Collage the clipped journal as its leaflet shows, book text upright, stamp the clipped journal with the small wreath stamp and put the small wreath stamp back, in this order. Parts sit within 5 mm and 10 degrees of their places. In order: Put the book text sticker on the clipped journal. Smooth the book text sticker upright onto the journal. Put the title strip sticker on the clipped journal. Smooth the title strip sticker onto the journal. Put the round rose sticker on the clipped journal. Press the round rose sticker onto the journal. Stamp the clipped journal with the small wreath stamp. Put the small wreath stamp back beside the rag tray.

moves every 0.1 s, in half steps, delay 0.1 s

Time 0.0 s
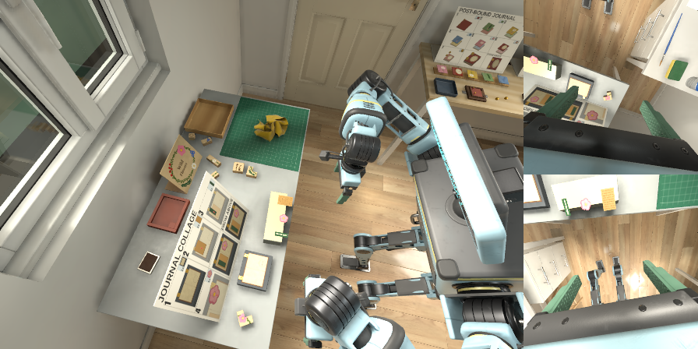C559 R578688350500600501507499600110e601648423 L541674258500600500492500400110e596639206

hold
B500502499
B499507496
B498514491
B498521487
B497527483
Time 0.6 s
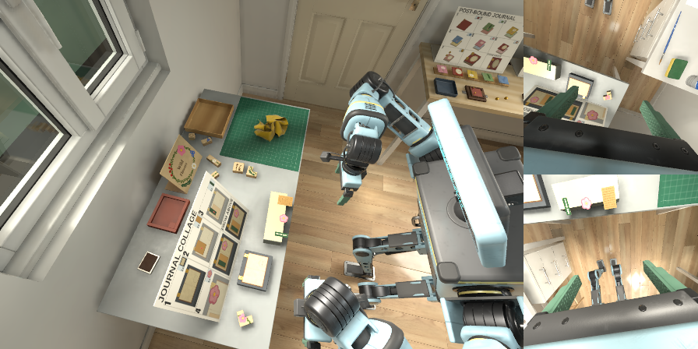C559 R578688348500600500509500600110e602648422 L540674257500600500491500400110e595639205

B497530481
B497532479
B497533479
B496533480
B496531481
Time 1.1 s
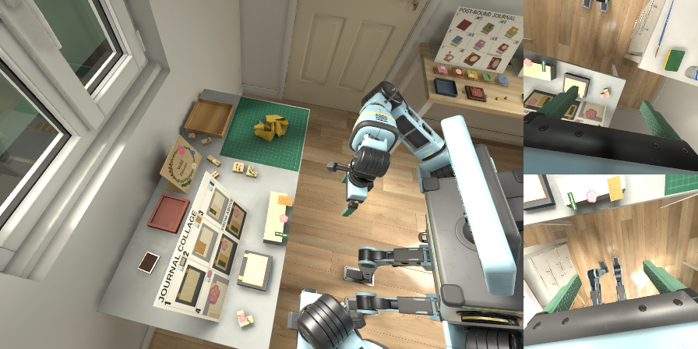C559 R581688338500600501517500599110e611648410 L536674250500600500483500401110e587639195

B497527483
B498521486
B499515490
B499508495
hold
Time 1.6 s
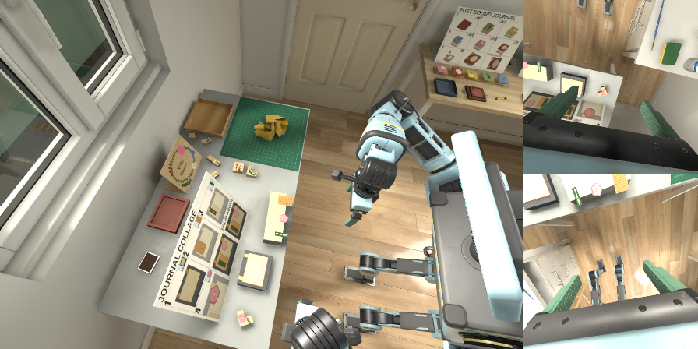C559 R583688331500600501522499598110e617648401 L533674245500600500478500402110e581639187

hold
hold
hold
hold
hold
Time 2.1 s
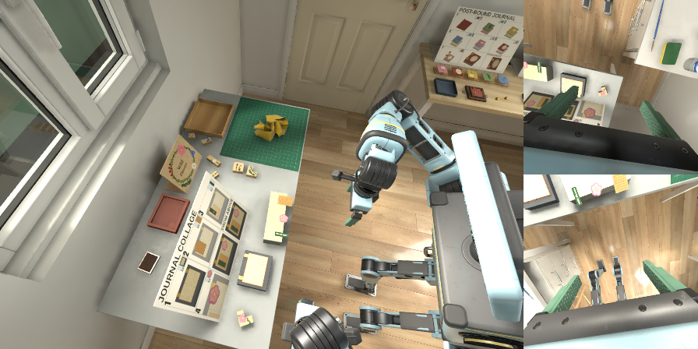C559 R583688331500600501522499598110e617648400 L534674245500600500478500402110e580639186

hold
R492516509511488506460 L491520511505484494460
R484534520520474514460 L481544520510468485460
R476546527526464519460 L470562530513456477460
R472552531530456520460 L467570535517448475460
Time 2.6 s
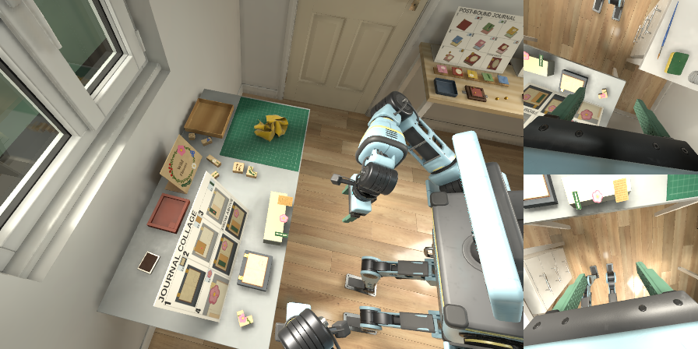C559 R581693334492599510509491599080e616648400 L531680248507600505494506400080e578641188

R472556531534454522463 L466574539519444474460
R470554530535454523500e496510502 L466572539519444474460e477542522
R470554530535454523500e499512504 L464572541519444474460e477542522
R472552528532454524500e501516506 L463570539517444475470
R472554528532454524500 L461572538517444475500
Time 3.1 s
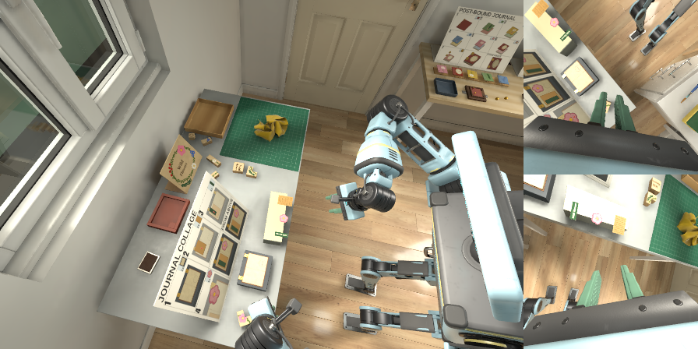C559 R573708342464588531474459587036e615652400 L521700259523593530547516413008e571653195

R470552527535454523500 L461572538519444474500
R469552526535454523500 L458572538519444474500
R470550524532454524500 L458570538517444475500
R473550524532454524500e510526516 L458570538517444475500
R474550523532454524500e512522517 L460566537517446475500
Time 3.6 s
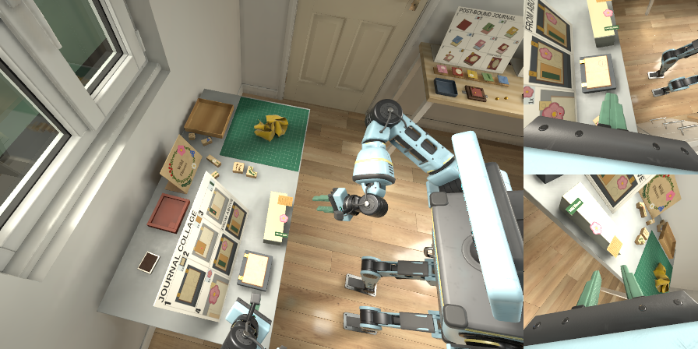C559 R564722350432566532455428552036e616660404 L510719269521580556587510452000e566668200

R471550520532454524500 L465556531516454480500
R471548520532456524500e531570535 L472544521511466486500
R478540518528464520500e540576543 L484522513506482492500
R485530516520472514500e537554530
R492514506512484507500e522524518 L500498500
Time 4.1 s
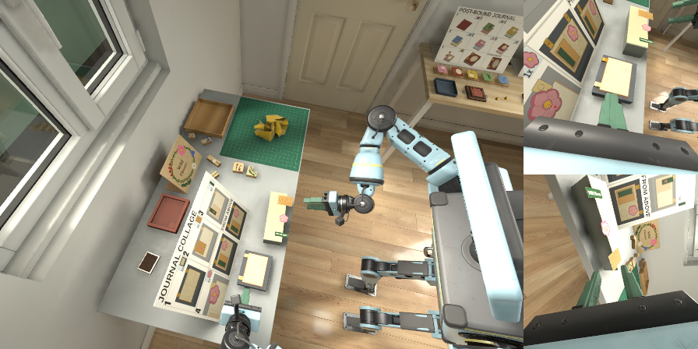C559 R558735355412543517458410511036e622673411 L503731276513571570598499482000e565679204

R497504503
hold
hold
R500500500
hold
R492504504
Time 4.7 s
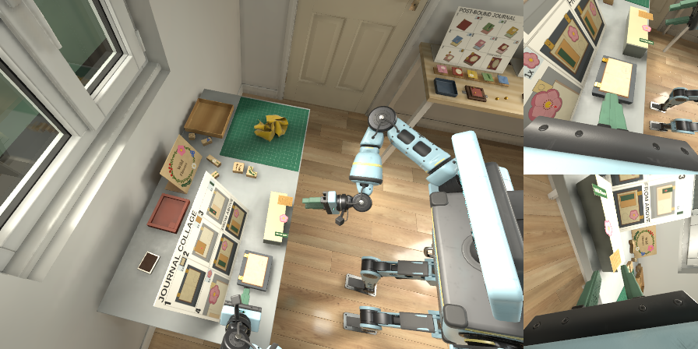C559 R557736355410541515460409506036e624676413 L503731275513571570598500482000e565679204

R478508511499500502500e511520506 L500500503
R470512514499498502500e515522510 L499500504
R465514518 L498500506500498500500
R465512515 L499500504
R468510510 L500502503
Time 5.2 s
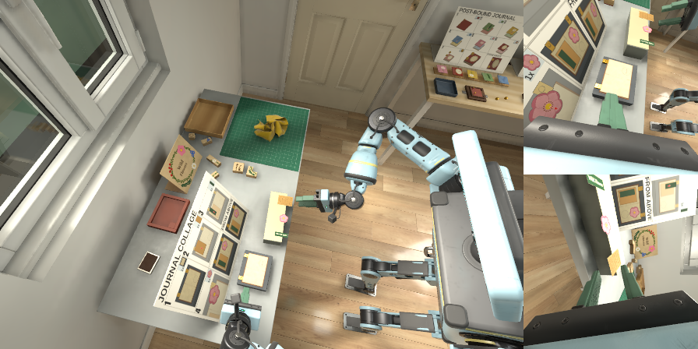C559 R550739358410540514460408506036e626679414 L503730276512571570598500483000e565679204

R472506506 L499500504
R475506505 L498500506
R482504503
hold
R498500499
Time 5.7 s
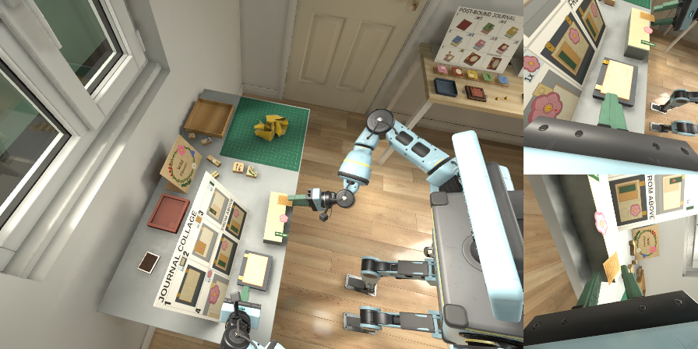C559 R543740360410540514460409506036e624680413 L503731277512571570599500483000e565679205

hold
hold
R500500500500500500464
hold
hold
hold
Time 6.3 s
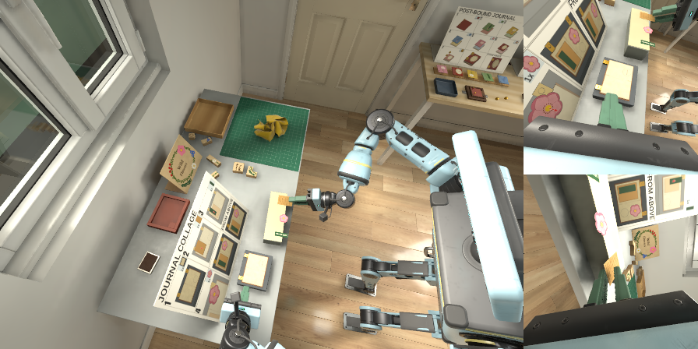C559 R543740360410540514460409506006e624680413 L503731277512571570599500483000e565679205

hold
hold
hold
hold
R503478500500498500500
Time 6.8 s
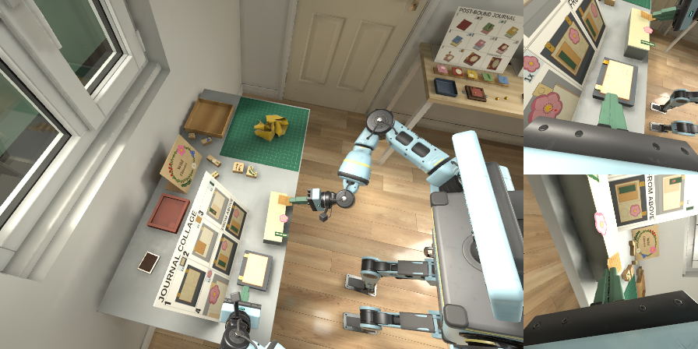C559 R543740360410540514460408506000e624680413 L503731277512571570599500483000e565679205

R502460494e503474503
R490452471e480470486
R479466444e455482466
R466480421501502498500e433496443
R461494412501504498500e424504428
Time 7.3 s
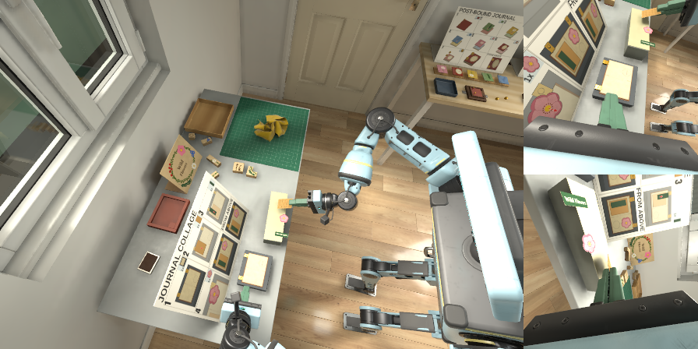C559 R541731351410540513460409506000e620675410 L503730277512571570599500483000e565679205

R459500407e426508419
R458500406500502500500e435514416
R458500403500504500500e440514412
R459500405e447514407
R459502407500502500500e455514409 L500500500
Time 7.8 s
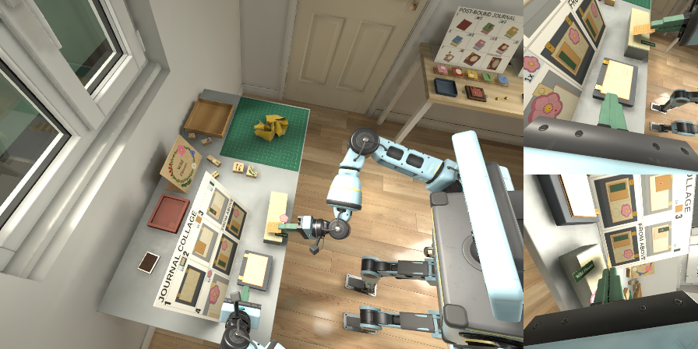C559 R530731325410541516460409507000e602677388 L503731277512571570599500483000e565679205

R458500409500502500500e464516411
R461506412500502500500e469520405
R463510413500502500500e477520409
R466518418500502500500e484524412
R467520424500502500500e490526414
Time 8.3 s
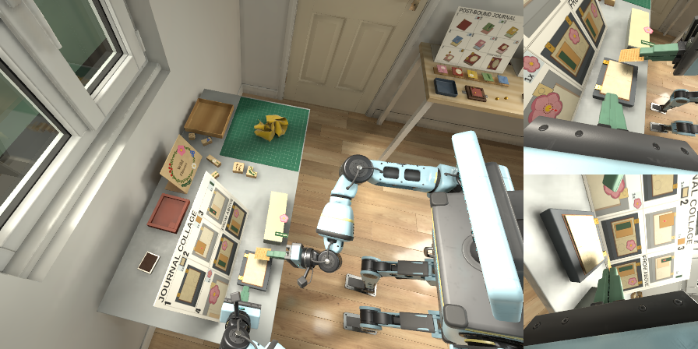C559 R519733301411541518460409508000e592682363 L503731277512571570599500483000e565679205

R471518435e495524424
R476518447500502500500e501520439
R487510469
hold
hold
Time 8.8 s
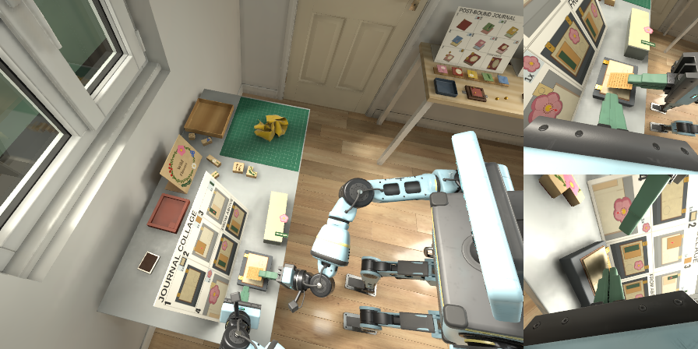C559 R514737287411541520460409509000e591688344 L503731277512571570599500483000e565679205

hold
hold
hold
R495506493500498500500 L503512518
R490514487500496500500 L507524539499502502500
R495518491 L508532553
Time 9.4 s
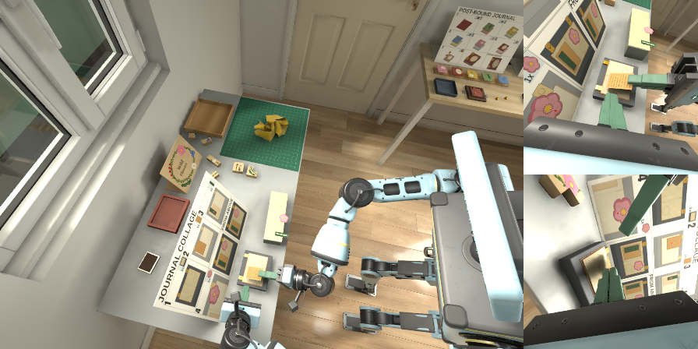C559 R513737287411541520460409509000e591688343 L503731278512571570599500483000e565680206

R501516496 L508534553
R504514498 L507534545
R504512498 L505530532500502500500
R503508500 L502524517
L501518506
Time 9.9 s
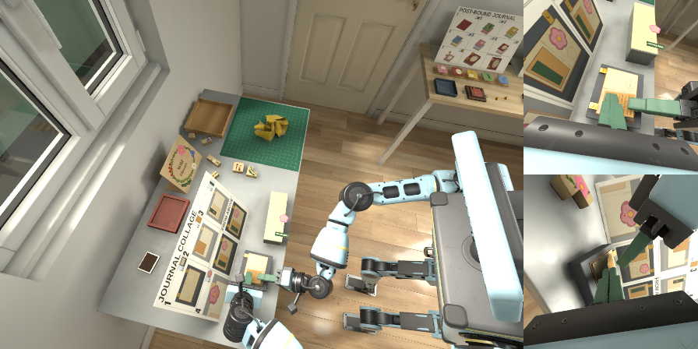C559 R513741285411541519460409508000e592691342 L505740291513571569598500481000e564685216

L500512500
L498508499
L498508499
hold
hold
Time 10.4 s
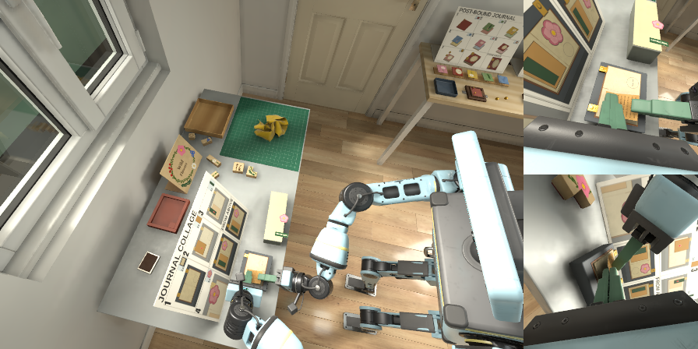C559 R513741285411541518460409508000e592691342 L505743292513571569598500481000e564687217

R500500500500500500510
R500500500500500500508
hold
hold
hold
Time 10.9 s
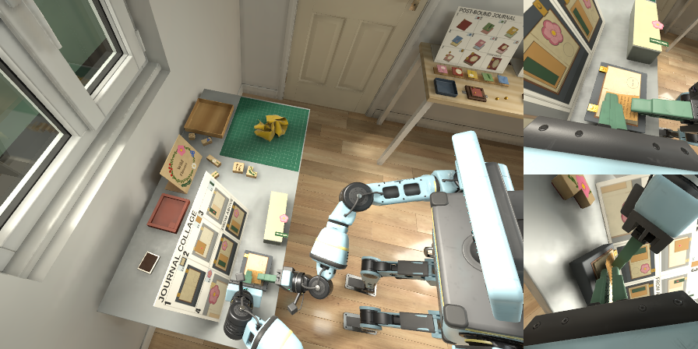C559 R513741285411541518460409508007e592691342 L505743292513571569598500481000e564687217

hold
R504500498
R513500497
R518498497
R522496495
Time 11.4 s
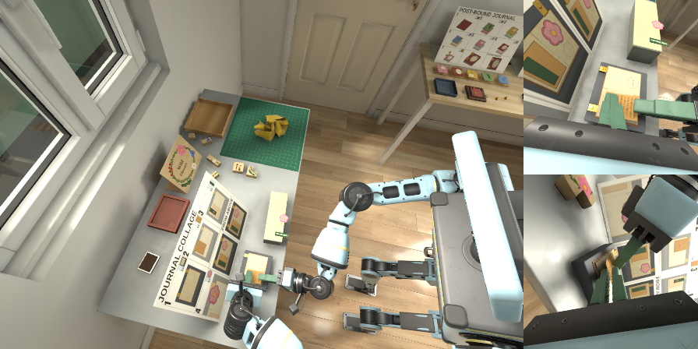C559 R515741285411541518460409508007e592691342 L505743292513571569598500481000e564687217

R533494491e499490504 L500498500
R545490493e498488509 L503492500
R548490508500498500500e497488526 L518490497e501480467
R546492529e499490546 L532496492
R550492549500498500500e500486560 L523506493
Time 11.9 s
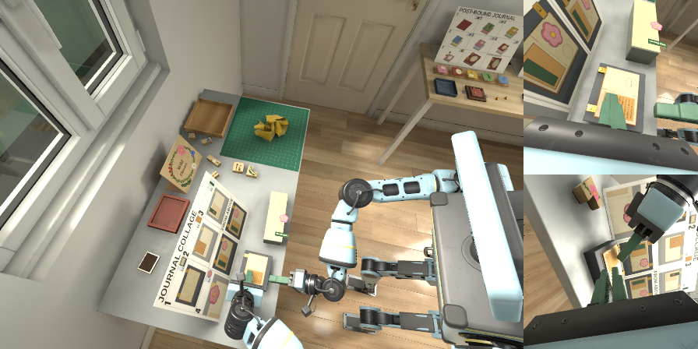C559 R524740284410541518460409508007e591689345 L507742291513571569598500481000e564685214

R560492556500498500500e504484568 L510514498
R563492559500496500500e508488569 L502512501
R563490559e511486569
R562492561500498500500e512484564 L500500500
R556494564500496500500 L503492500
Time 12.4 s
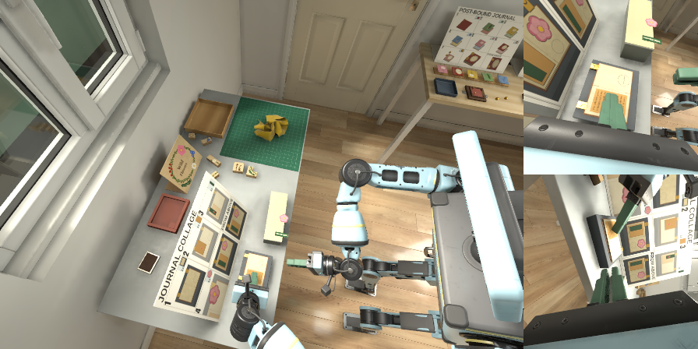C559 R540737299410541515460409507007e593685363 L510743290513571569598501481000e564684210

R540496571 L518490497
R524500579 L531494494
R508504569e524486559 L523506493
R500504551e518484541 L508514496
R497502529 L501514498
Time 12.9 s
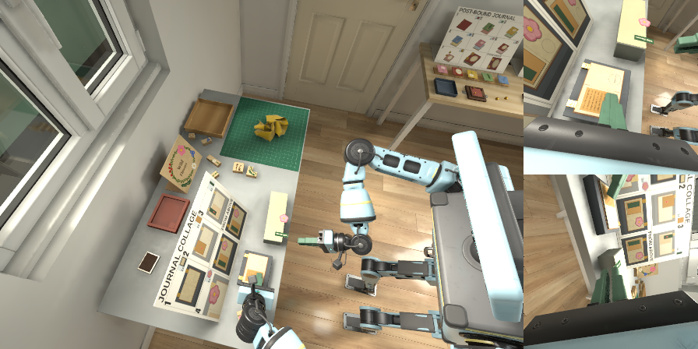C559 R550737318410541513460409506007e599682381 L514742289513571569598501481000e565682205

L500506500
L500498500
L500488500
hold
L500494500
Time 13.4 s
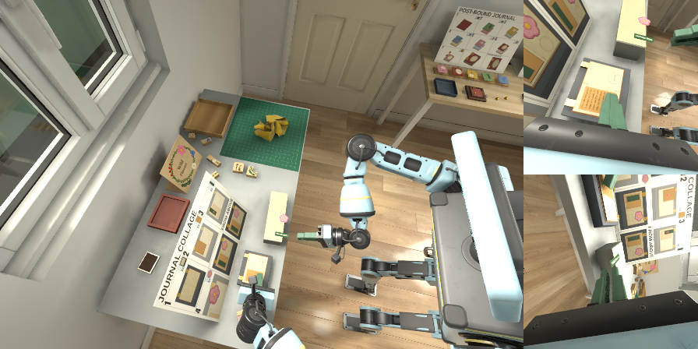C559 R549737321410541513459409506007e600681384 L515742289513571569598500481000e565682204

hold
hold
R486504504500500503529 L489490491
R475508508 L480480481
R471512507500498500500 L473474476501500498500
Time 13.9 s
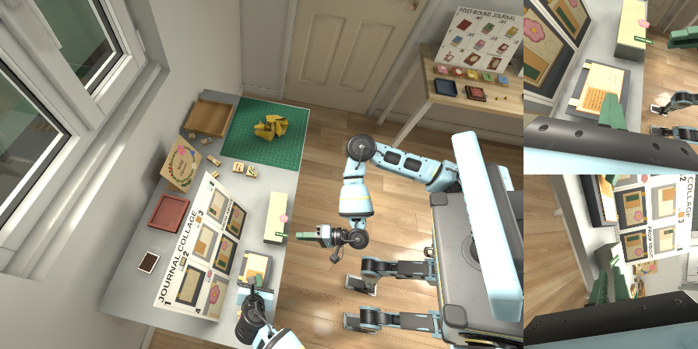C559 R547737322409540513461408506019e600681384 L513740288513571569598500481000e565682204

R469510506 L469472472
R472508506 L468470469
R476506504 L470470470
R479504504 L473476476
R482502503 L481482482
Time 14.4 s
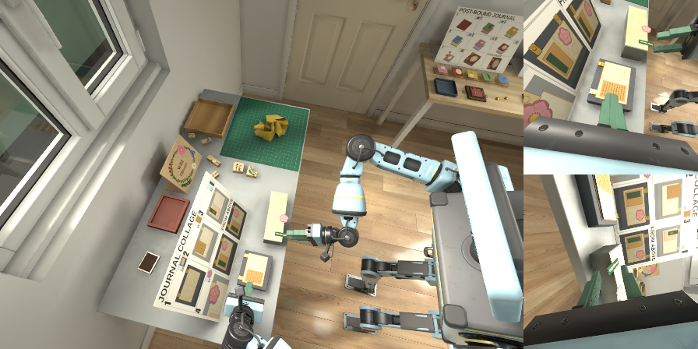C559 R540740323409540513460408506036e600682385 L505732280513571570598500481000e565680206

R487502503e498496496 L490492490
Re498494496
R500500500 L500500500
L500500500500498500500
hold
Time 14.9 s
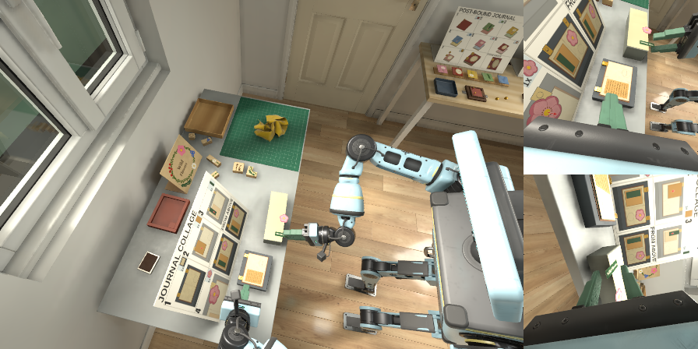C559 R538740324409540512460408506036e600681384 L503731278513571570598500481000e565679207

L500500500
R500500500500500500464
hold
hold
hold
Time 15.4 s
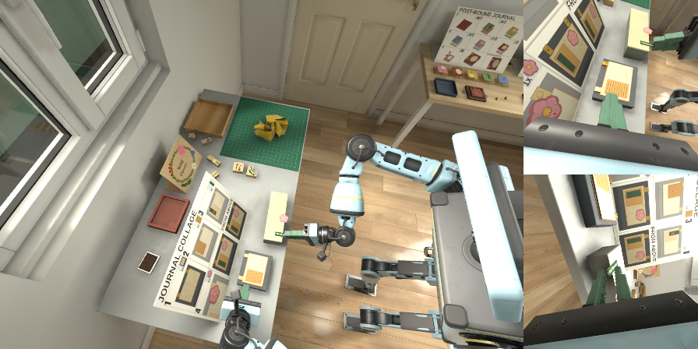C559 R538740324409540512460409506009e600681384 L503731278513571570598500482000e565679207

hold
hold
hold
hold
R503478497
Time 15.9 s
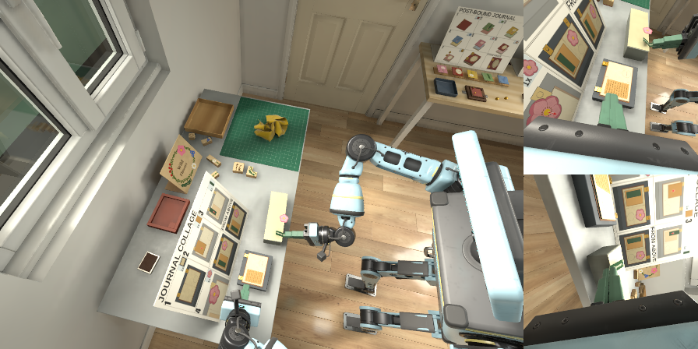C559 R538740324409540512460408506000e600681384 L503731278513571570598500482000e565679207

R502460491
R484460469501502498500
R465474445e473488444
R449486427500504500500e467498424
R442496419500506500500e467510408
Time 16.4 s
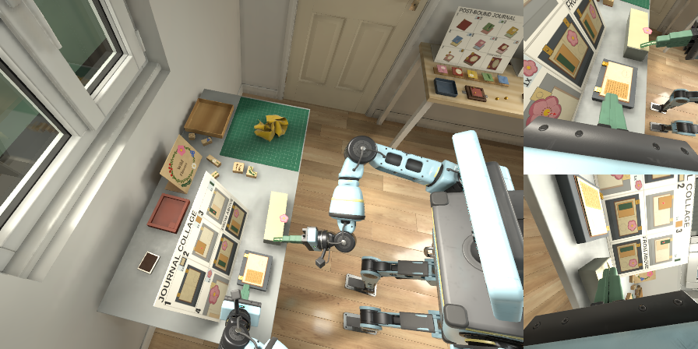C559 R533732315410541514460409506000e597678379 L503731278513571570598500482000e565679207

R441502418500506500500
R441502418500504500500
R445512422500504500500
R450520428500504500500e492526406
R458526440500504500500
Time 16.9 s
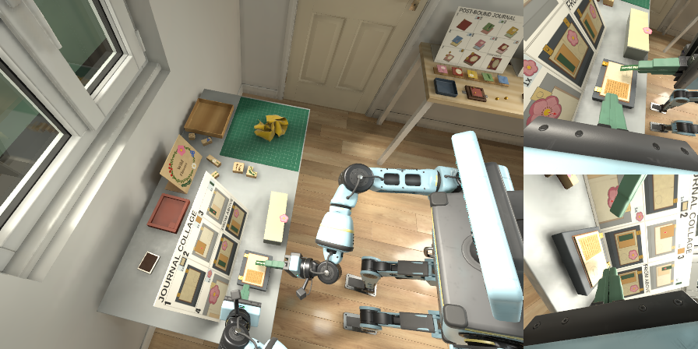C559 R518734293411541519460409508000e591683354 L503731278513571570598500482000e565679207

R467526455
R483518476
R494506492500500500500
hold
hold
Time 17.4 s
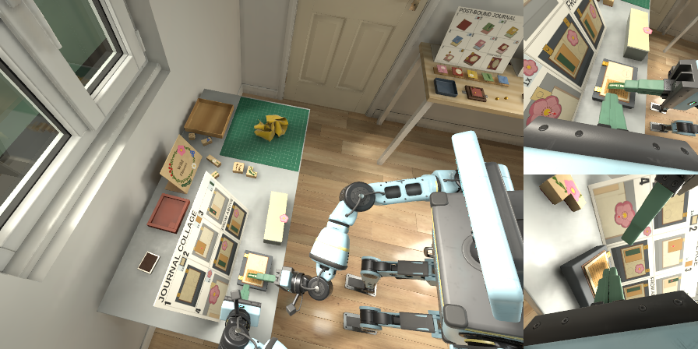C559 R512737285411541520460409509000e591688340 L503731278513571570598500482000e565679207

R498506493500502500500 L503512513
R497512487 L507524529
R499514489500502500500 L510534539
R500514497 L510536542500502500500
R503512500 L508534535
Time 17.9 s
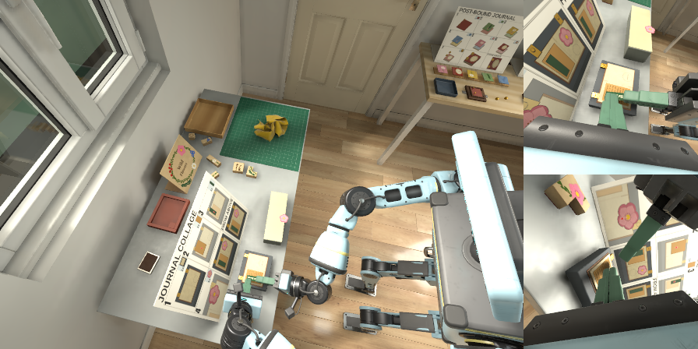C559 R511740283411541522460409509000e592689337 L505736285513571570598500481000e564682210

R503510500 L505530525
R503506500 L504524511
L502518504
L498512499
L498510499
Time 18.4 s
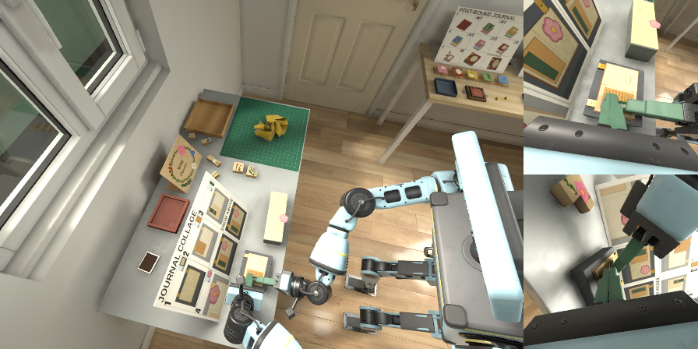C559 R512741283411541522460409509000e592691337 L506742289514570570598500481000e564686214

L498510499
L500510500
hold
hold
R500500500500500500510
R500500500500500500508
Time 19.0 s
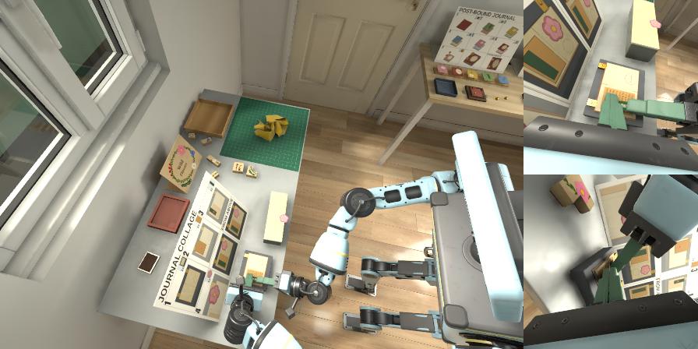C559 R512741283411541521460409510000e592691337 L506743289514570570598500481000e564687215

hold
hold
hold
hold
hold
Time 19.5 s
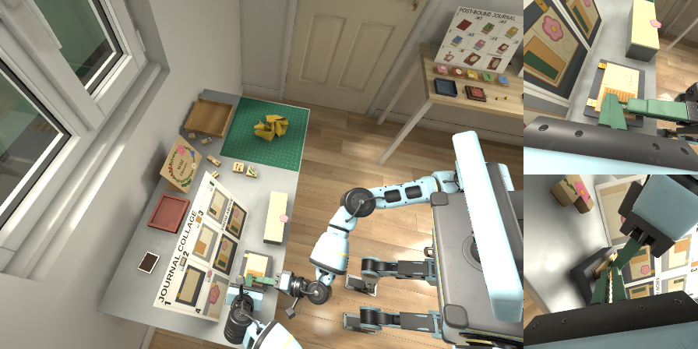C559 R512741283411541521460409510006e592691337 L506743289514570570598500481000e564687215

hold
hold
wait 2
R503502500
R510500498
R518500497
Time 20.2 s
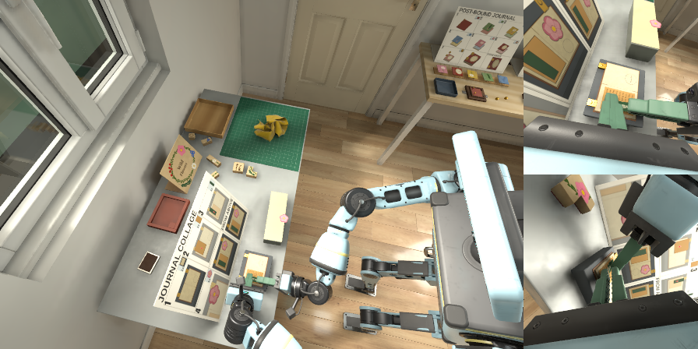C559 R513741283411541521460409510006e592691337 L506743289514570570598500481000e564687215

R522498495 L501508498
R535492492e496488502 L501500498
R546488494 L504492498
R550490520 L514490496
R551492552500498500500 L525494495e503478464
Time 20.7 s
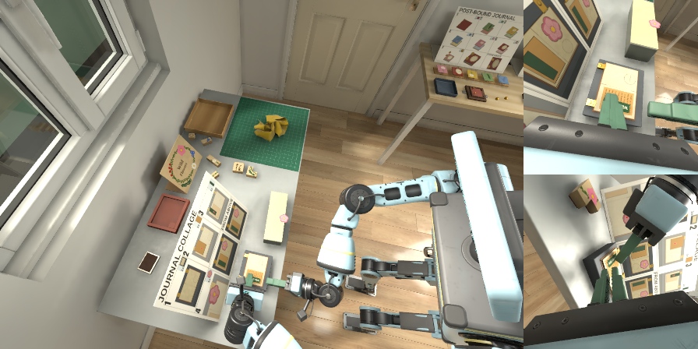C559 R522740282411541521460409509006e591689339 L506742289514570570598500481000e564686214

R556492574500496500500 L521506496e503488474
R563490585500494500500 L508514499
R567492588500494500500e511476597 L501514498
R566492590500496500500e518474595
R565492592500496500500e525480593 L500500500
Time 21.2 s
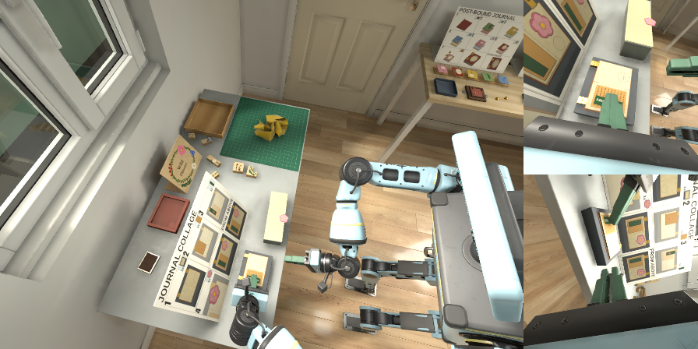C559 R539737303410541517460409508006e592684362 L510743288514570570598500481000e565684209

R558494594500496500500e532482596 L503492500
R544498601500496500500e541480598 L515490497
R526500604e546476592 L525494495
R512504593e546480579 L519506495
R503504575e542486563 L507516498
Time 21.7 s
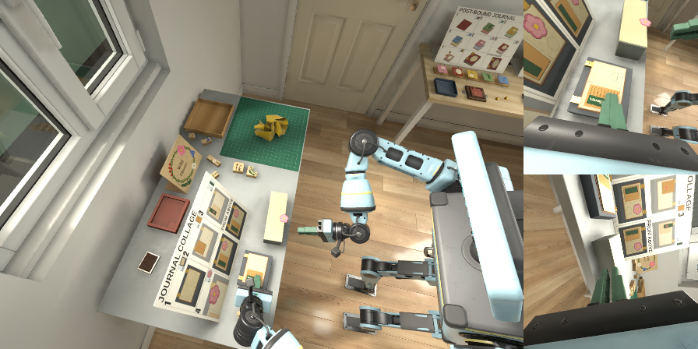C559 R550737329410541514460409506006e602678388 L513742288514571569598500481000e565683205

R500502544e527494537 L501514498
R500502516e508498512
Re500500500 L500498500
L500490500
L500488500
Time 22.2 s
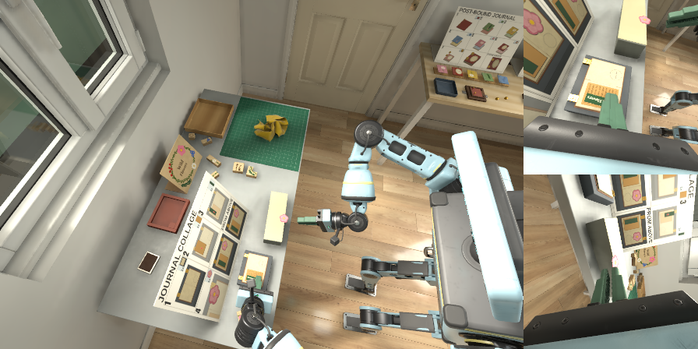C559 R550737337410541514460409506006e607676396 L514743287514570570598500481000e565683204

R500500500 L500494500
hold
hold
R486500504500500500530 L493492502
R474500510 L487482507
R469502513 L481474510
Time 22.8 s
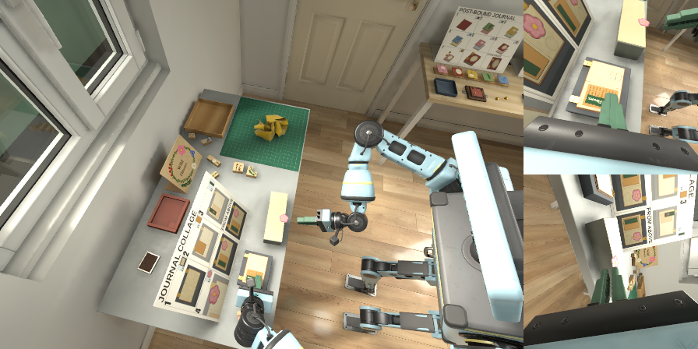C559 R549737337410541514460409506006e607676396 L513741287514571569598500481000e565682204

R469502513e502496501 L480470512
R471502510e498494496 L477468512
R475502505e497496495 L478472511500498500500
R476504504e497500495 L484478510
R479504504 L488482508
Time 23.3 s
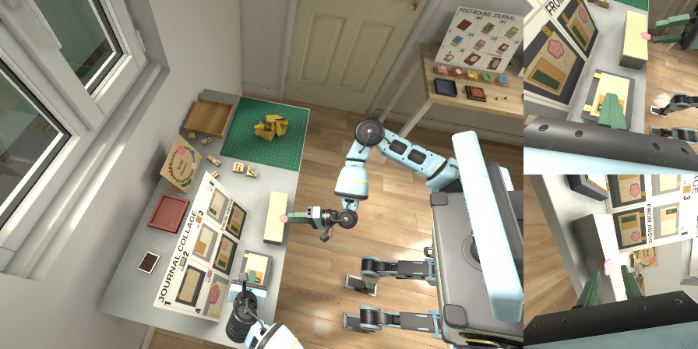C559 R541738340410541514460409506036e608675396 L508733290513571570598500481000e564680211

hold
R497500500500502500500
hold
L498500499
hold
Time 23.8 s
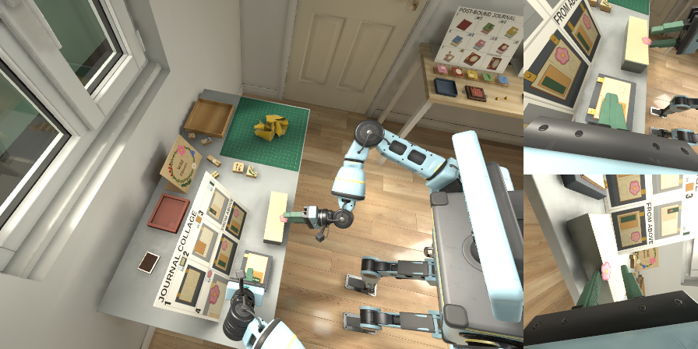C559 R538738340410541515460409507036e607675396 L506731291513571570598500482000e564679213

hold
hold
hold
R502500501
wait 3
R500500500500500500464
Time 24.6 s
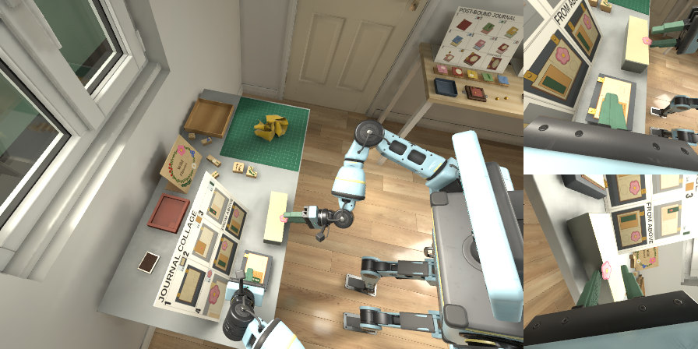C559 R538738341410541515460409507036e607675396 L506731291513571570598500482000e564679213

hold
hold
hold
hold
hold
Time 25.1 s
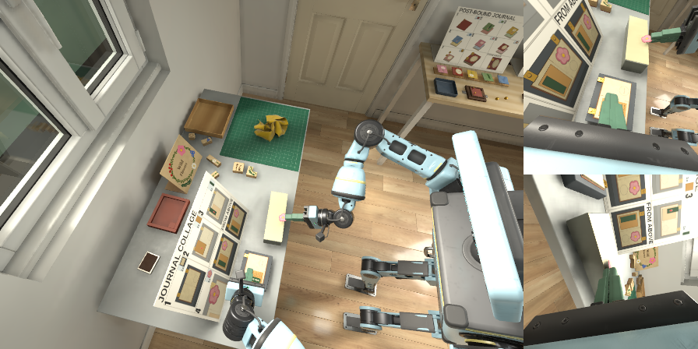C559 R538738341410541515460409507000e607675396 L506731291513571570598500482000e564679213

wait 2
R504478495
R503458487
R480464461e478478469
R455486432500502500500e455494435
R439496417500504500500e447508413
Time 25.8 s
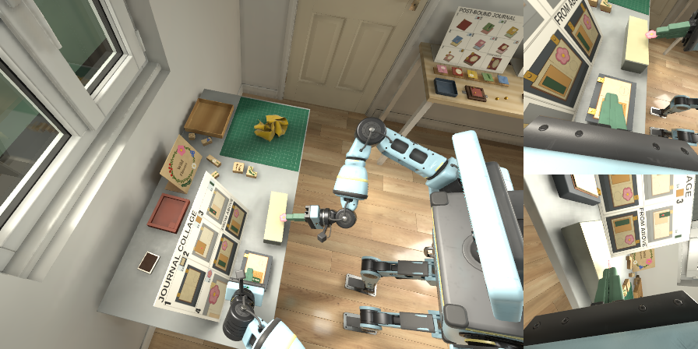C559 R537732337410541515460409507000e606671394 L506731291513571570598500482000e564679213

R437500415500504500500e452514410
R439500414500504500500
R440506415
R444514423500502500500
R449526430500504500500e480530411
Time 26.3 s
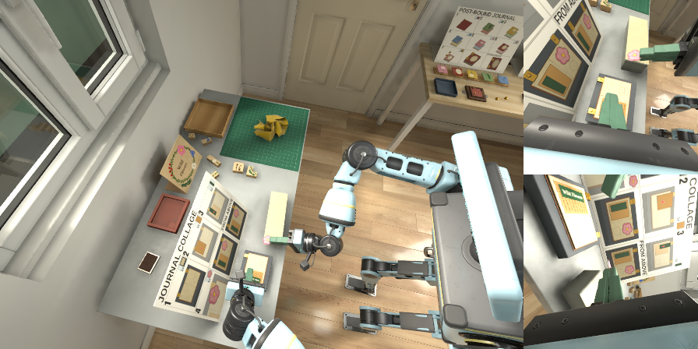C559 R521732314410540518460409508000e594676370 L506731291513571570598500482000e564679213

R458532440
R468530453
R482520475500500500500
hold
hold
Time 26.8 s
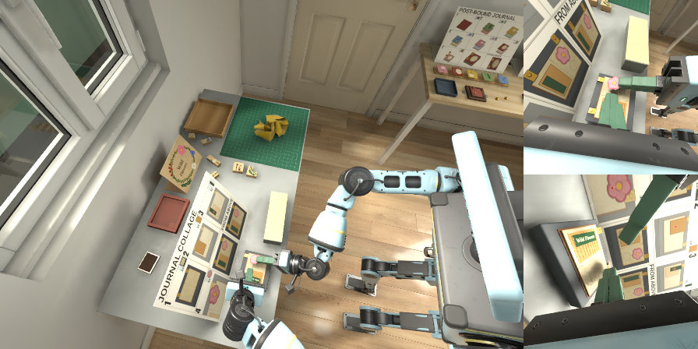C559 R511738299411541520460409509000e591683352 L506731291513571570598500482000e564679213

hold
hold
hold
R497504500 L500512518
R494510501 L501524537
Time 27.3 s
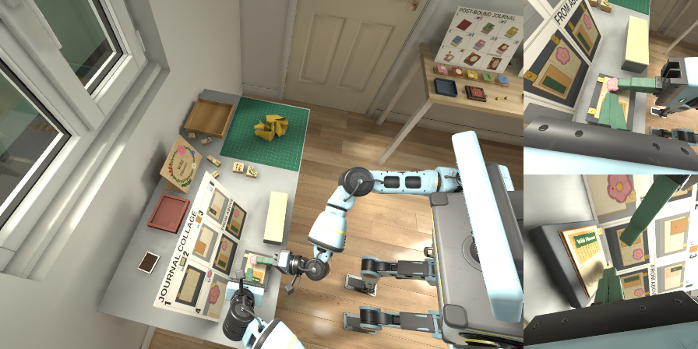C559 R511738299411540520461409509000e591683352 L506731292513571570598500482000e564679213

R494514501 L501534550499500502500
R496512502 L500536551
R498510499 L500534544
R498508499 L499532530
L499522514
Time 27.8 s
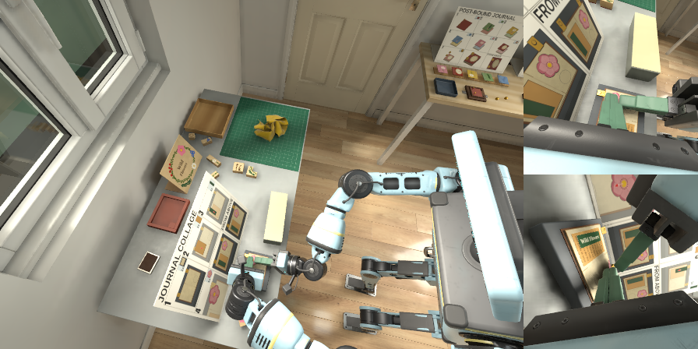C559 R510741299411540520461409509000e591685351 L506740304513571569598500482000e564684225

L501514506500502500500
hold
L500508500
hold
hold
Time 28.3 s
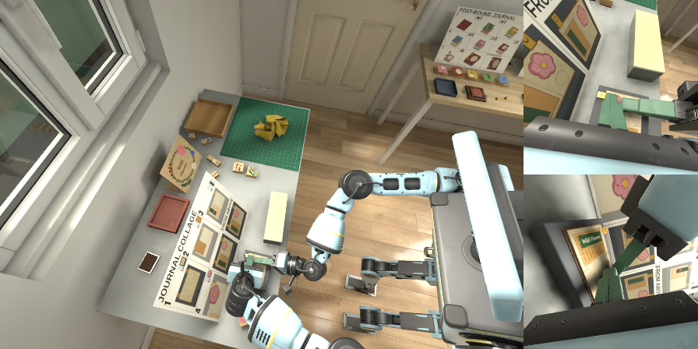C559 R510742299411540520461409509000e591686351 L506742305514571569598500481000e564687230

hold
R501500498500500500510 L500508500
R501500498500500500508 L500510500
hold
hold
hold
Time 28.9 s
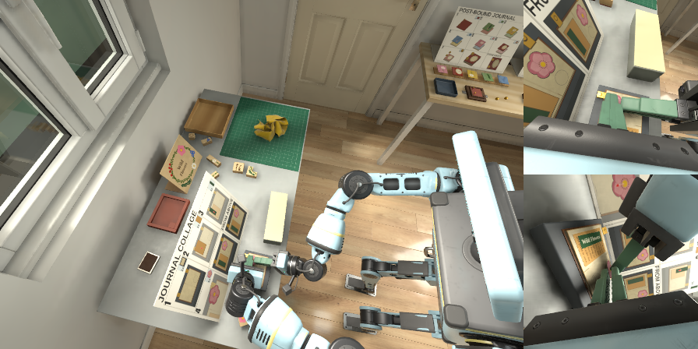C559 R510742299411540520461408509006e591686351 L506742305514571569598500481000e564687230

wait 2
R507500498
R513498497 L500510500
R519498495 L500512500
R525496495 L500512500
R536492493e499486507 L500508500
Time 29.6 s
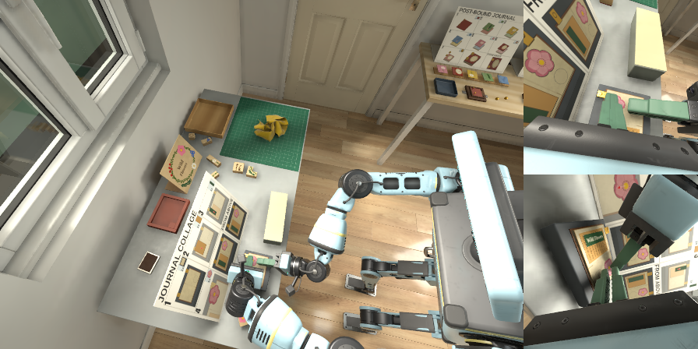C559 R513741298411540520461409509006e591686352 L506743305513571569598500481000e564688230

R546486494
R550472505500500500500 L500500500
R549454519 L502494501
R539434537499498502500e507448558 L513492497
R531420551500496503500e512436567 L523494493
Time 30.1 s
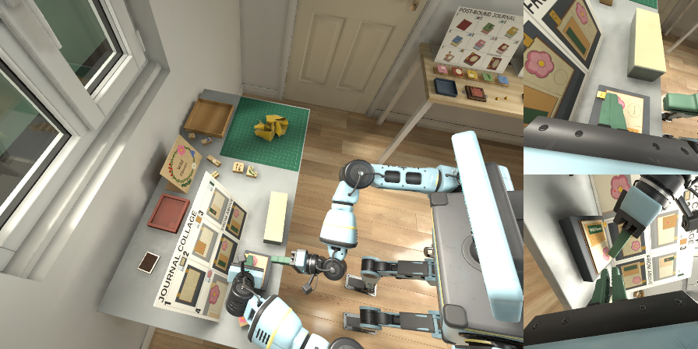C559 R526733300411540519460409509006e591680357 L506743305513571569598500481000e564687230

R519412562501496506500e520434573 L521504494
R511412566501494506500 L507514498
R504410568501494506500 L500512500
R504412568502494507500e543440577 L500510500
R505414566502494507500e549446573
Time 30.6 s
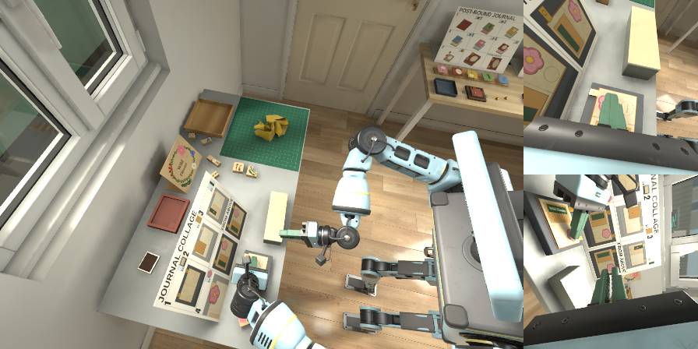C559 R530710317408536515465407506006e598664378 L509743304513571569598501481000e564686223

R505414566501494506500e556452574
R504412568499494507500e561454568 L500500500
R506412569499494507500e568456566 L500486500500498500500
R507414565501494506500 L498458499500494500500
R507412565502494507500 L497432495499486502500
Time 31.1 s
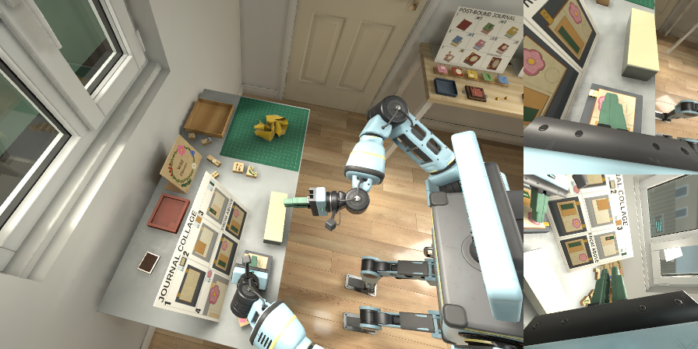C559 R531686336405530509470405504006e613650397 L509741304513571570598500482000e564686222

R508410566502494507500 L496426489497468500500e500430440
R508414566501494506500 L493430484498454499500e509416432
R507424558501494506500e560506544 L492432481500448500500
R505442545501496506500 L491434480500446500500
R500468528 L488436477502446501500
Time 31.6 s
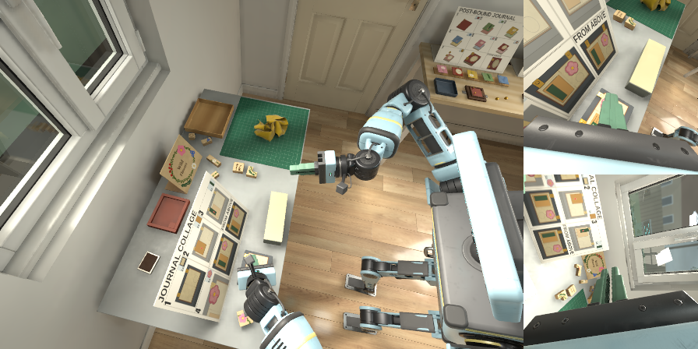C559 R533664352403525504475403501006e632646412 L508722300487572568598501518000e565667208

L485434477503446503500
L483438476503446503500e537382525
L481438476503448503500e545380549
L482450480503456503500e544402554
L485462483500466503500e531442535
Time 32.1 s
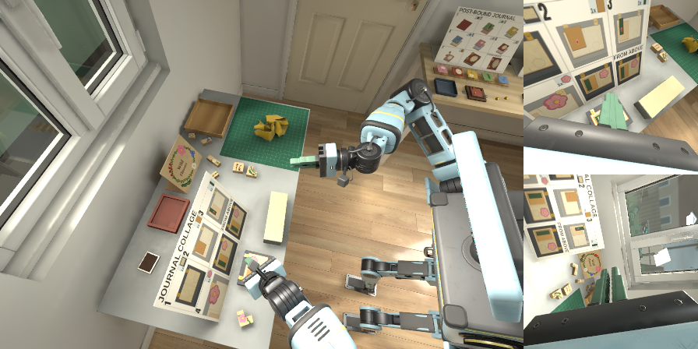C559 R533661354403524504476403501006e635646414 L503705294454569555578502562000e574636210

L487470484502472501500e519470515
L484468482502470501500e515476510
L482458480502462504500e519472515
R502500501 L482448478503454505500e519472515
L480442474505448507500e514480509
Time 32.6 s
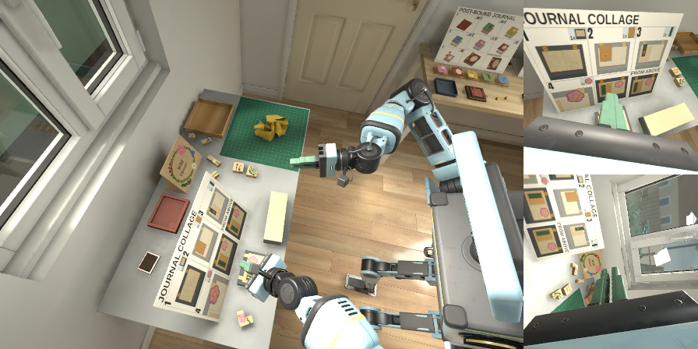C559 R533661354403524504476403501006e635646414 L499695289437567539555503584000e580625216

L477440471505446507500e506492505
L477440468503446505500e501500508
L481442469505448504500e498502512
L486450473505454504500e494506513
L489462478502464504500e491508514
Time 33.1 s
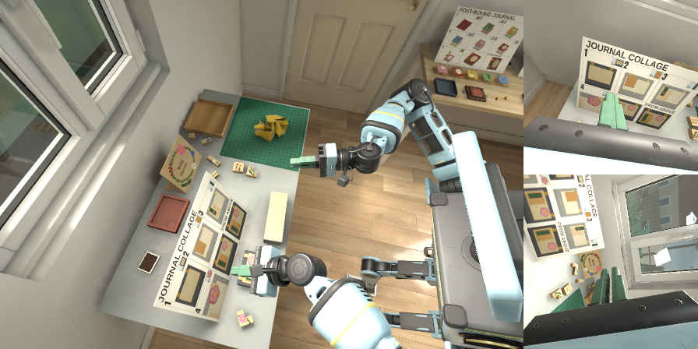C559 R533661354403524504476403501006e635646414 L494679281422562507509500600000e582622218

L493478487500478503500e494506511
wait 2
L500500500
hold
B501499500
B502497500
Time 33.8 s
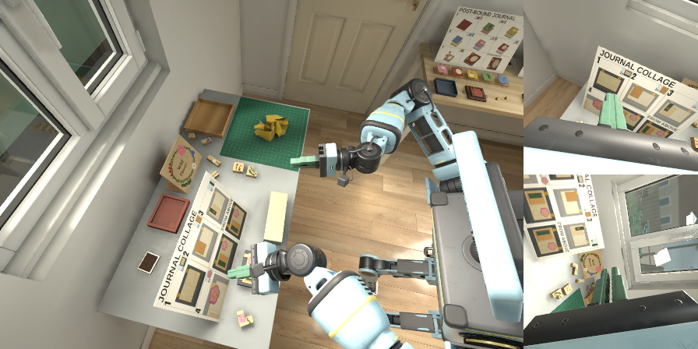C559 R533661354403524504476403501006e635646414 L493675279421561496496500600000e581624220

B502494500
B503492500
B505490500
B506488500
B507486501
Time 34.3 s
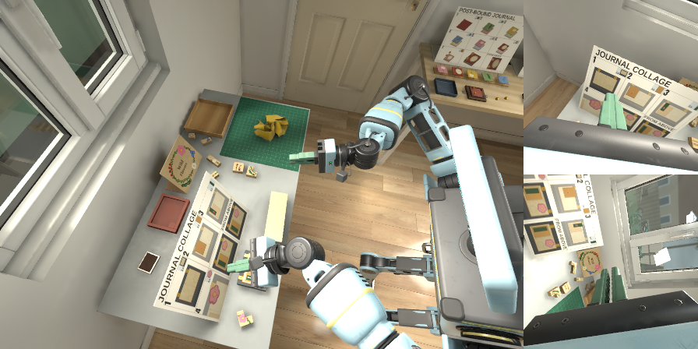C559 R533661359403524504476403501006e634646417 L492675283421561497496500600000e580624223

B509483501
B510481500
B510479500
B511478500
B512476501
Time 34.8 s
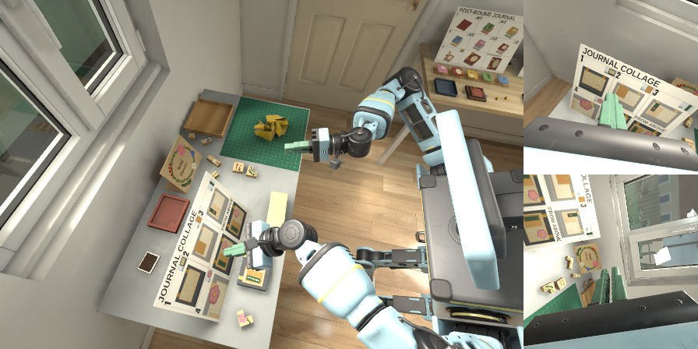C559 R529661369403524504476403501006e631646427 L489675293421561496495500600000e577624234

B513474501
B514472501
B515470500
B515468500
B516467500
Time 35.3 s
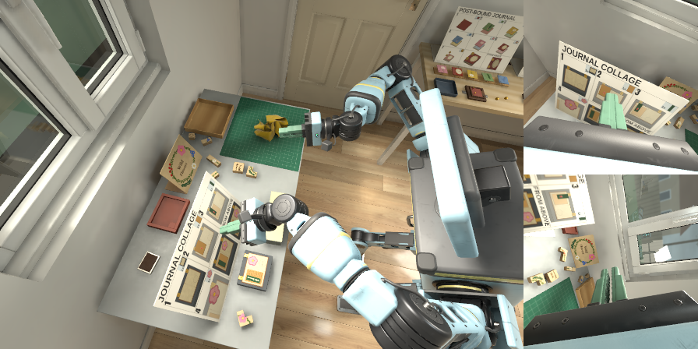C559 R525661385403524504476403501006e627646443 L485675309421561496495500600000e574624249

B517466501
B517465501
B517464501
B519463500
B519462500
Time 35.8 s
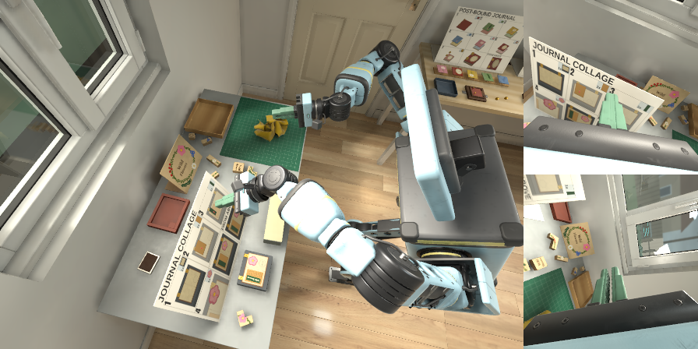C559 R520661406403524504476403501006e622646463 L480675329421561496495500600000e569624269

B519461501
B519461501
B520461501
B520460501
B520459501
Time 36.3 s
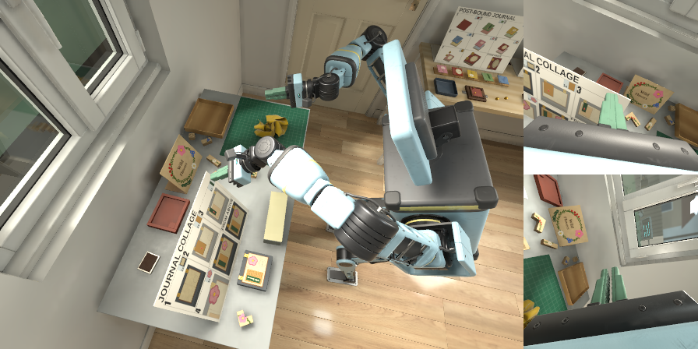C559 R514661428403524503476403501006e616646486 L474675352421561496495500600000e563624292

B520460500
B520460500
B520460501
B519460501
B519461501
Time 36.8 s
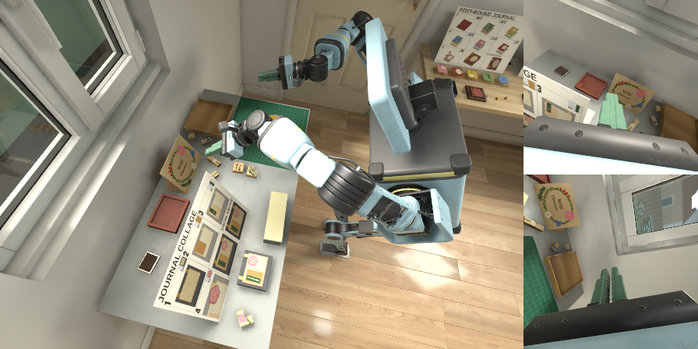C559 R507661452403524503476403501006e609646510 L468675375421561496494500600000e557624315

B519461501
B519462501
B518463500
B518465500
B517465501
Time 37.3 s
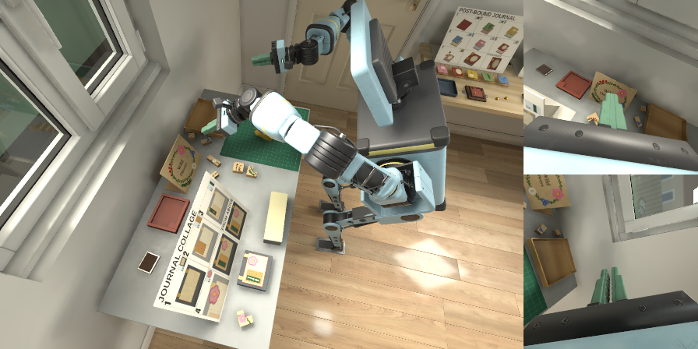C559 R501661474403524503476403501006e603646532 L462675397421561495494500600000e551624338

B517466501
B516467501
B515469500
B514471500
B514473500
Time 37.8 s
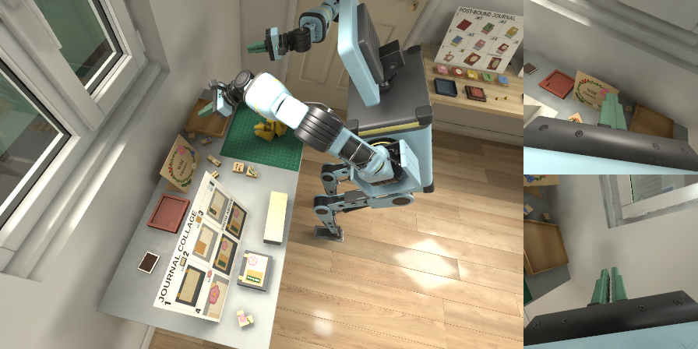C559 R496661493403524503476403501006e598646552 L457675416421561495494500600000e546624357

B513474501
B512476501
B511478500
B510480500
B509482500
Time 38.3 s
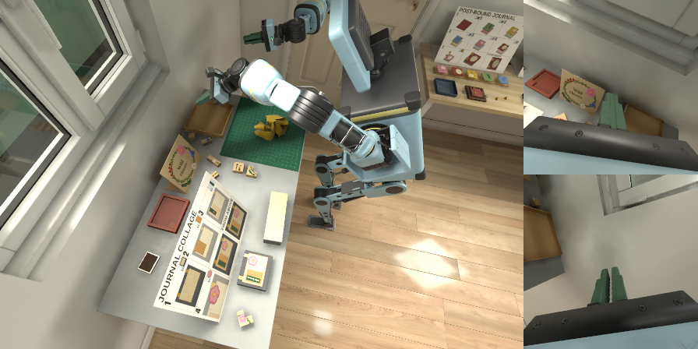C559 R492661507403524502476403501006e593646566 L453675430421561495494500600000e542624372

B508484501
B507486501
B505489500
B504491500
B504493500
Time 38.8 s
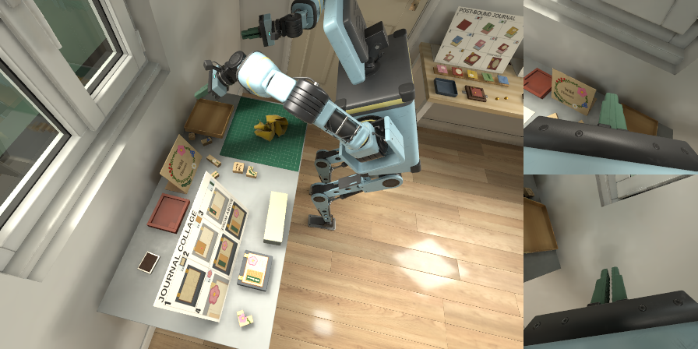C559 R490661515403524502476403501006e591646575 L451675438421561495494500600000e540624380

B503495500
hold
hold
hold
hold
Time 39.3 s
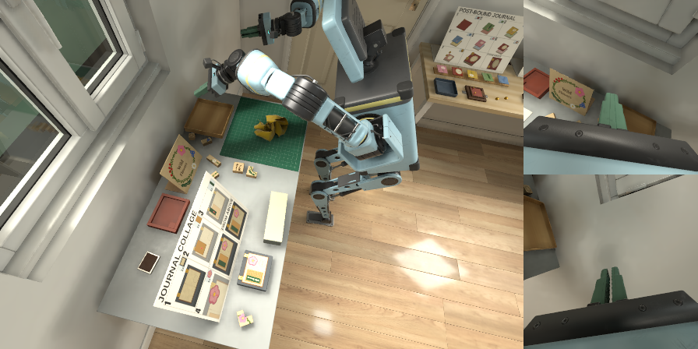C559 R490661517403524502476403501006e590646578 L451675440421561495494500600000e540624383

hold
hold
hold
L499506502500500500533
L489532507e479528501
L478566511500498497500e458560501
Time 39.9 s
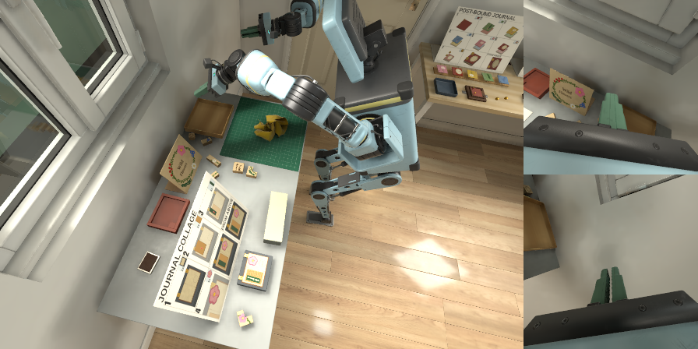C559 R490661516403524502476403501006e590646578 L450676440421561495494500600000e539624383

L469594516499498494500e445590504
L464608519501496496500e443610510
L464614519501496496500
L464614519501498496500
L468612520501498496500
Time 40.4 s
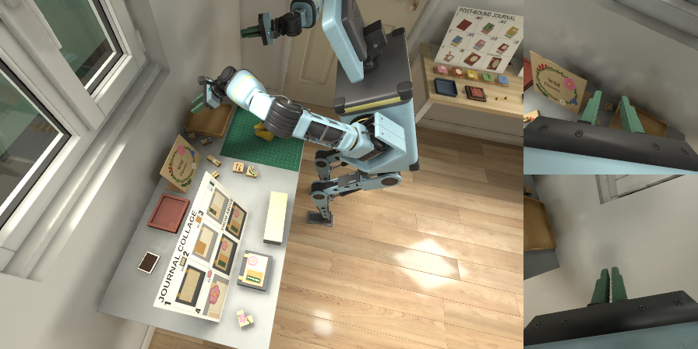C559 R489661516403524502476403501006e590646578 L442700444424564493491500600033e527646386

L472612518501498496500
L481602513
L489596507
L496580502500500500500e499542520
L502566501
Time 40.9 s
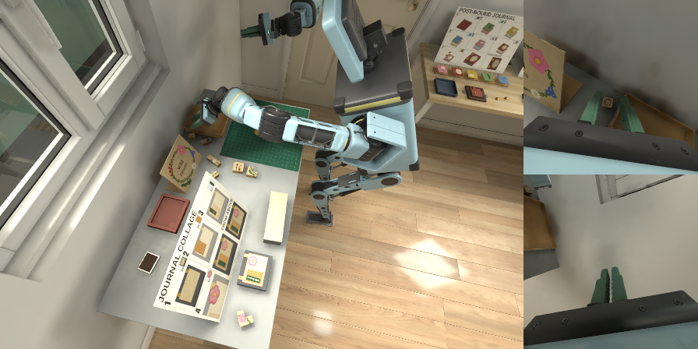C559 R489661517403524502476403501006e590646578 L436729448426567492489500599033e523666396

L502536501
L500514500
hold
hold
L492518501500502500500e499524502
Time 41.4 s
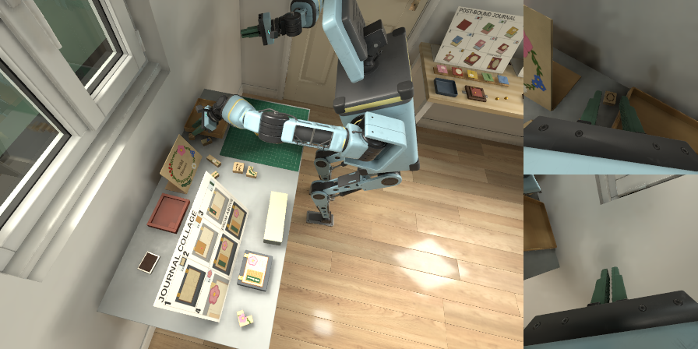C559 R489661517403524502476403501006e590646578 L436738448426567492489500599033e523671398

L482536500e501546508
L480542499500502500500e501548514
L479528501
L483524499
L484520500
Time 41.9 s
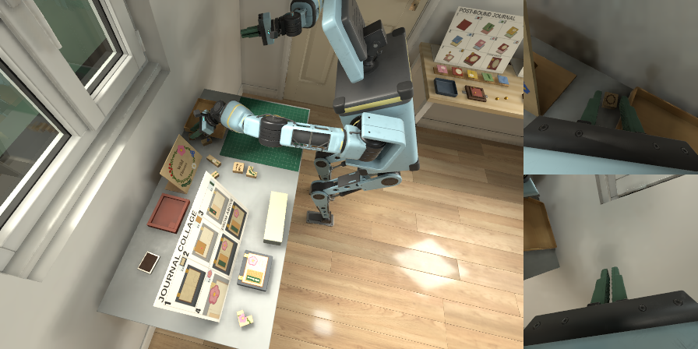C559 R489661517403524502476403501006e590646578 L432745448426567493491500600033e523680401

L490514500
hold
L500498500
hold
L498498499500500500467
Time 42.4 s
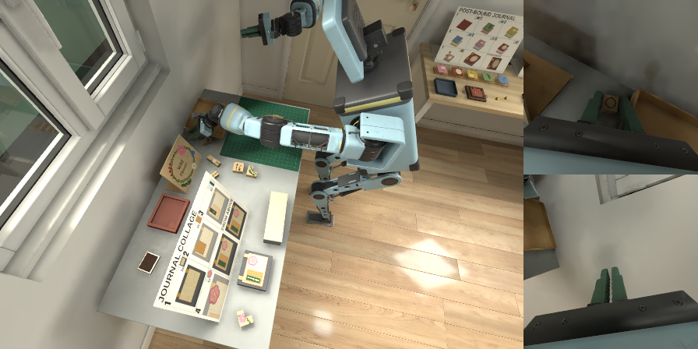C559 R489661517403524502476403501006e590646578 L430748448426567493491500600033e524684404

hold
L500500500
hold
hold
hold
L501472498
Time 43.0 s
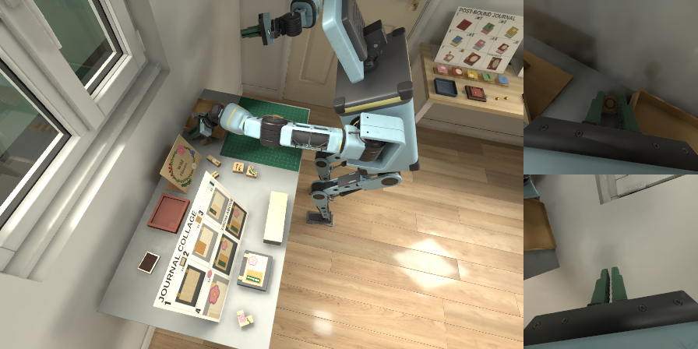C559 R489661517403524502476403501006e590646578 L429748448426567493491500600025e524683404

L504442495500502500500
L507418495500510500500
L511412493498520499500
L515406494498538499500
L520406498501552498500e503428404
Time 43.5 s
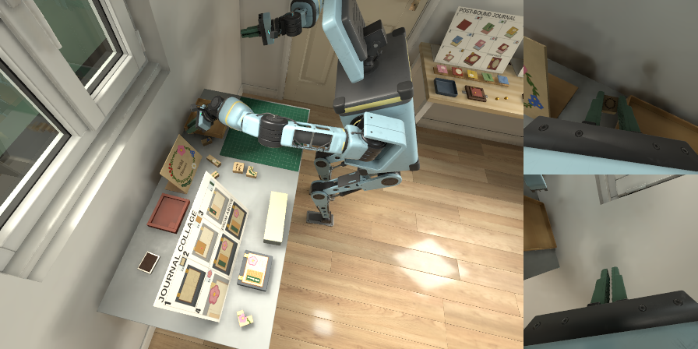C559 R489661517403524502476403501006e590646578 L431732447425567499499500600025e522671394

L524402496501558498500e512436406
L525404497501560498500e514454416
L525410497501558498500e517470426
L524416496500554500500
L523416498500552500500
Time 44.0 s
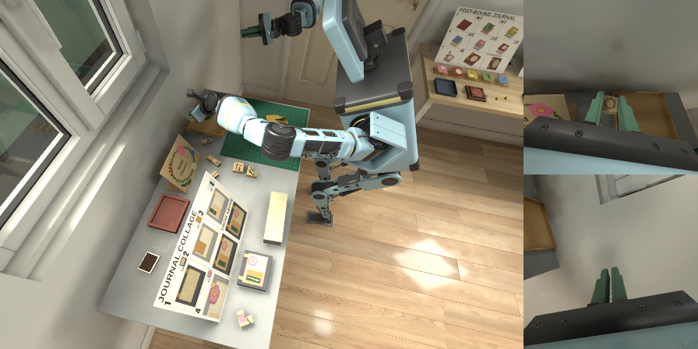C559 R490661517403524502476403501006e590646578 L437707446435567535548500588025e525657371

L523418498501552498500e505520465
L525416495501554498500e502522478
L529412493500556500500e497512497
L528412494500556500500e499496517
L525428497500548500500
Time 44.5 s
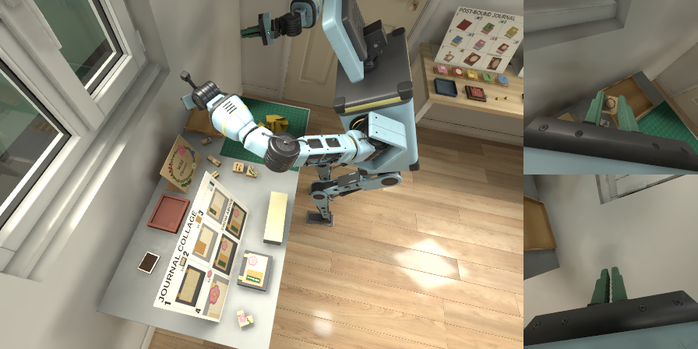C559 R489661517403524502476403501006e590646578 L444683445459567562584500555025e527659363

L518454497500532500500
L508474499500514500500
L501496498500504500500
hold
hold
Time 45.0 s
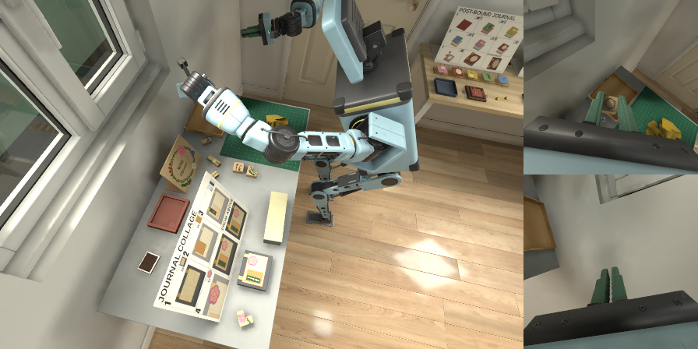C559 R490661517403524502476403501006e590647578 L448672444476567570595500532025e526657368

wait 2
B500501500
B500503500
L500500500 B500505500
B500507500
B500509499
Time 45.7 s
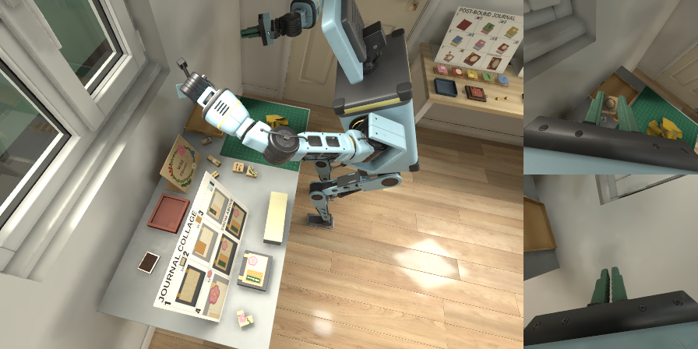C559 R489661516403524502476403501006e590647577 L448672443476567570595500532025e526657367

B500511499
B500513500
B501515500
B501517499
B500519499
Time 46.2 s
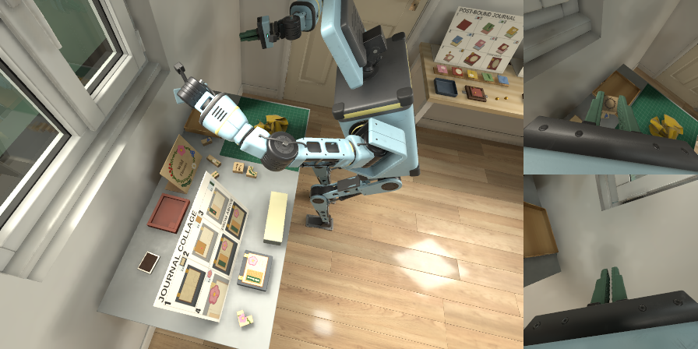C559 R488661510403524502476403501006e589647570 L447672437476567570595500532025e524657361

B500520499
B500522499
B501524499
B501526499
B501528499
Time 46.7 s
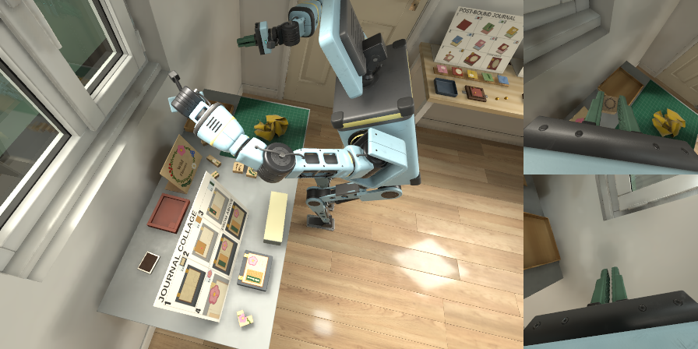C559 R486661499403524503476403501006e587647559 L444672427477567570595500531025e521657350

B500529499
B500530499
B500532499
B501533499
B501534498
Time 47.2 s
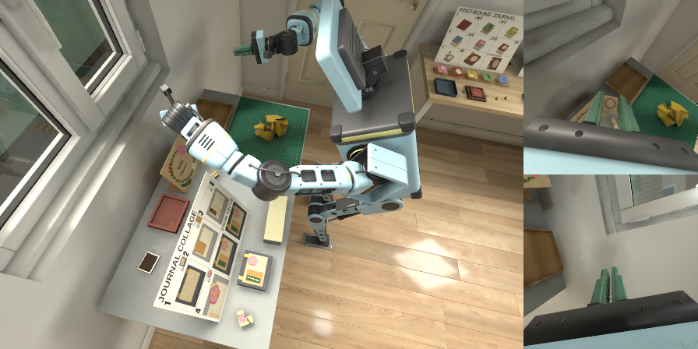C559 R483661484403524503476403501006e584647544 L441672412477567570595500531025e517657335

B501535498
B501536499
B501537499
B500538498
B500539498
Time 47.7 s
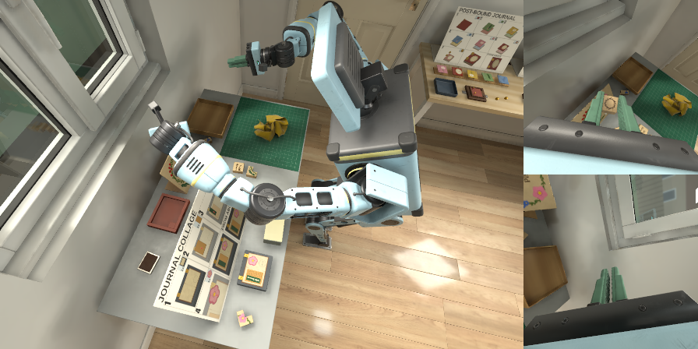C559 R478661466403524504476403501006e580647525 L436672394477567571595500530025e513657317

B501539499
B501539499
B501540498
B501540498
B501541498
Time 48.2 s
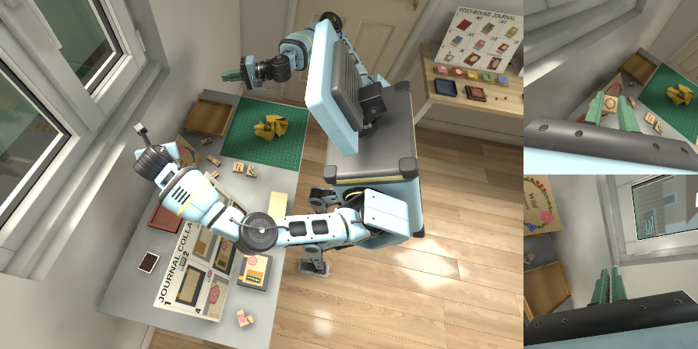C559 R474661446403524504476403501006e576647505 L431672374478567571595500530025e507657297

B501541499
B500541499
B500541498
B501540498
B501539498
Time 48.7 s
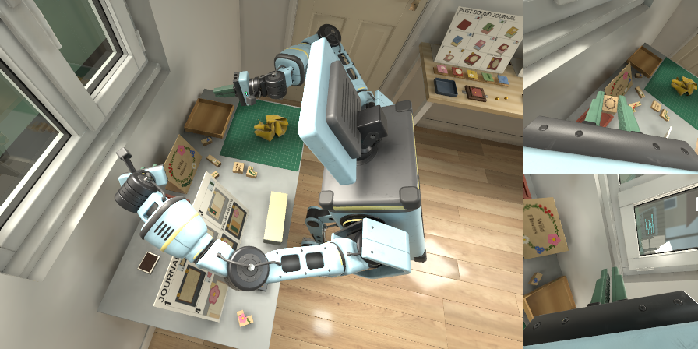C559 R469661425403524505476403502006e572647483 L426672354478567571596500529025e502657276

B501539499
B501539499
B501538498
B501537498
B500536499
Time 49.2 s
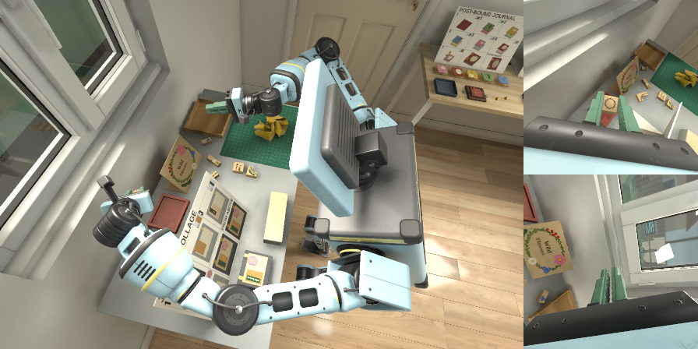C559 R464661405403524506476403502006e567647463 L421672334479567571596500529025e496657256

B500536499
B501535498
B501534498
B501532499
B500530499
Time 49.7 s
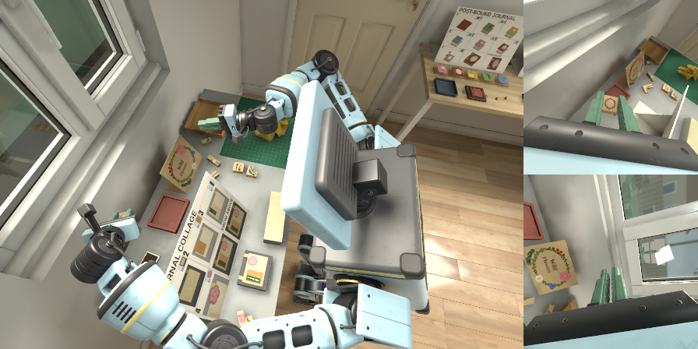C559 R460661387403524506476403502006e563647444 L416672317479567571596500528025e491657238

B500529499
B500528499
B501526499
B501524499
B501523499
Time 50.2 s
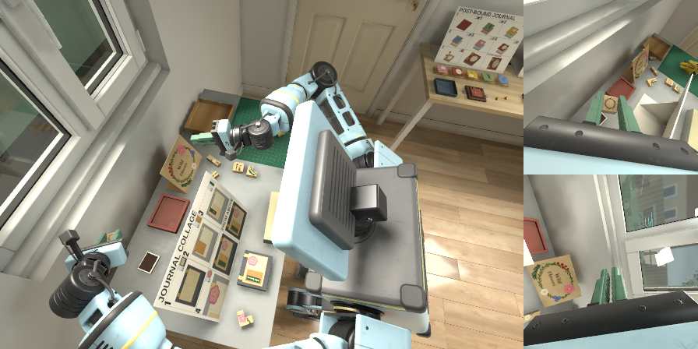C559 R457661372403524507476403502006e560647429 L412672302479567571596500528025e486657223

B500521499
B500519499
B500517499
B500516500
B500514500
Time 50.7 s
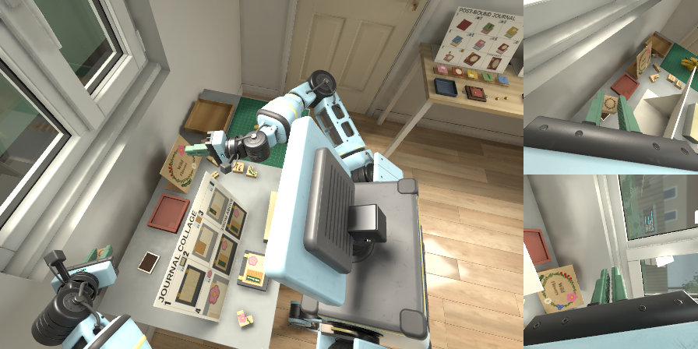C559 R454661362403524507476403502006e557647419 L410672292479567571596500527025e483657213

B501511500
B501509499
B500507499
B500505500
B500503500
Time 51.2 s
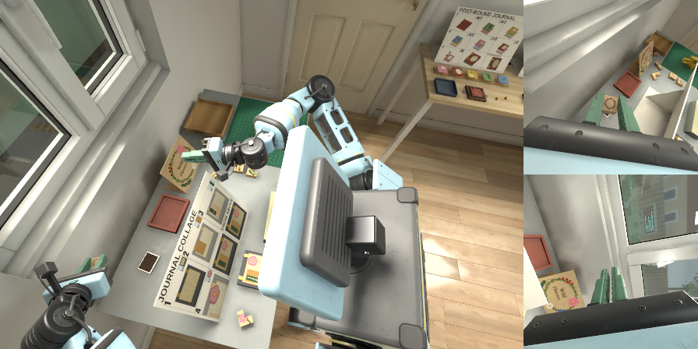C559 R452661357403524507476403502006e556647413 L408672287480567571596500527025e482657207

hold
hold
hold
hold
hold
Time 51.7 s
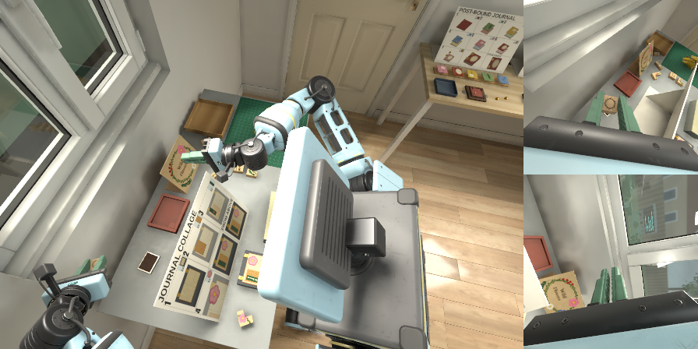C559 R452661357403524507476403502006e556647413 L408672286480567571596500527025e481657207

L500534503500504500500
L501572508500508500500
L501600511500510500500
L503608513500510500500
L507614511501508498500
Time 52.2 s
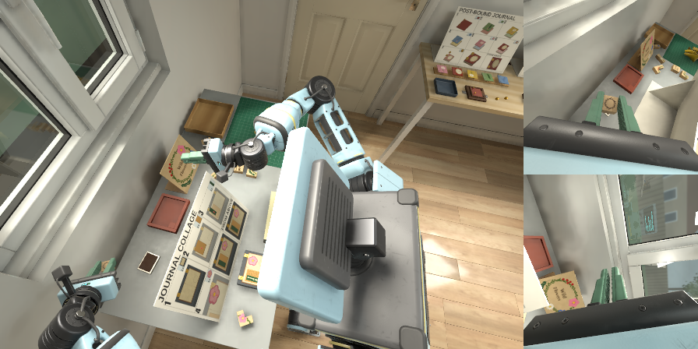C559 R452661356403524507476403502006e556647413 L408688288484567572598500522025e480664206

L510612510501506498500
L511610506
L512606504
L513606506
L513604506e504544498
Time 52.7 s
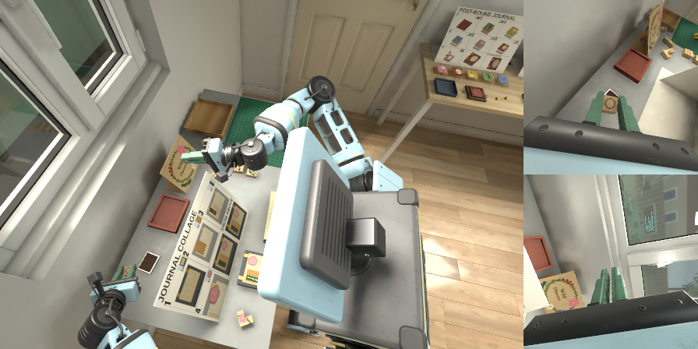C559 R452661356403524507476403502006e556647413 L411718290487567573598499518025e480680204

L510590503499500502500
L507572504
L506542502
hold
hold
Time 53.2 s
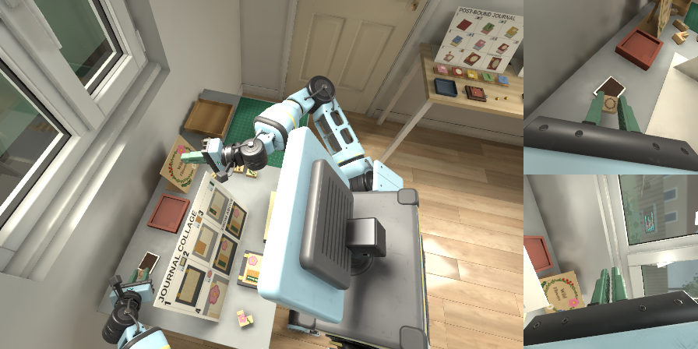C559 R452661356403524507476403502006e556647413 L413737291486567573598500518025e481690204

hold
L496508520
L491516539
L491522549
L492524545500500500500
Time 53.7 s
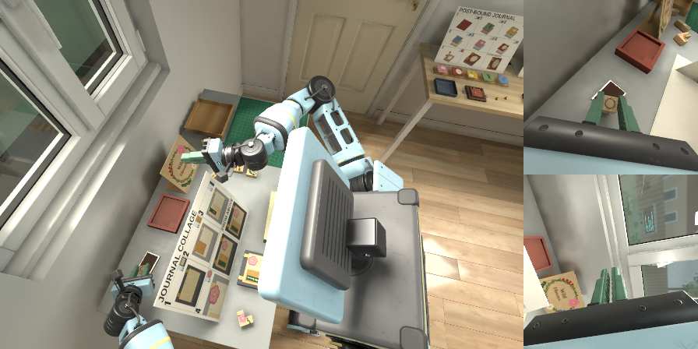C559 R452661356403524507476403502006e556647413 L412739297487567573598500518025e480691209

L494526529
L498524512
L499518502
L500512500
L500510500
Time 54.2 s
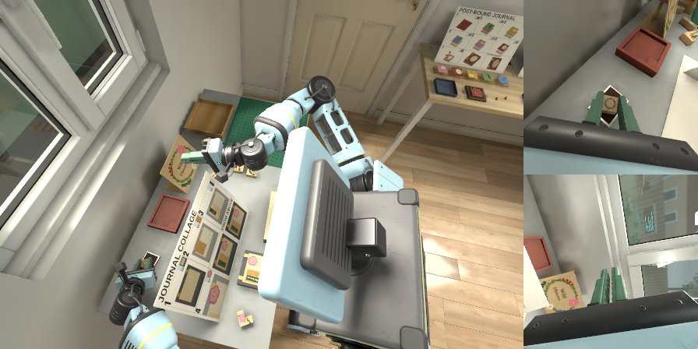C559 R453661356403524507476403502006e556647413 L411744302487567573598500518025e480694217

L500512500
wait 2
L503478490
L507446475500504500500
L518438443502514501500
L535458410501526498500
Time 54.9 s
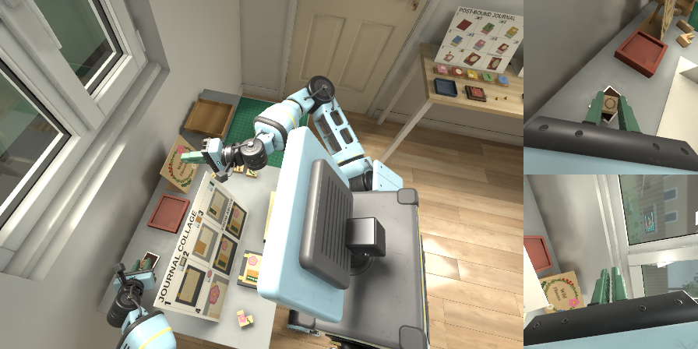C559 R452661357403524507476403502006e556647413 L411739300487567573599500517025e480691213

L542472392500532497500
L545478387500534497500
L548478387501534498500
L551474390501534498500
L561462397498532499500e526476431
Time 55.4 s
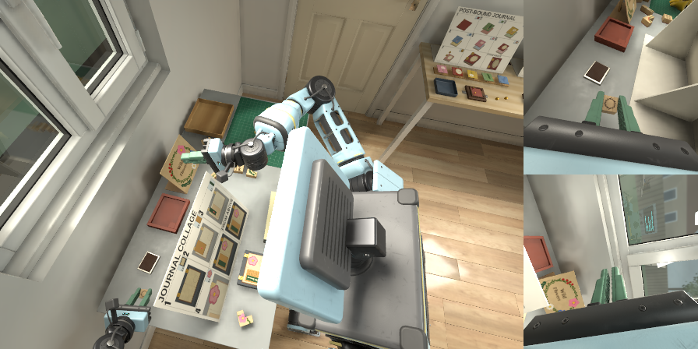C559 R452661356403524507476403502006e556647413 L422730272507567574600500490025e485689191

L567450408498530499500e533470428
L576438425501524498500e539470426
L581428445501518498500
L587422463500514497500
L592422479501510498500
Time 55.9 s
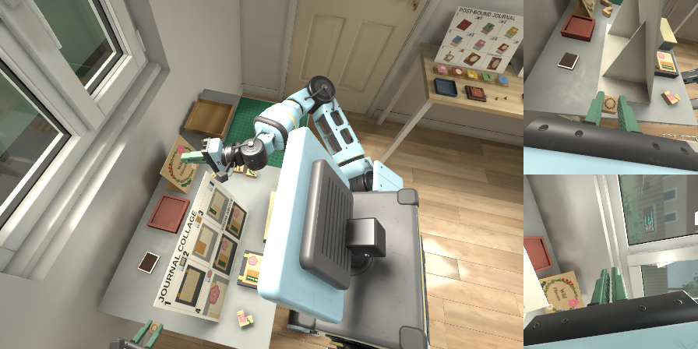C559 R452661356403524507476403502006e556647413 L440716250524567571595500468025e494682172

L597436502500508500500
L603452519500508500500
L599482540501508498500
L592508555501506498500
L582528564501506498500e501500498
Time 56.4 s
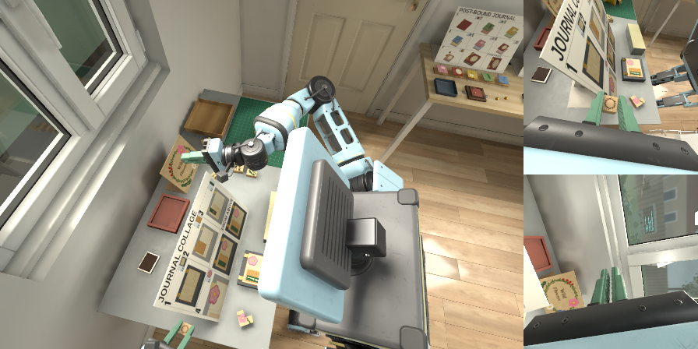C559 R452661356403524507476403502006e556647413 L466702252529567568592501461025e505678160

L575538569e492502506
L570544570500504500500e483516517
L568546568500504500500e478518524
L568546568501504498500
L570546570
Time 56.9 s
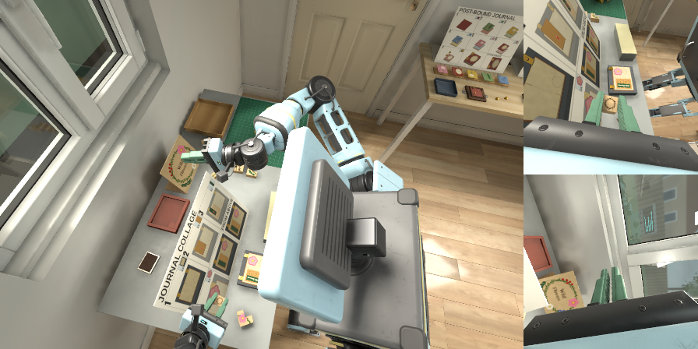C559 R452661356403524507476403502006e556647413 L487712270532567567590500457025e502680163

L568544568500504500500
L568544568
L568546568500504500500e462516556
L567546567e461514564
L556538558500502500500
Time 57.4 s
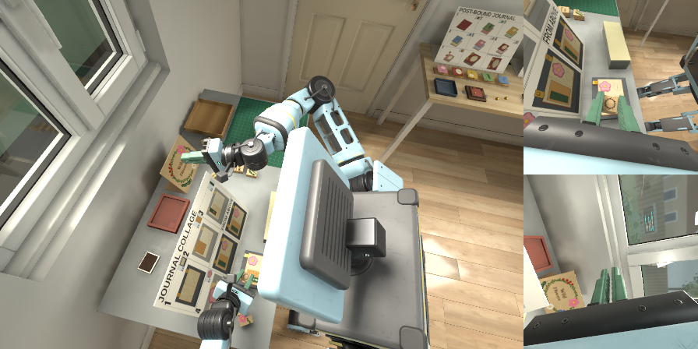C559 R452661356403524507476403502006e556647413 L506725288535567566589499454025e493686175

L547530546500502500500
L525516526
hold
hold
hold
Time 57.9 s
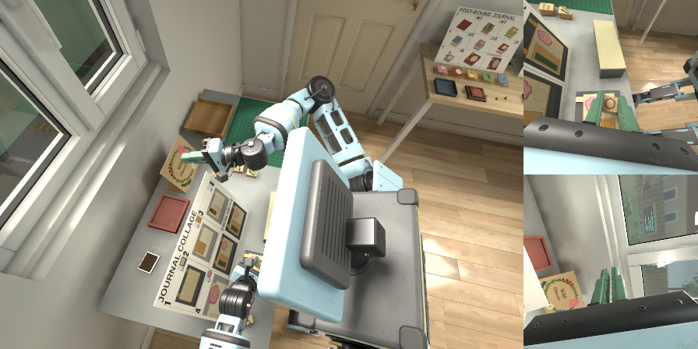C559 R452661357403524507476403502006e556647413 L516731299536567566588499453025e487689186

L510518510
L518534520500500503500
L515538517
L506530508500498500500
L503522500
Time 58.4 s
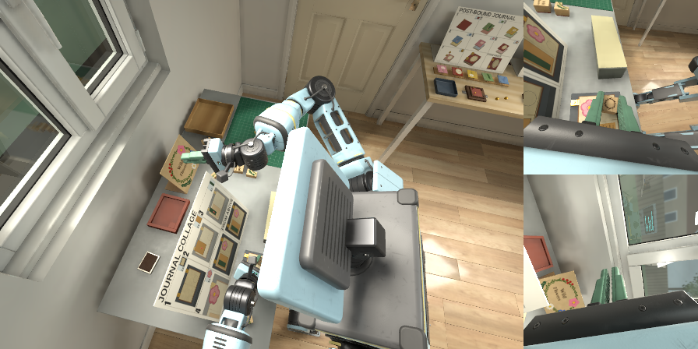C559 R452661357403524507476403502006e556647413 L518737301535567566588501453025e486692189

L501516498
L500512500
L500514500
hold
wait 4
L498480499499500502500e496480502
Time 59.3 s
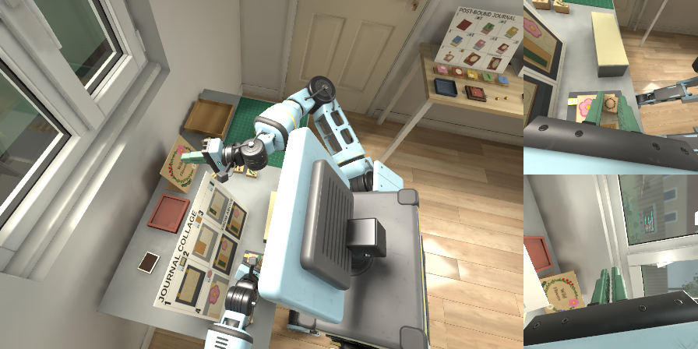C559 R453661356403524507476403502006e556647413 L518739302535566567588501453025e486694189

L494444498500498500500e495464493
L479416494502490501500e500452482
L460412483500478500500e508446465
L436418471500464500500
L418424461501454498500
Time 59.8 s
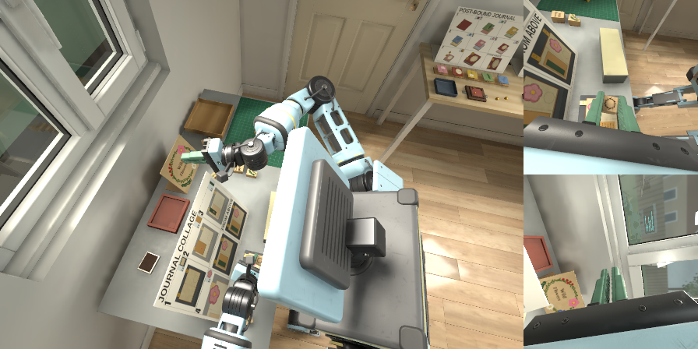C559 R452661357403524507476403502006e556647413 L514724300528567569592501461025e487684185

L408428458501450498500
L409428457500450500500
L406426457499448502500
L409428457500448500500e527460467
L407428455500448500500e523460475
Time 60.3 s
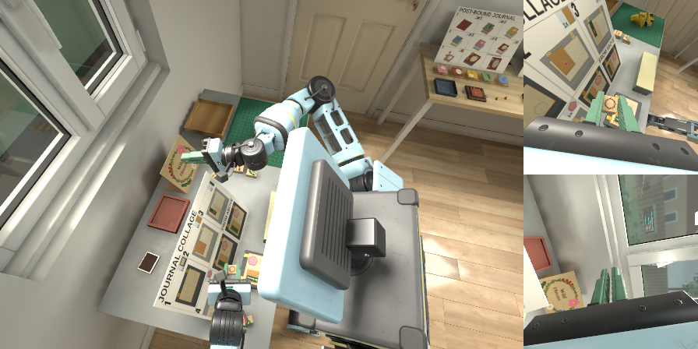C559 R452661356403524507476403502006e556647413 L490704288495566575600501506025e495674170

L409428454500450500500e518466484
L408426451500450500500e514466489
L408428451500450500500
L410428452498448499500
L414432453497450500500
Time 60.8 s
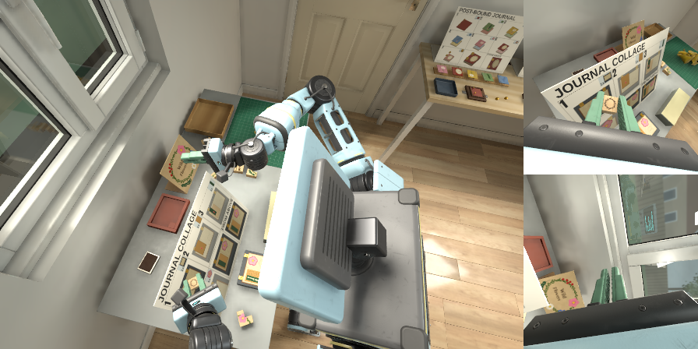C559 R452661356403524507476403502006e556646413 L465684275462566564586500551025e500664166

L428440459499458502500
L446456469500468500500
L470476483500482500500
hold
hold
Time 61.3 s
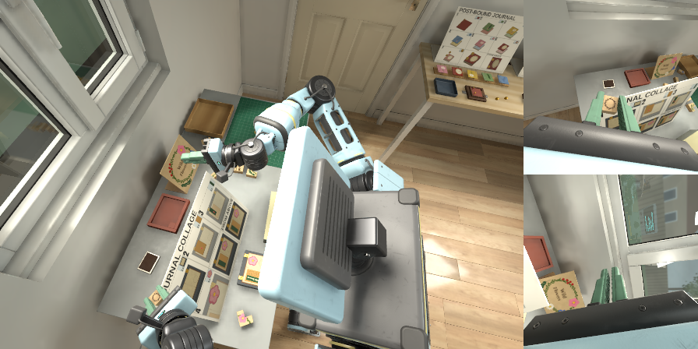C559 R452661356403524507476403502006e556646413 L448671266443567548564500577025e499658169

L500500500
hold
B500498499
B500496498
B501493496
B501490495
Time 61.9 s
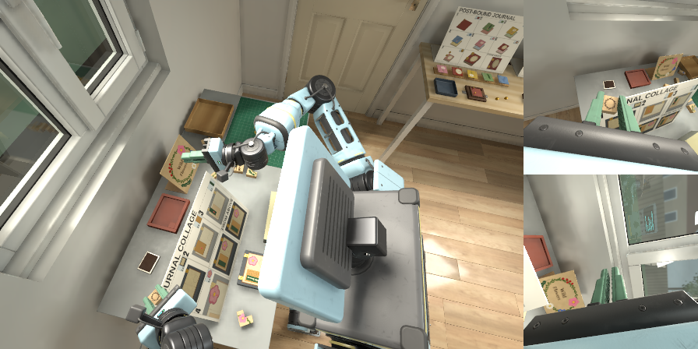C559 R453661357403524507476403502006e556646413 L448670267443567548564500577025e498658170

B501487494
B501485492
B502482490
B502480489
B502477488
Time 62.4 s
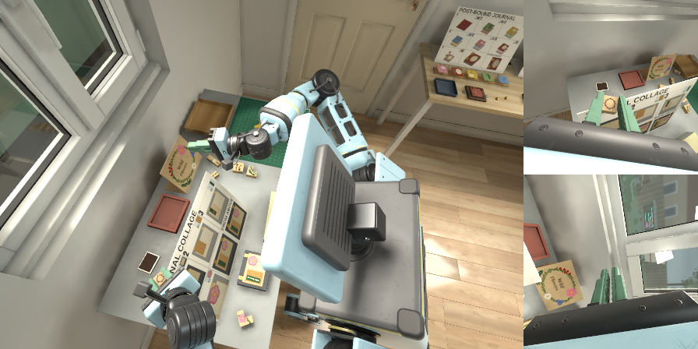C559 R456661369403524510476403503006e561646422 L449670278444567549566500575025e497658180

B502475487
B503473486
B503470484
B503469483
B503467483
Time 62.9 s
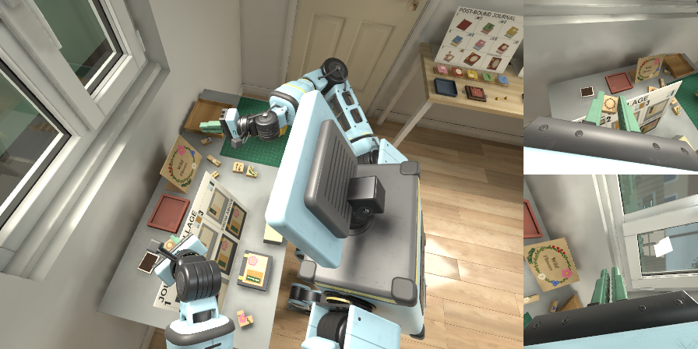C559 R463661390404524515476403504006e571646437 L451671300447567552570500572025e494658199

B503465482
B503464481
B503463480
B503462480
B503461480
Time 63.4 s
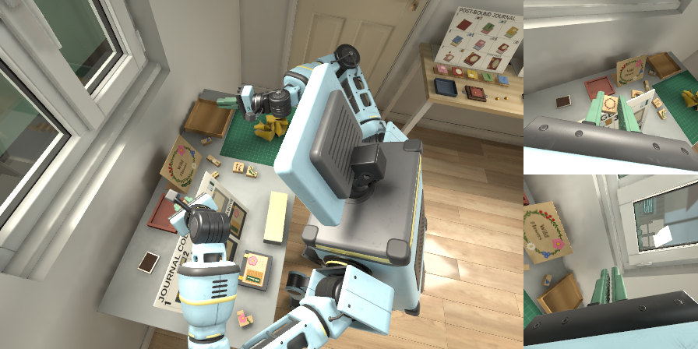C559 R475661417405524522477403506006e586646457 L457671329450567556575500567025e492658225

B503460479
B503460479
B503460479
B503460479
B503460479
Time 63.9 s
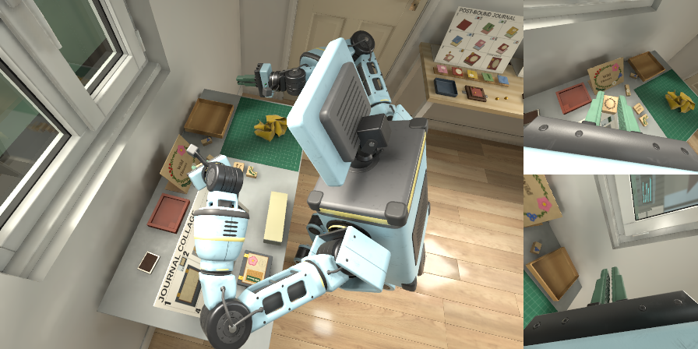C559 R490661448407524529477403507006e604646479 L465671361455567559580500561025e492658254

B503462480
B504462480
B504463480
B503464481
B502465481
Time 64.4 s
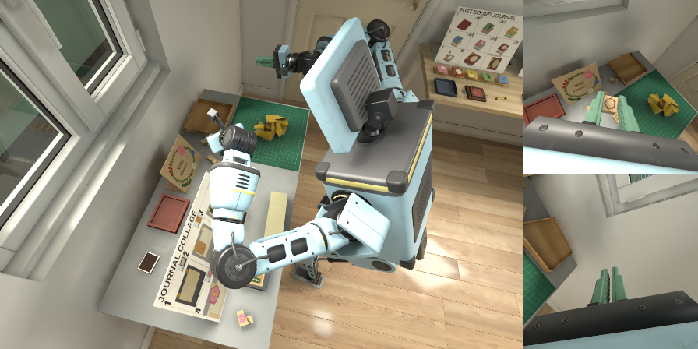C559 R508661476410524536478403509006e623646498 L476670391460567563584500554025e495658283

B502466482
B503468483
B503470485
B503472486
B502474486
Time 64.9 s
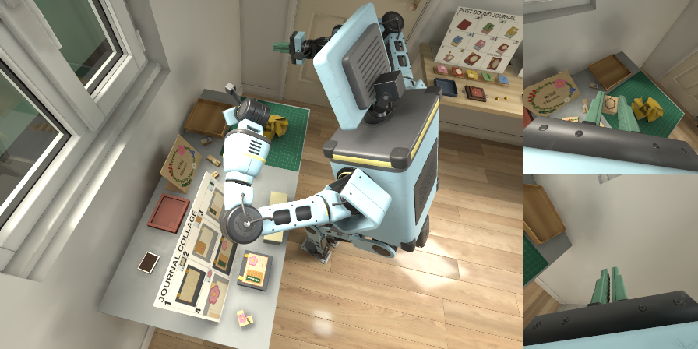C559 R524661499412524542478403511006e641646514 L487670417464567565587500548025e499658308

B502476487
B502479489
B502482490
B502484491
B501486493
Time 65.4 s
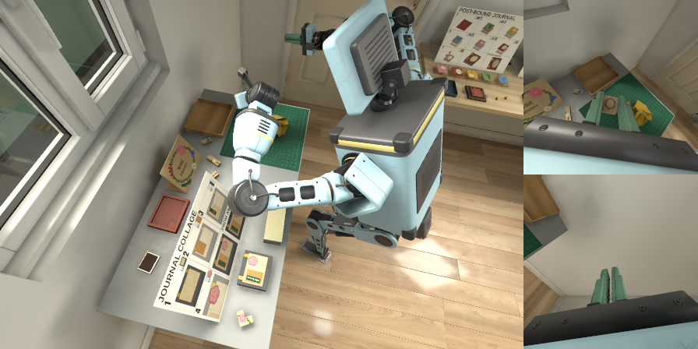C559 R537661515414524546479403512006e654646524 L495670434467567567590500544025e502658324

B501489495
B501493496
B500495497
hold
hold
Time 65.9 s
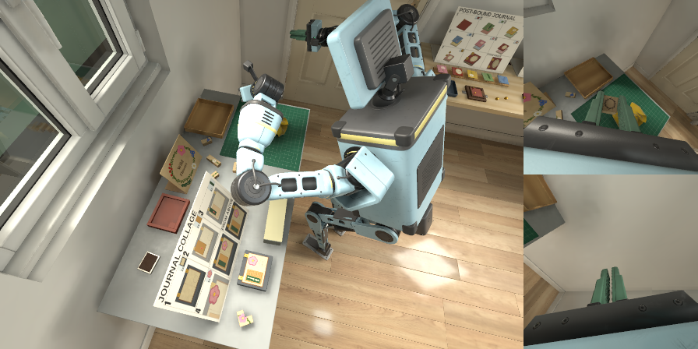C559 R542661521415524548479403512006e660646528 L499671441468567567590500543025e504658332

hold
hold
hold
hold
hold
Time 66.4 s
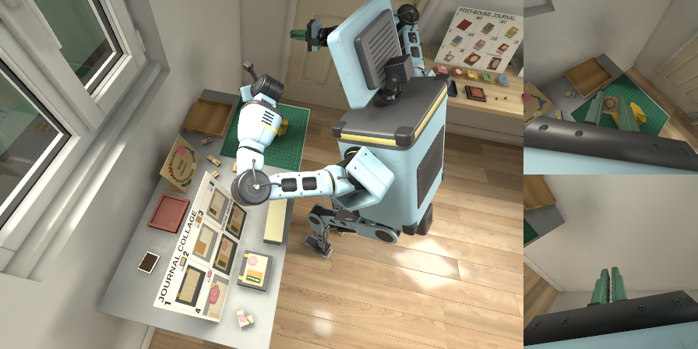C559 R542661521415524548479403512006e660646528 L500670441468567567590500543025e504658332

hold
L473524501500486500500
L443550503500470500500
L422572504500460500500
L411580502500454500500
L408584502500452500500
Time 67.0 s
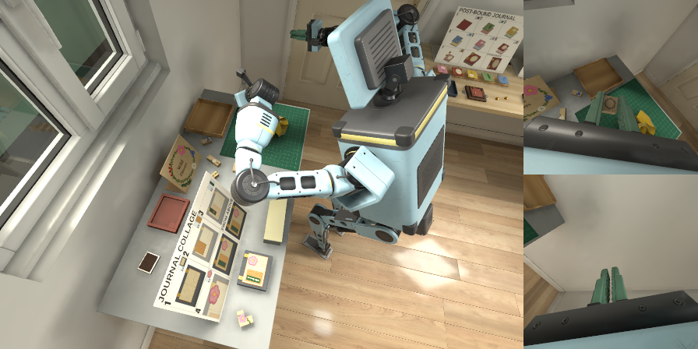C559 R542661521415524548479403512006e660646528 L489680442457567560581500559025e503662334

L405586503499450502500e489524542
L409584503499450502500e491522552
L412584503500452503500e492530558
L417586504500454503500e494534565
L421584508500456500500e497536570
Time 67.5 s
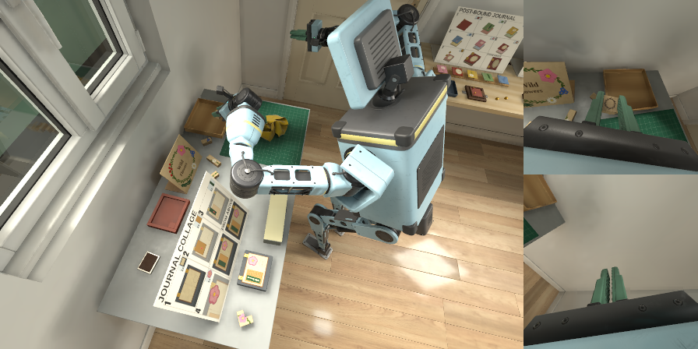C559 R542661521415524548479403512006e660647528 L464703443435567535547500588025e500669346

L426582512500456500500e502536577
L430586513500458500500e507538583
L435582514500462503500
L439580515500464503500
L447570514500468500500
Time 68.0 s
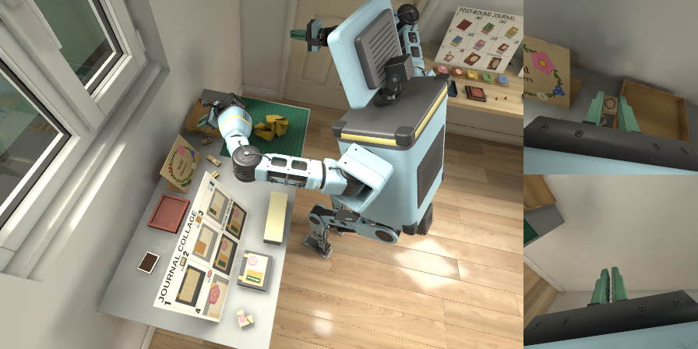C559 R542661521415524548479403512006e660646528 L446723445427567510513500599025e501679367

L456556513500472500500
L475532508502484501500
L492512504
hold
hold
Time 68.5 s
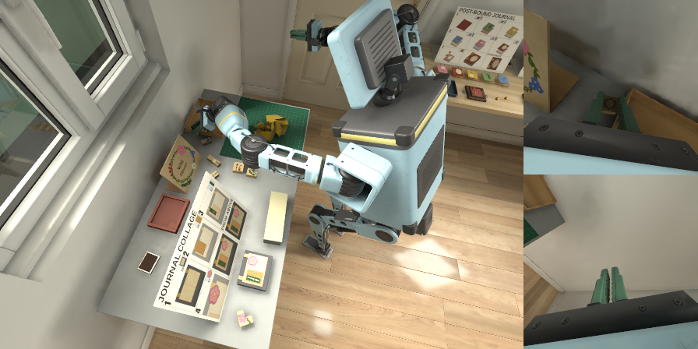C559 R542661521415524548479403512006e660646528 L434738448426567493489499599025e507687383

L486516499498500499500
L473534498
L474540500
L483536499
L493528499
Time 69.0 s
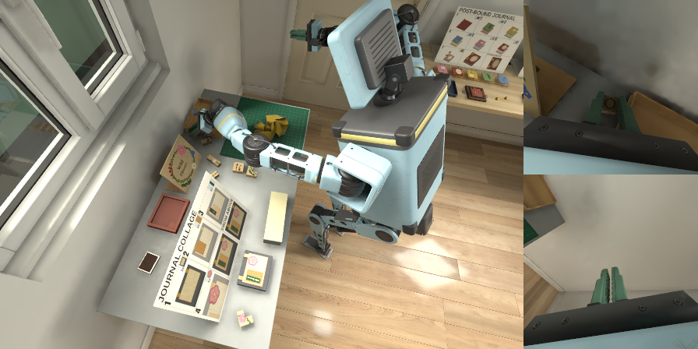C559 R542661521415524548479403512006e660646528 L430744448426567492489500599025e509690387

L500518500
L500510500
hold
hold
hold
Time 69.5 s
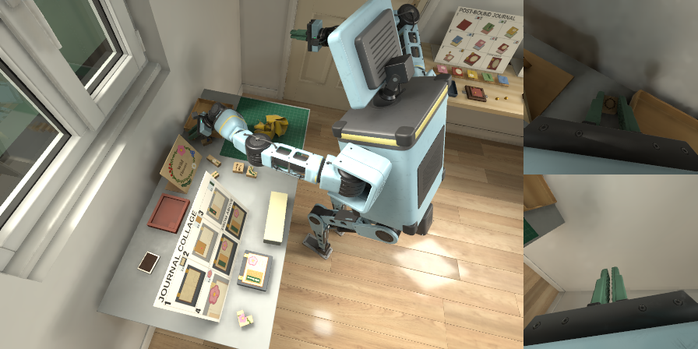C559 R542661521415524548479403512006e660646528 L429748448426567492490500599025e511693389

L498502499500500500510
L498500499500500500509
hold
hold
hold
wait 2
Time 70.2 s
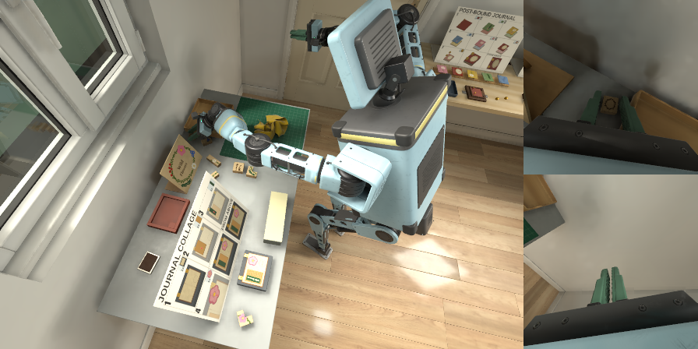C559 R542661521415524548479403512006e660646528 L429748448426567492490500599034e511692389

R500500500500500500530 L512480502
L523458501
L524438496
L522426489
L518416484
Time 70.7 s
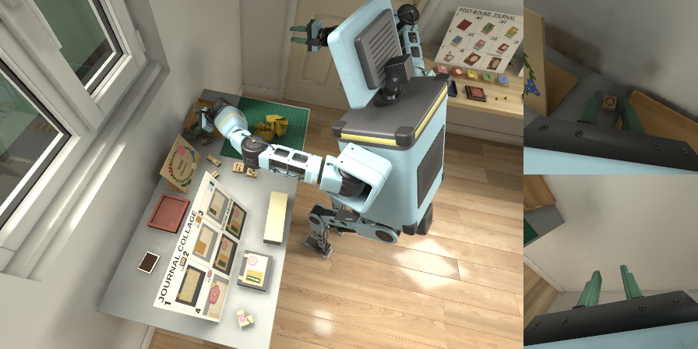C559 R542661521415524548479403512036e660646528 L433738447426567492490500599034e507688384

L516414480
L512424482
L510442485
L506468492
hold
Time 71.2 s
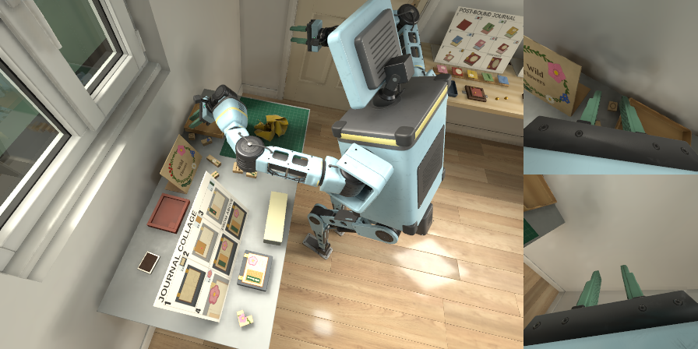C559 R542661521415524548479403512036e660646528 L437718443426567493490500599034e503678374

L499500502
hold
hold
hold
hold
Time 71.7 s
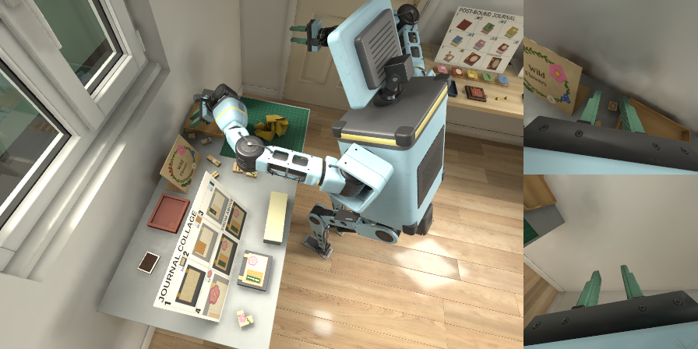C559 R542661521415524548479403512036e660646528 L437718443426567492490500599034e503677374

hold
hold
hold
hold
hold
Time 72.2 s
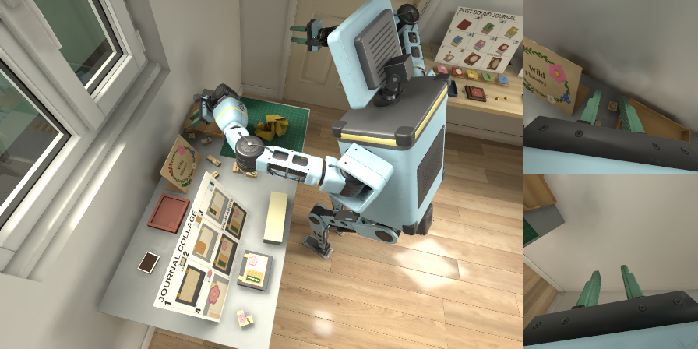C559 R542661521415524548479403512036e660646528 L437718443426567492490500599034e503677374

done
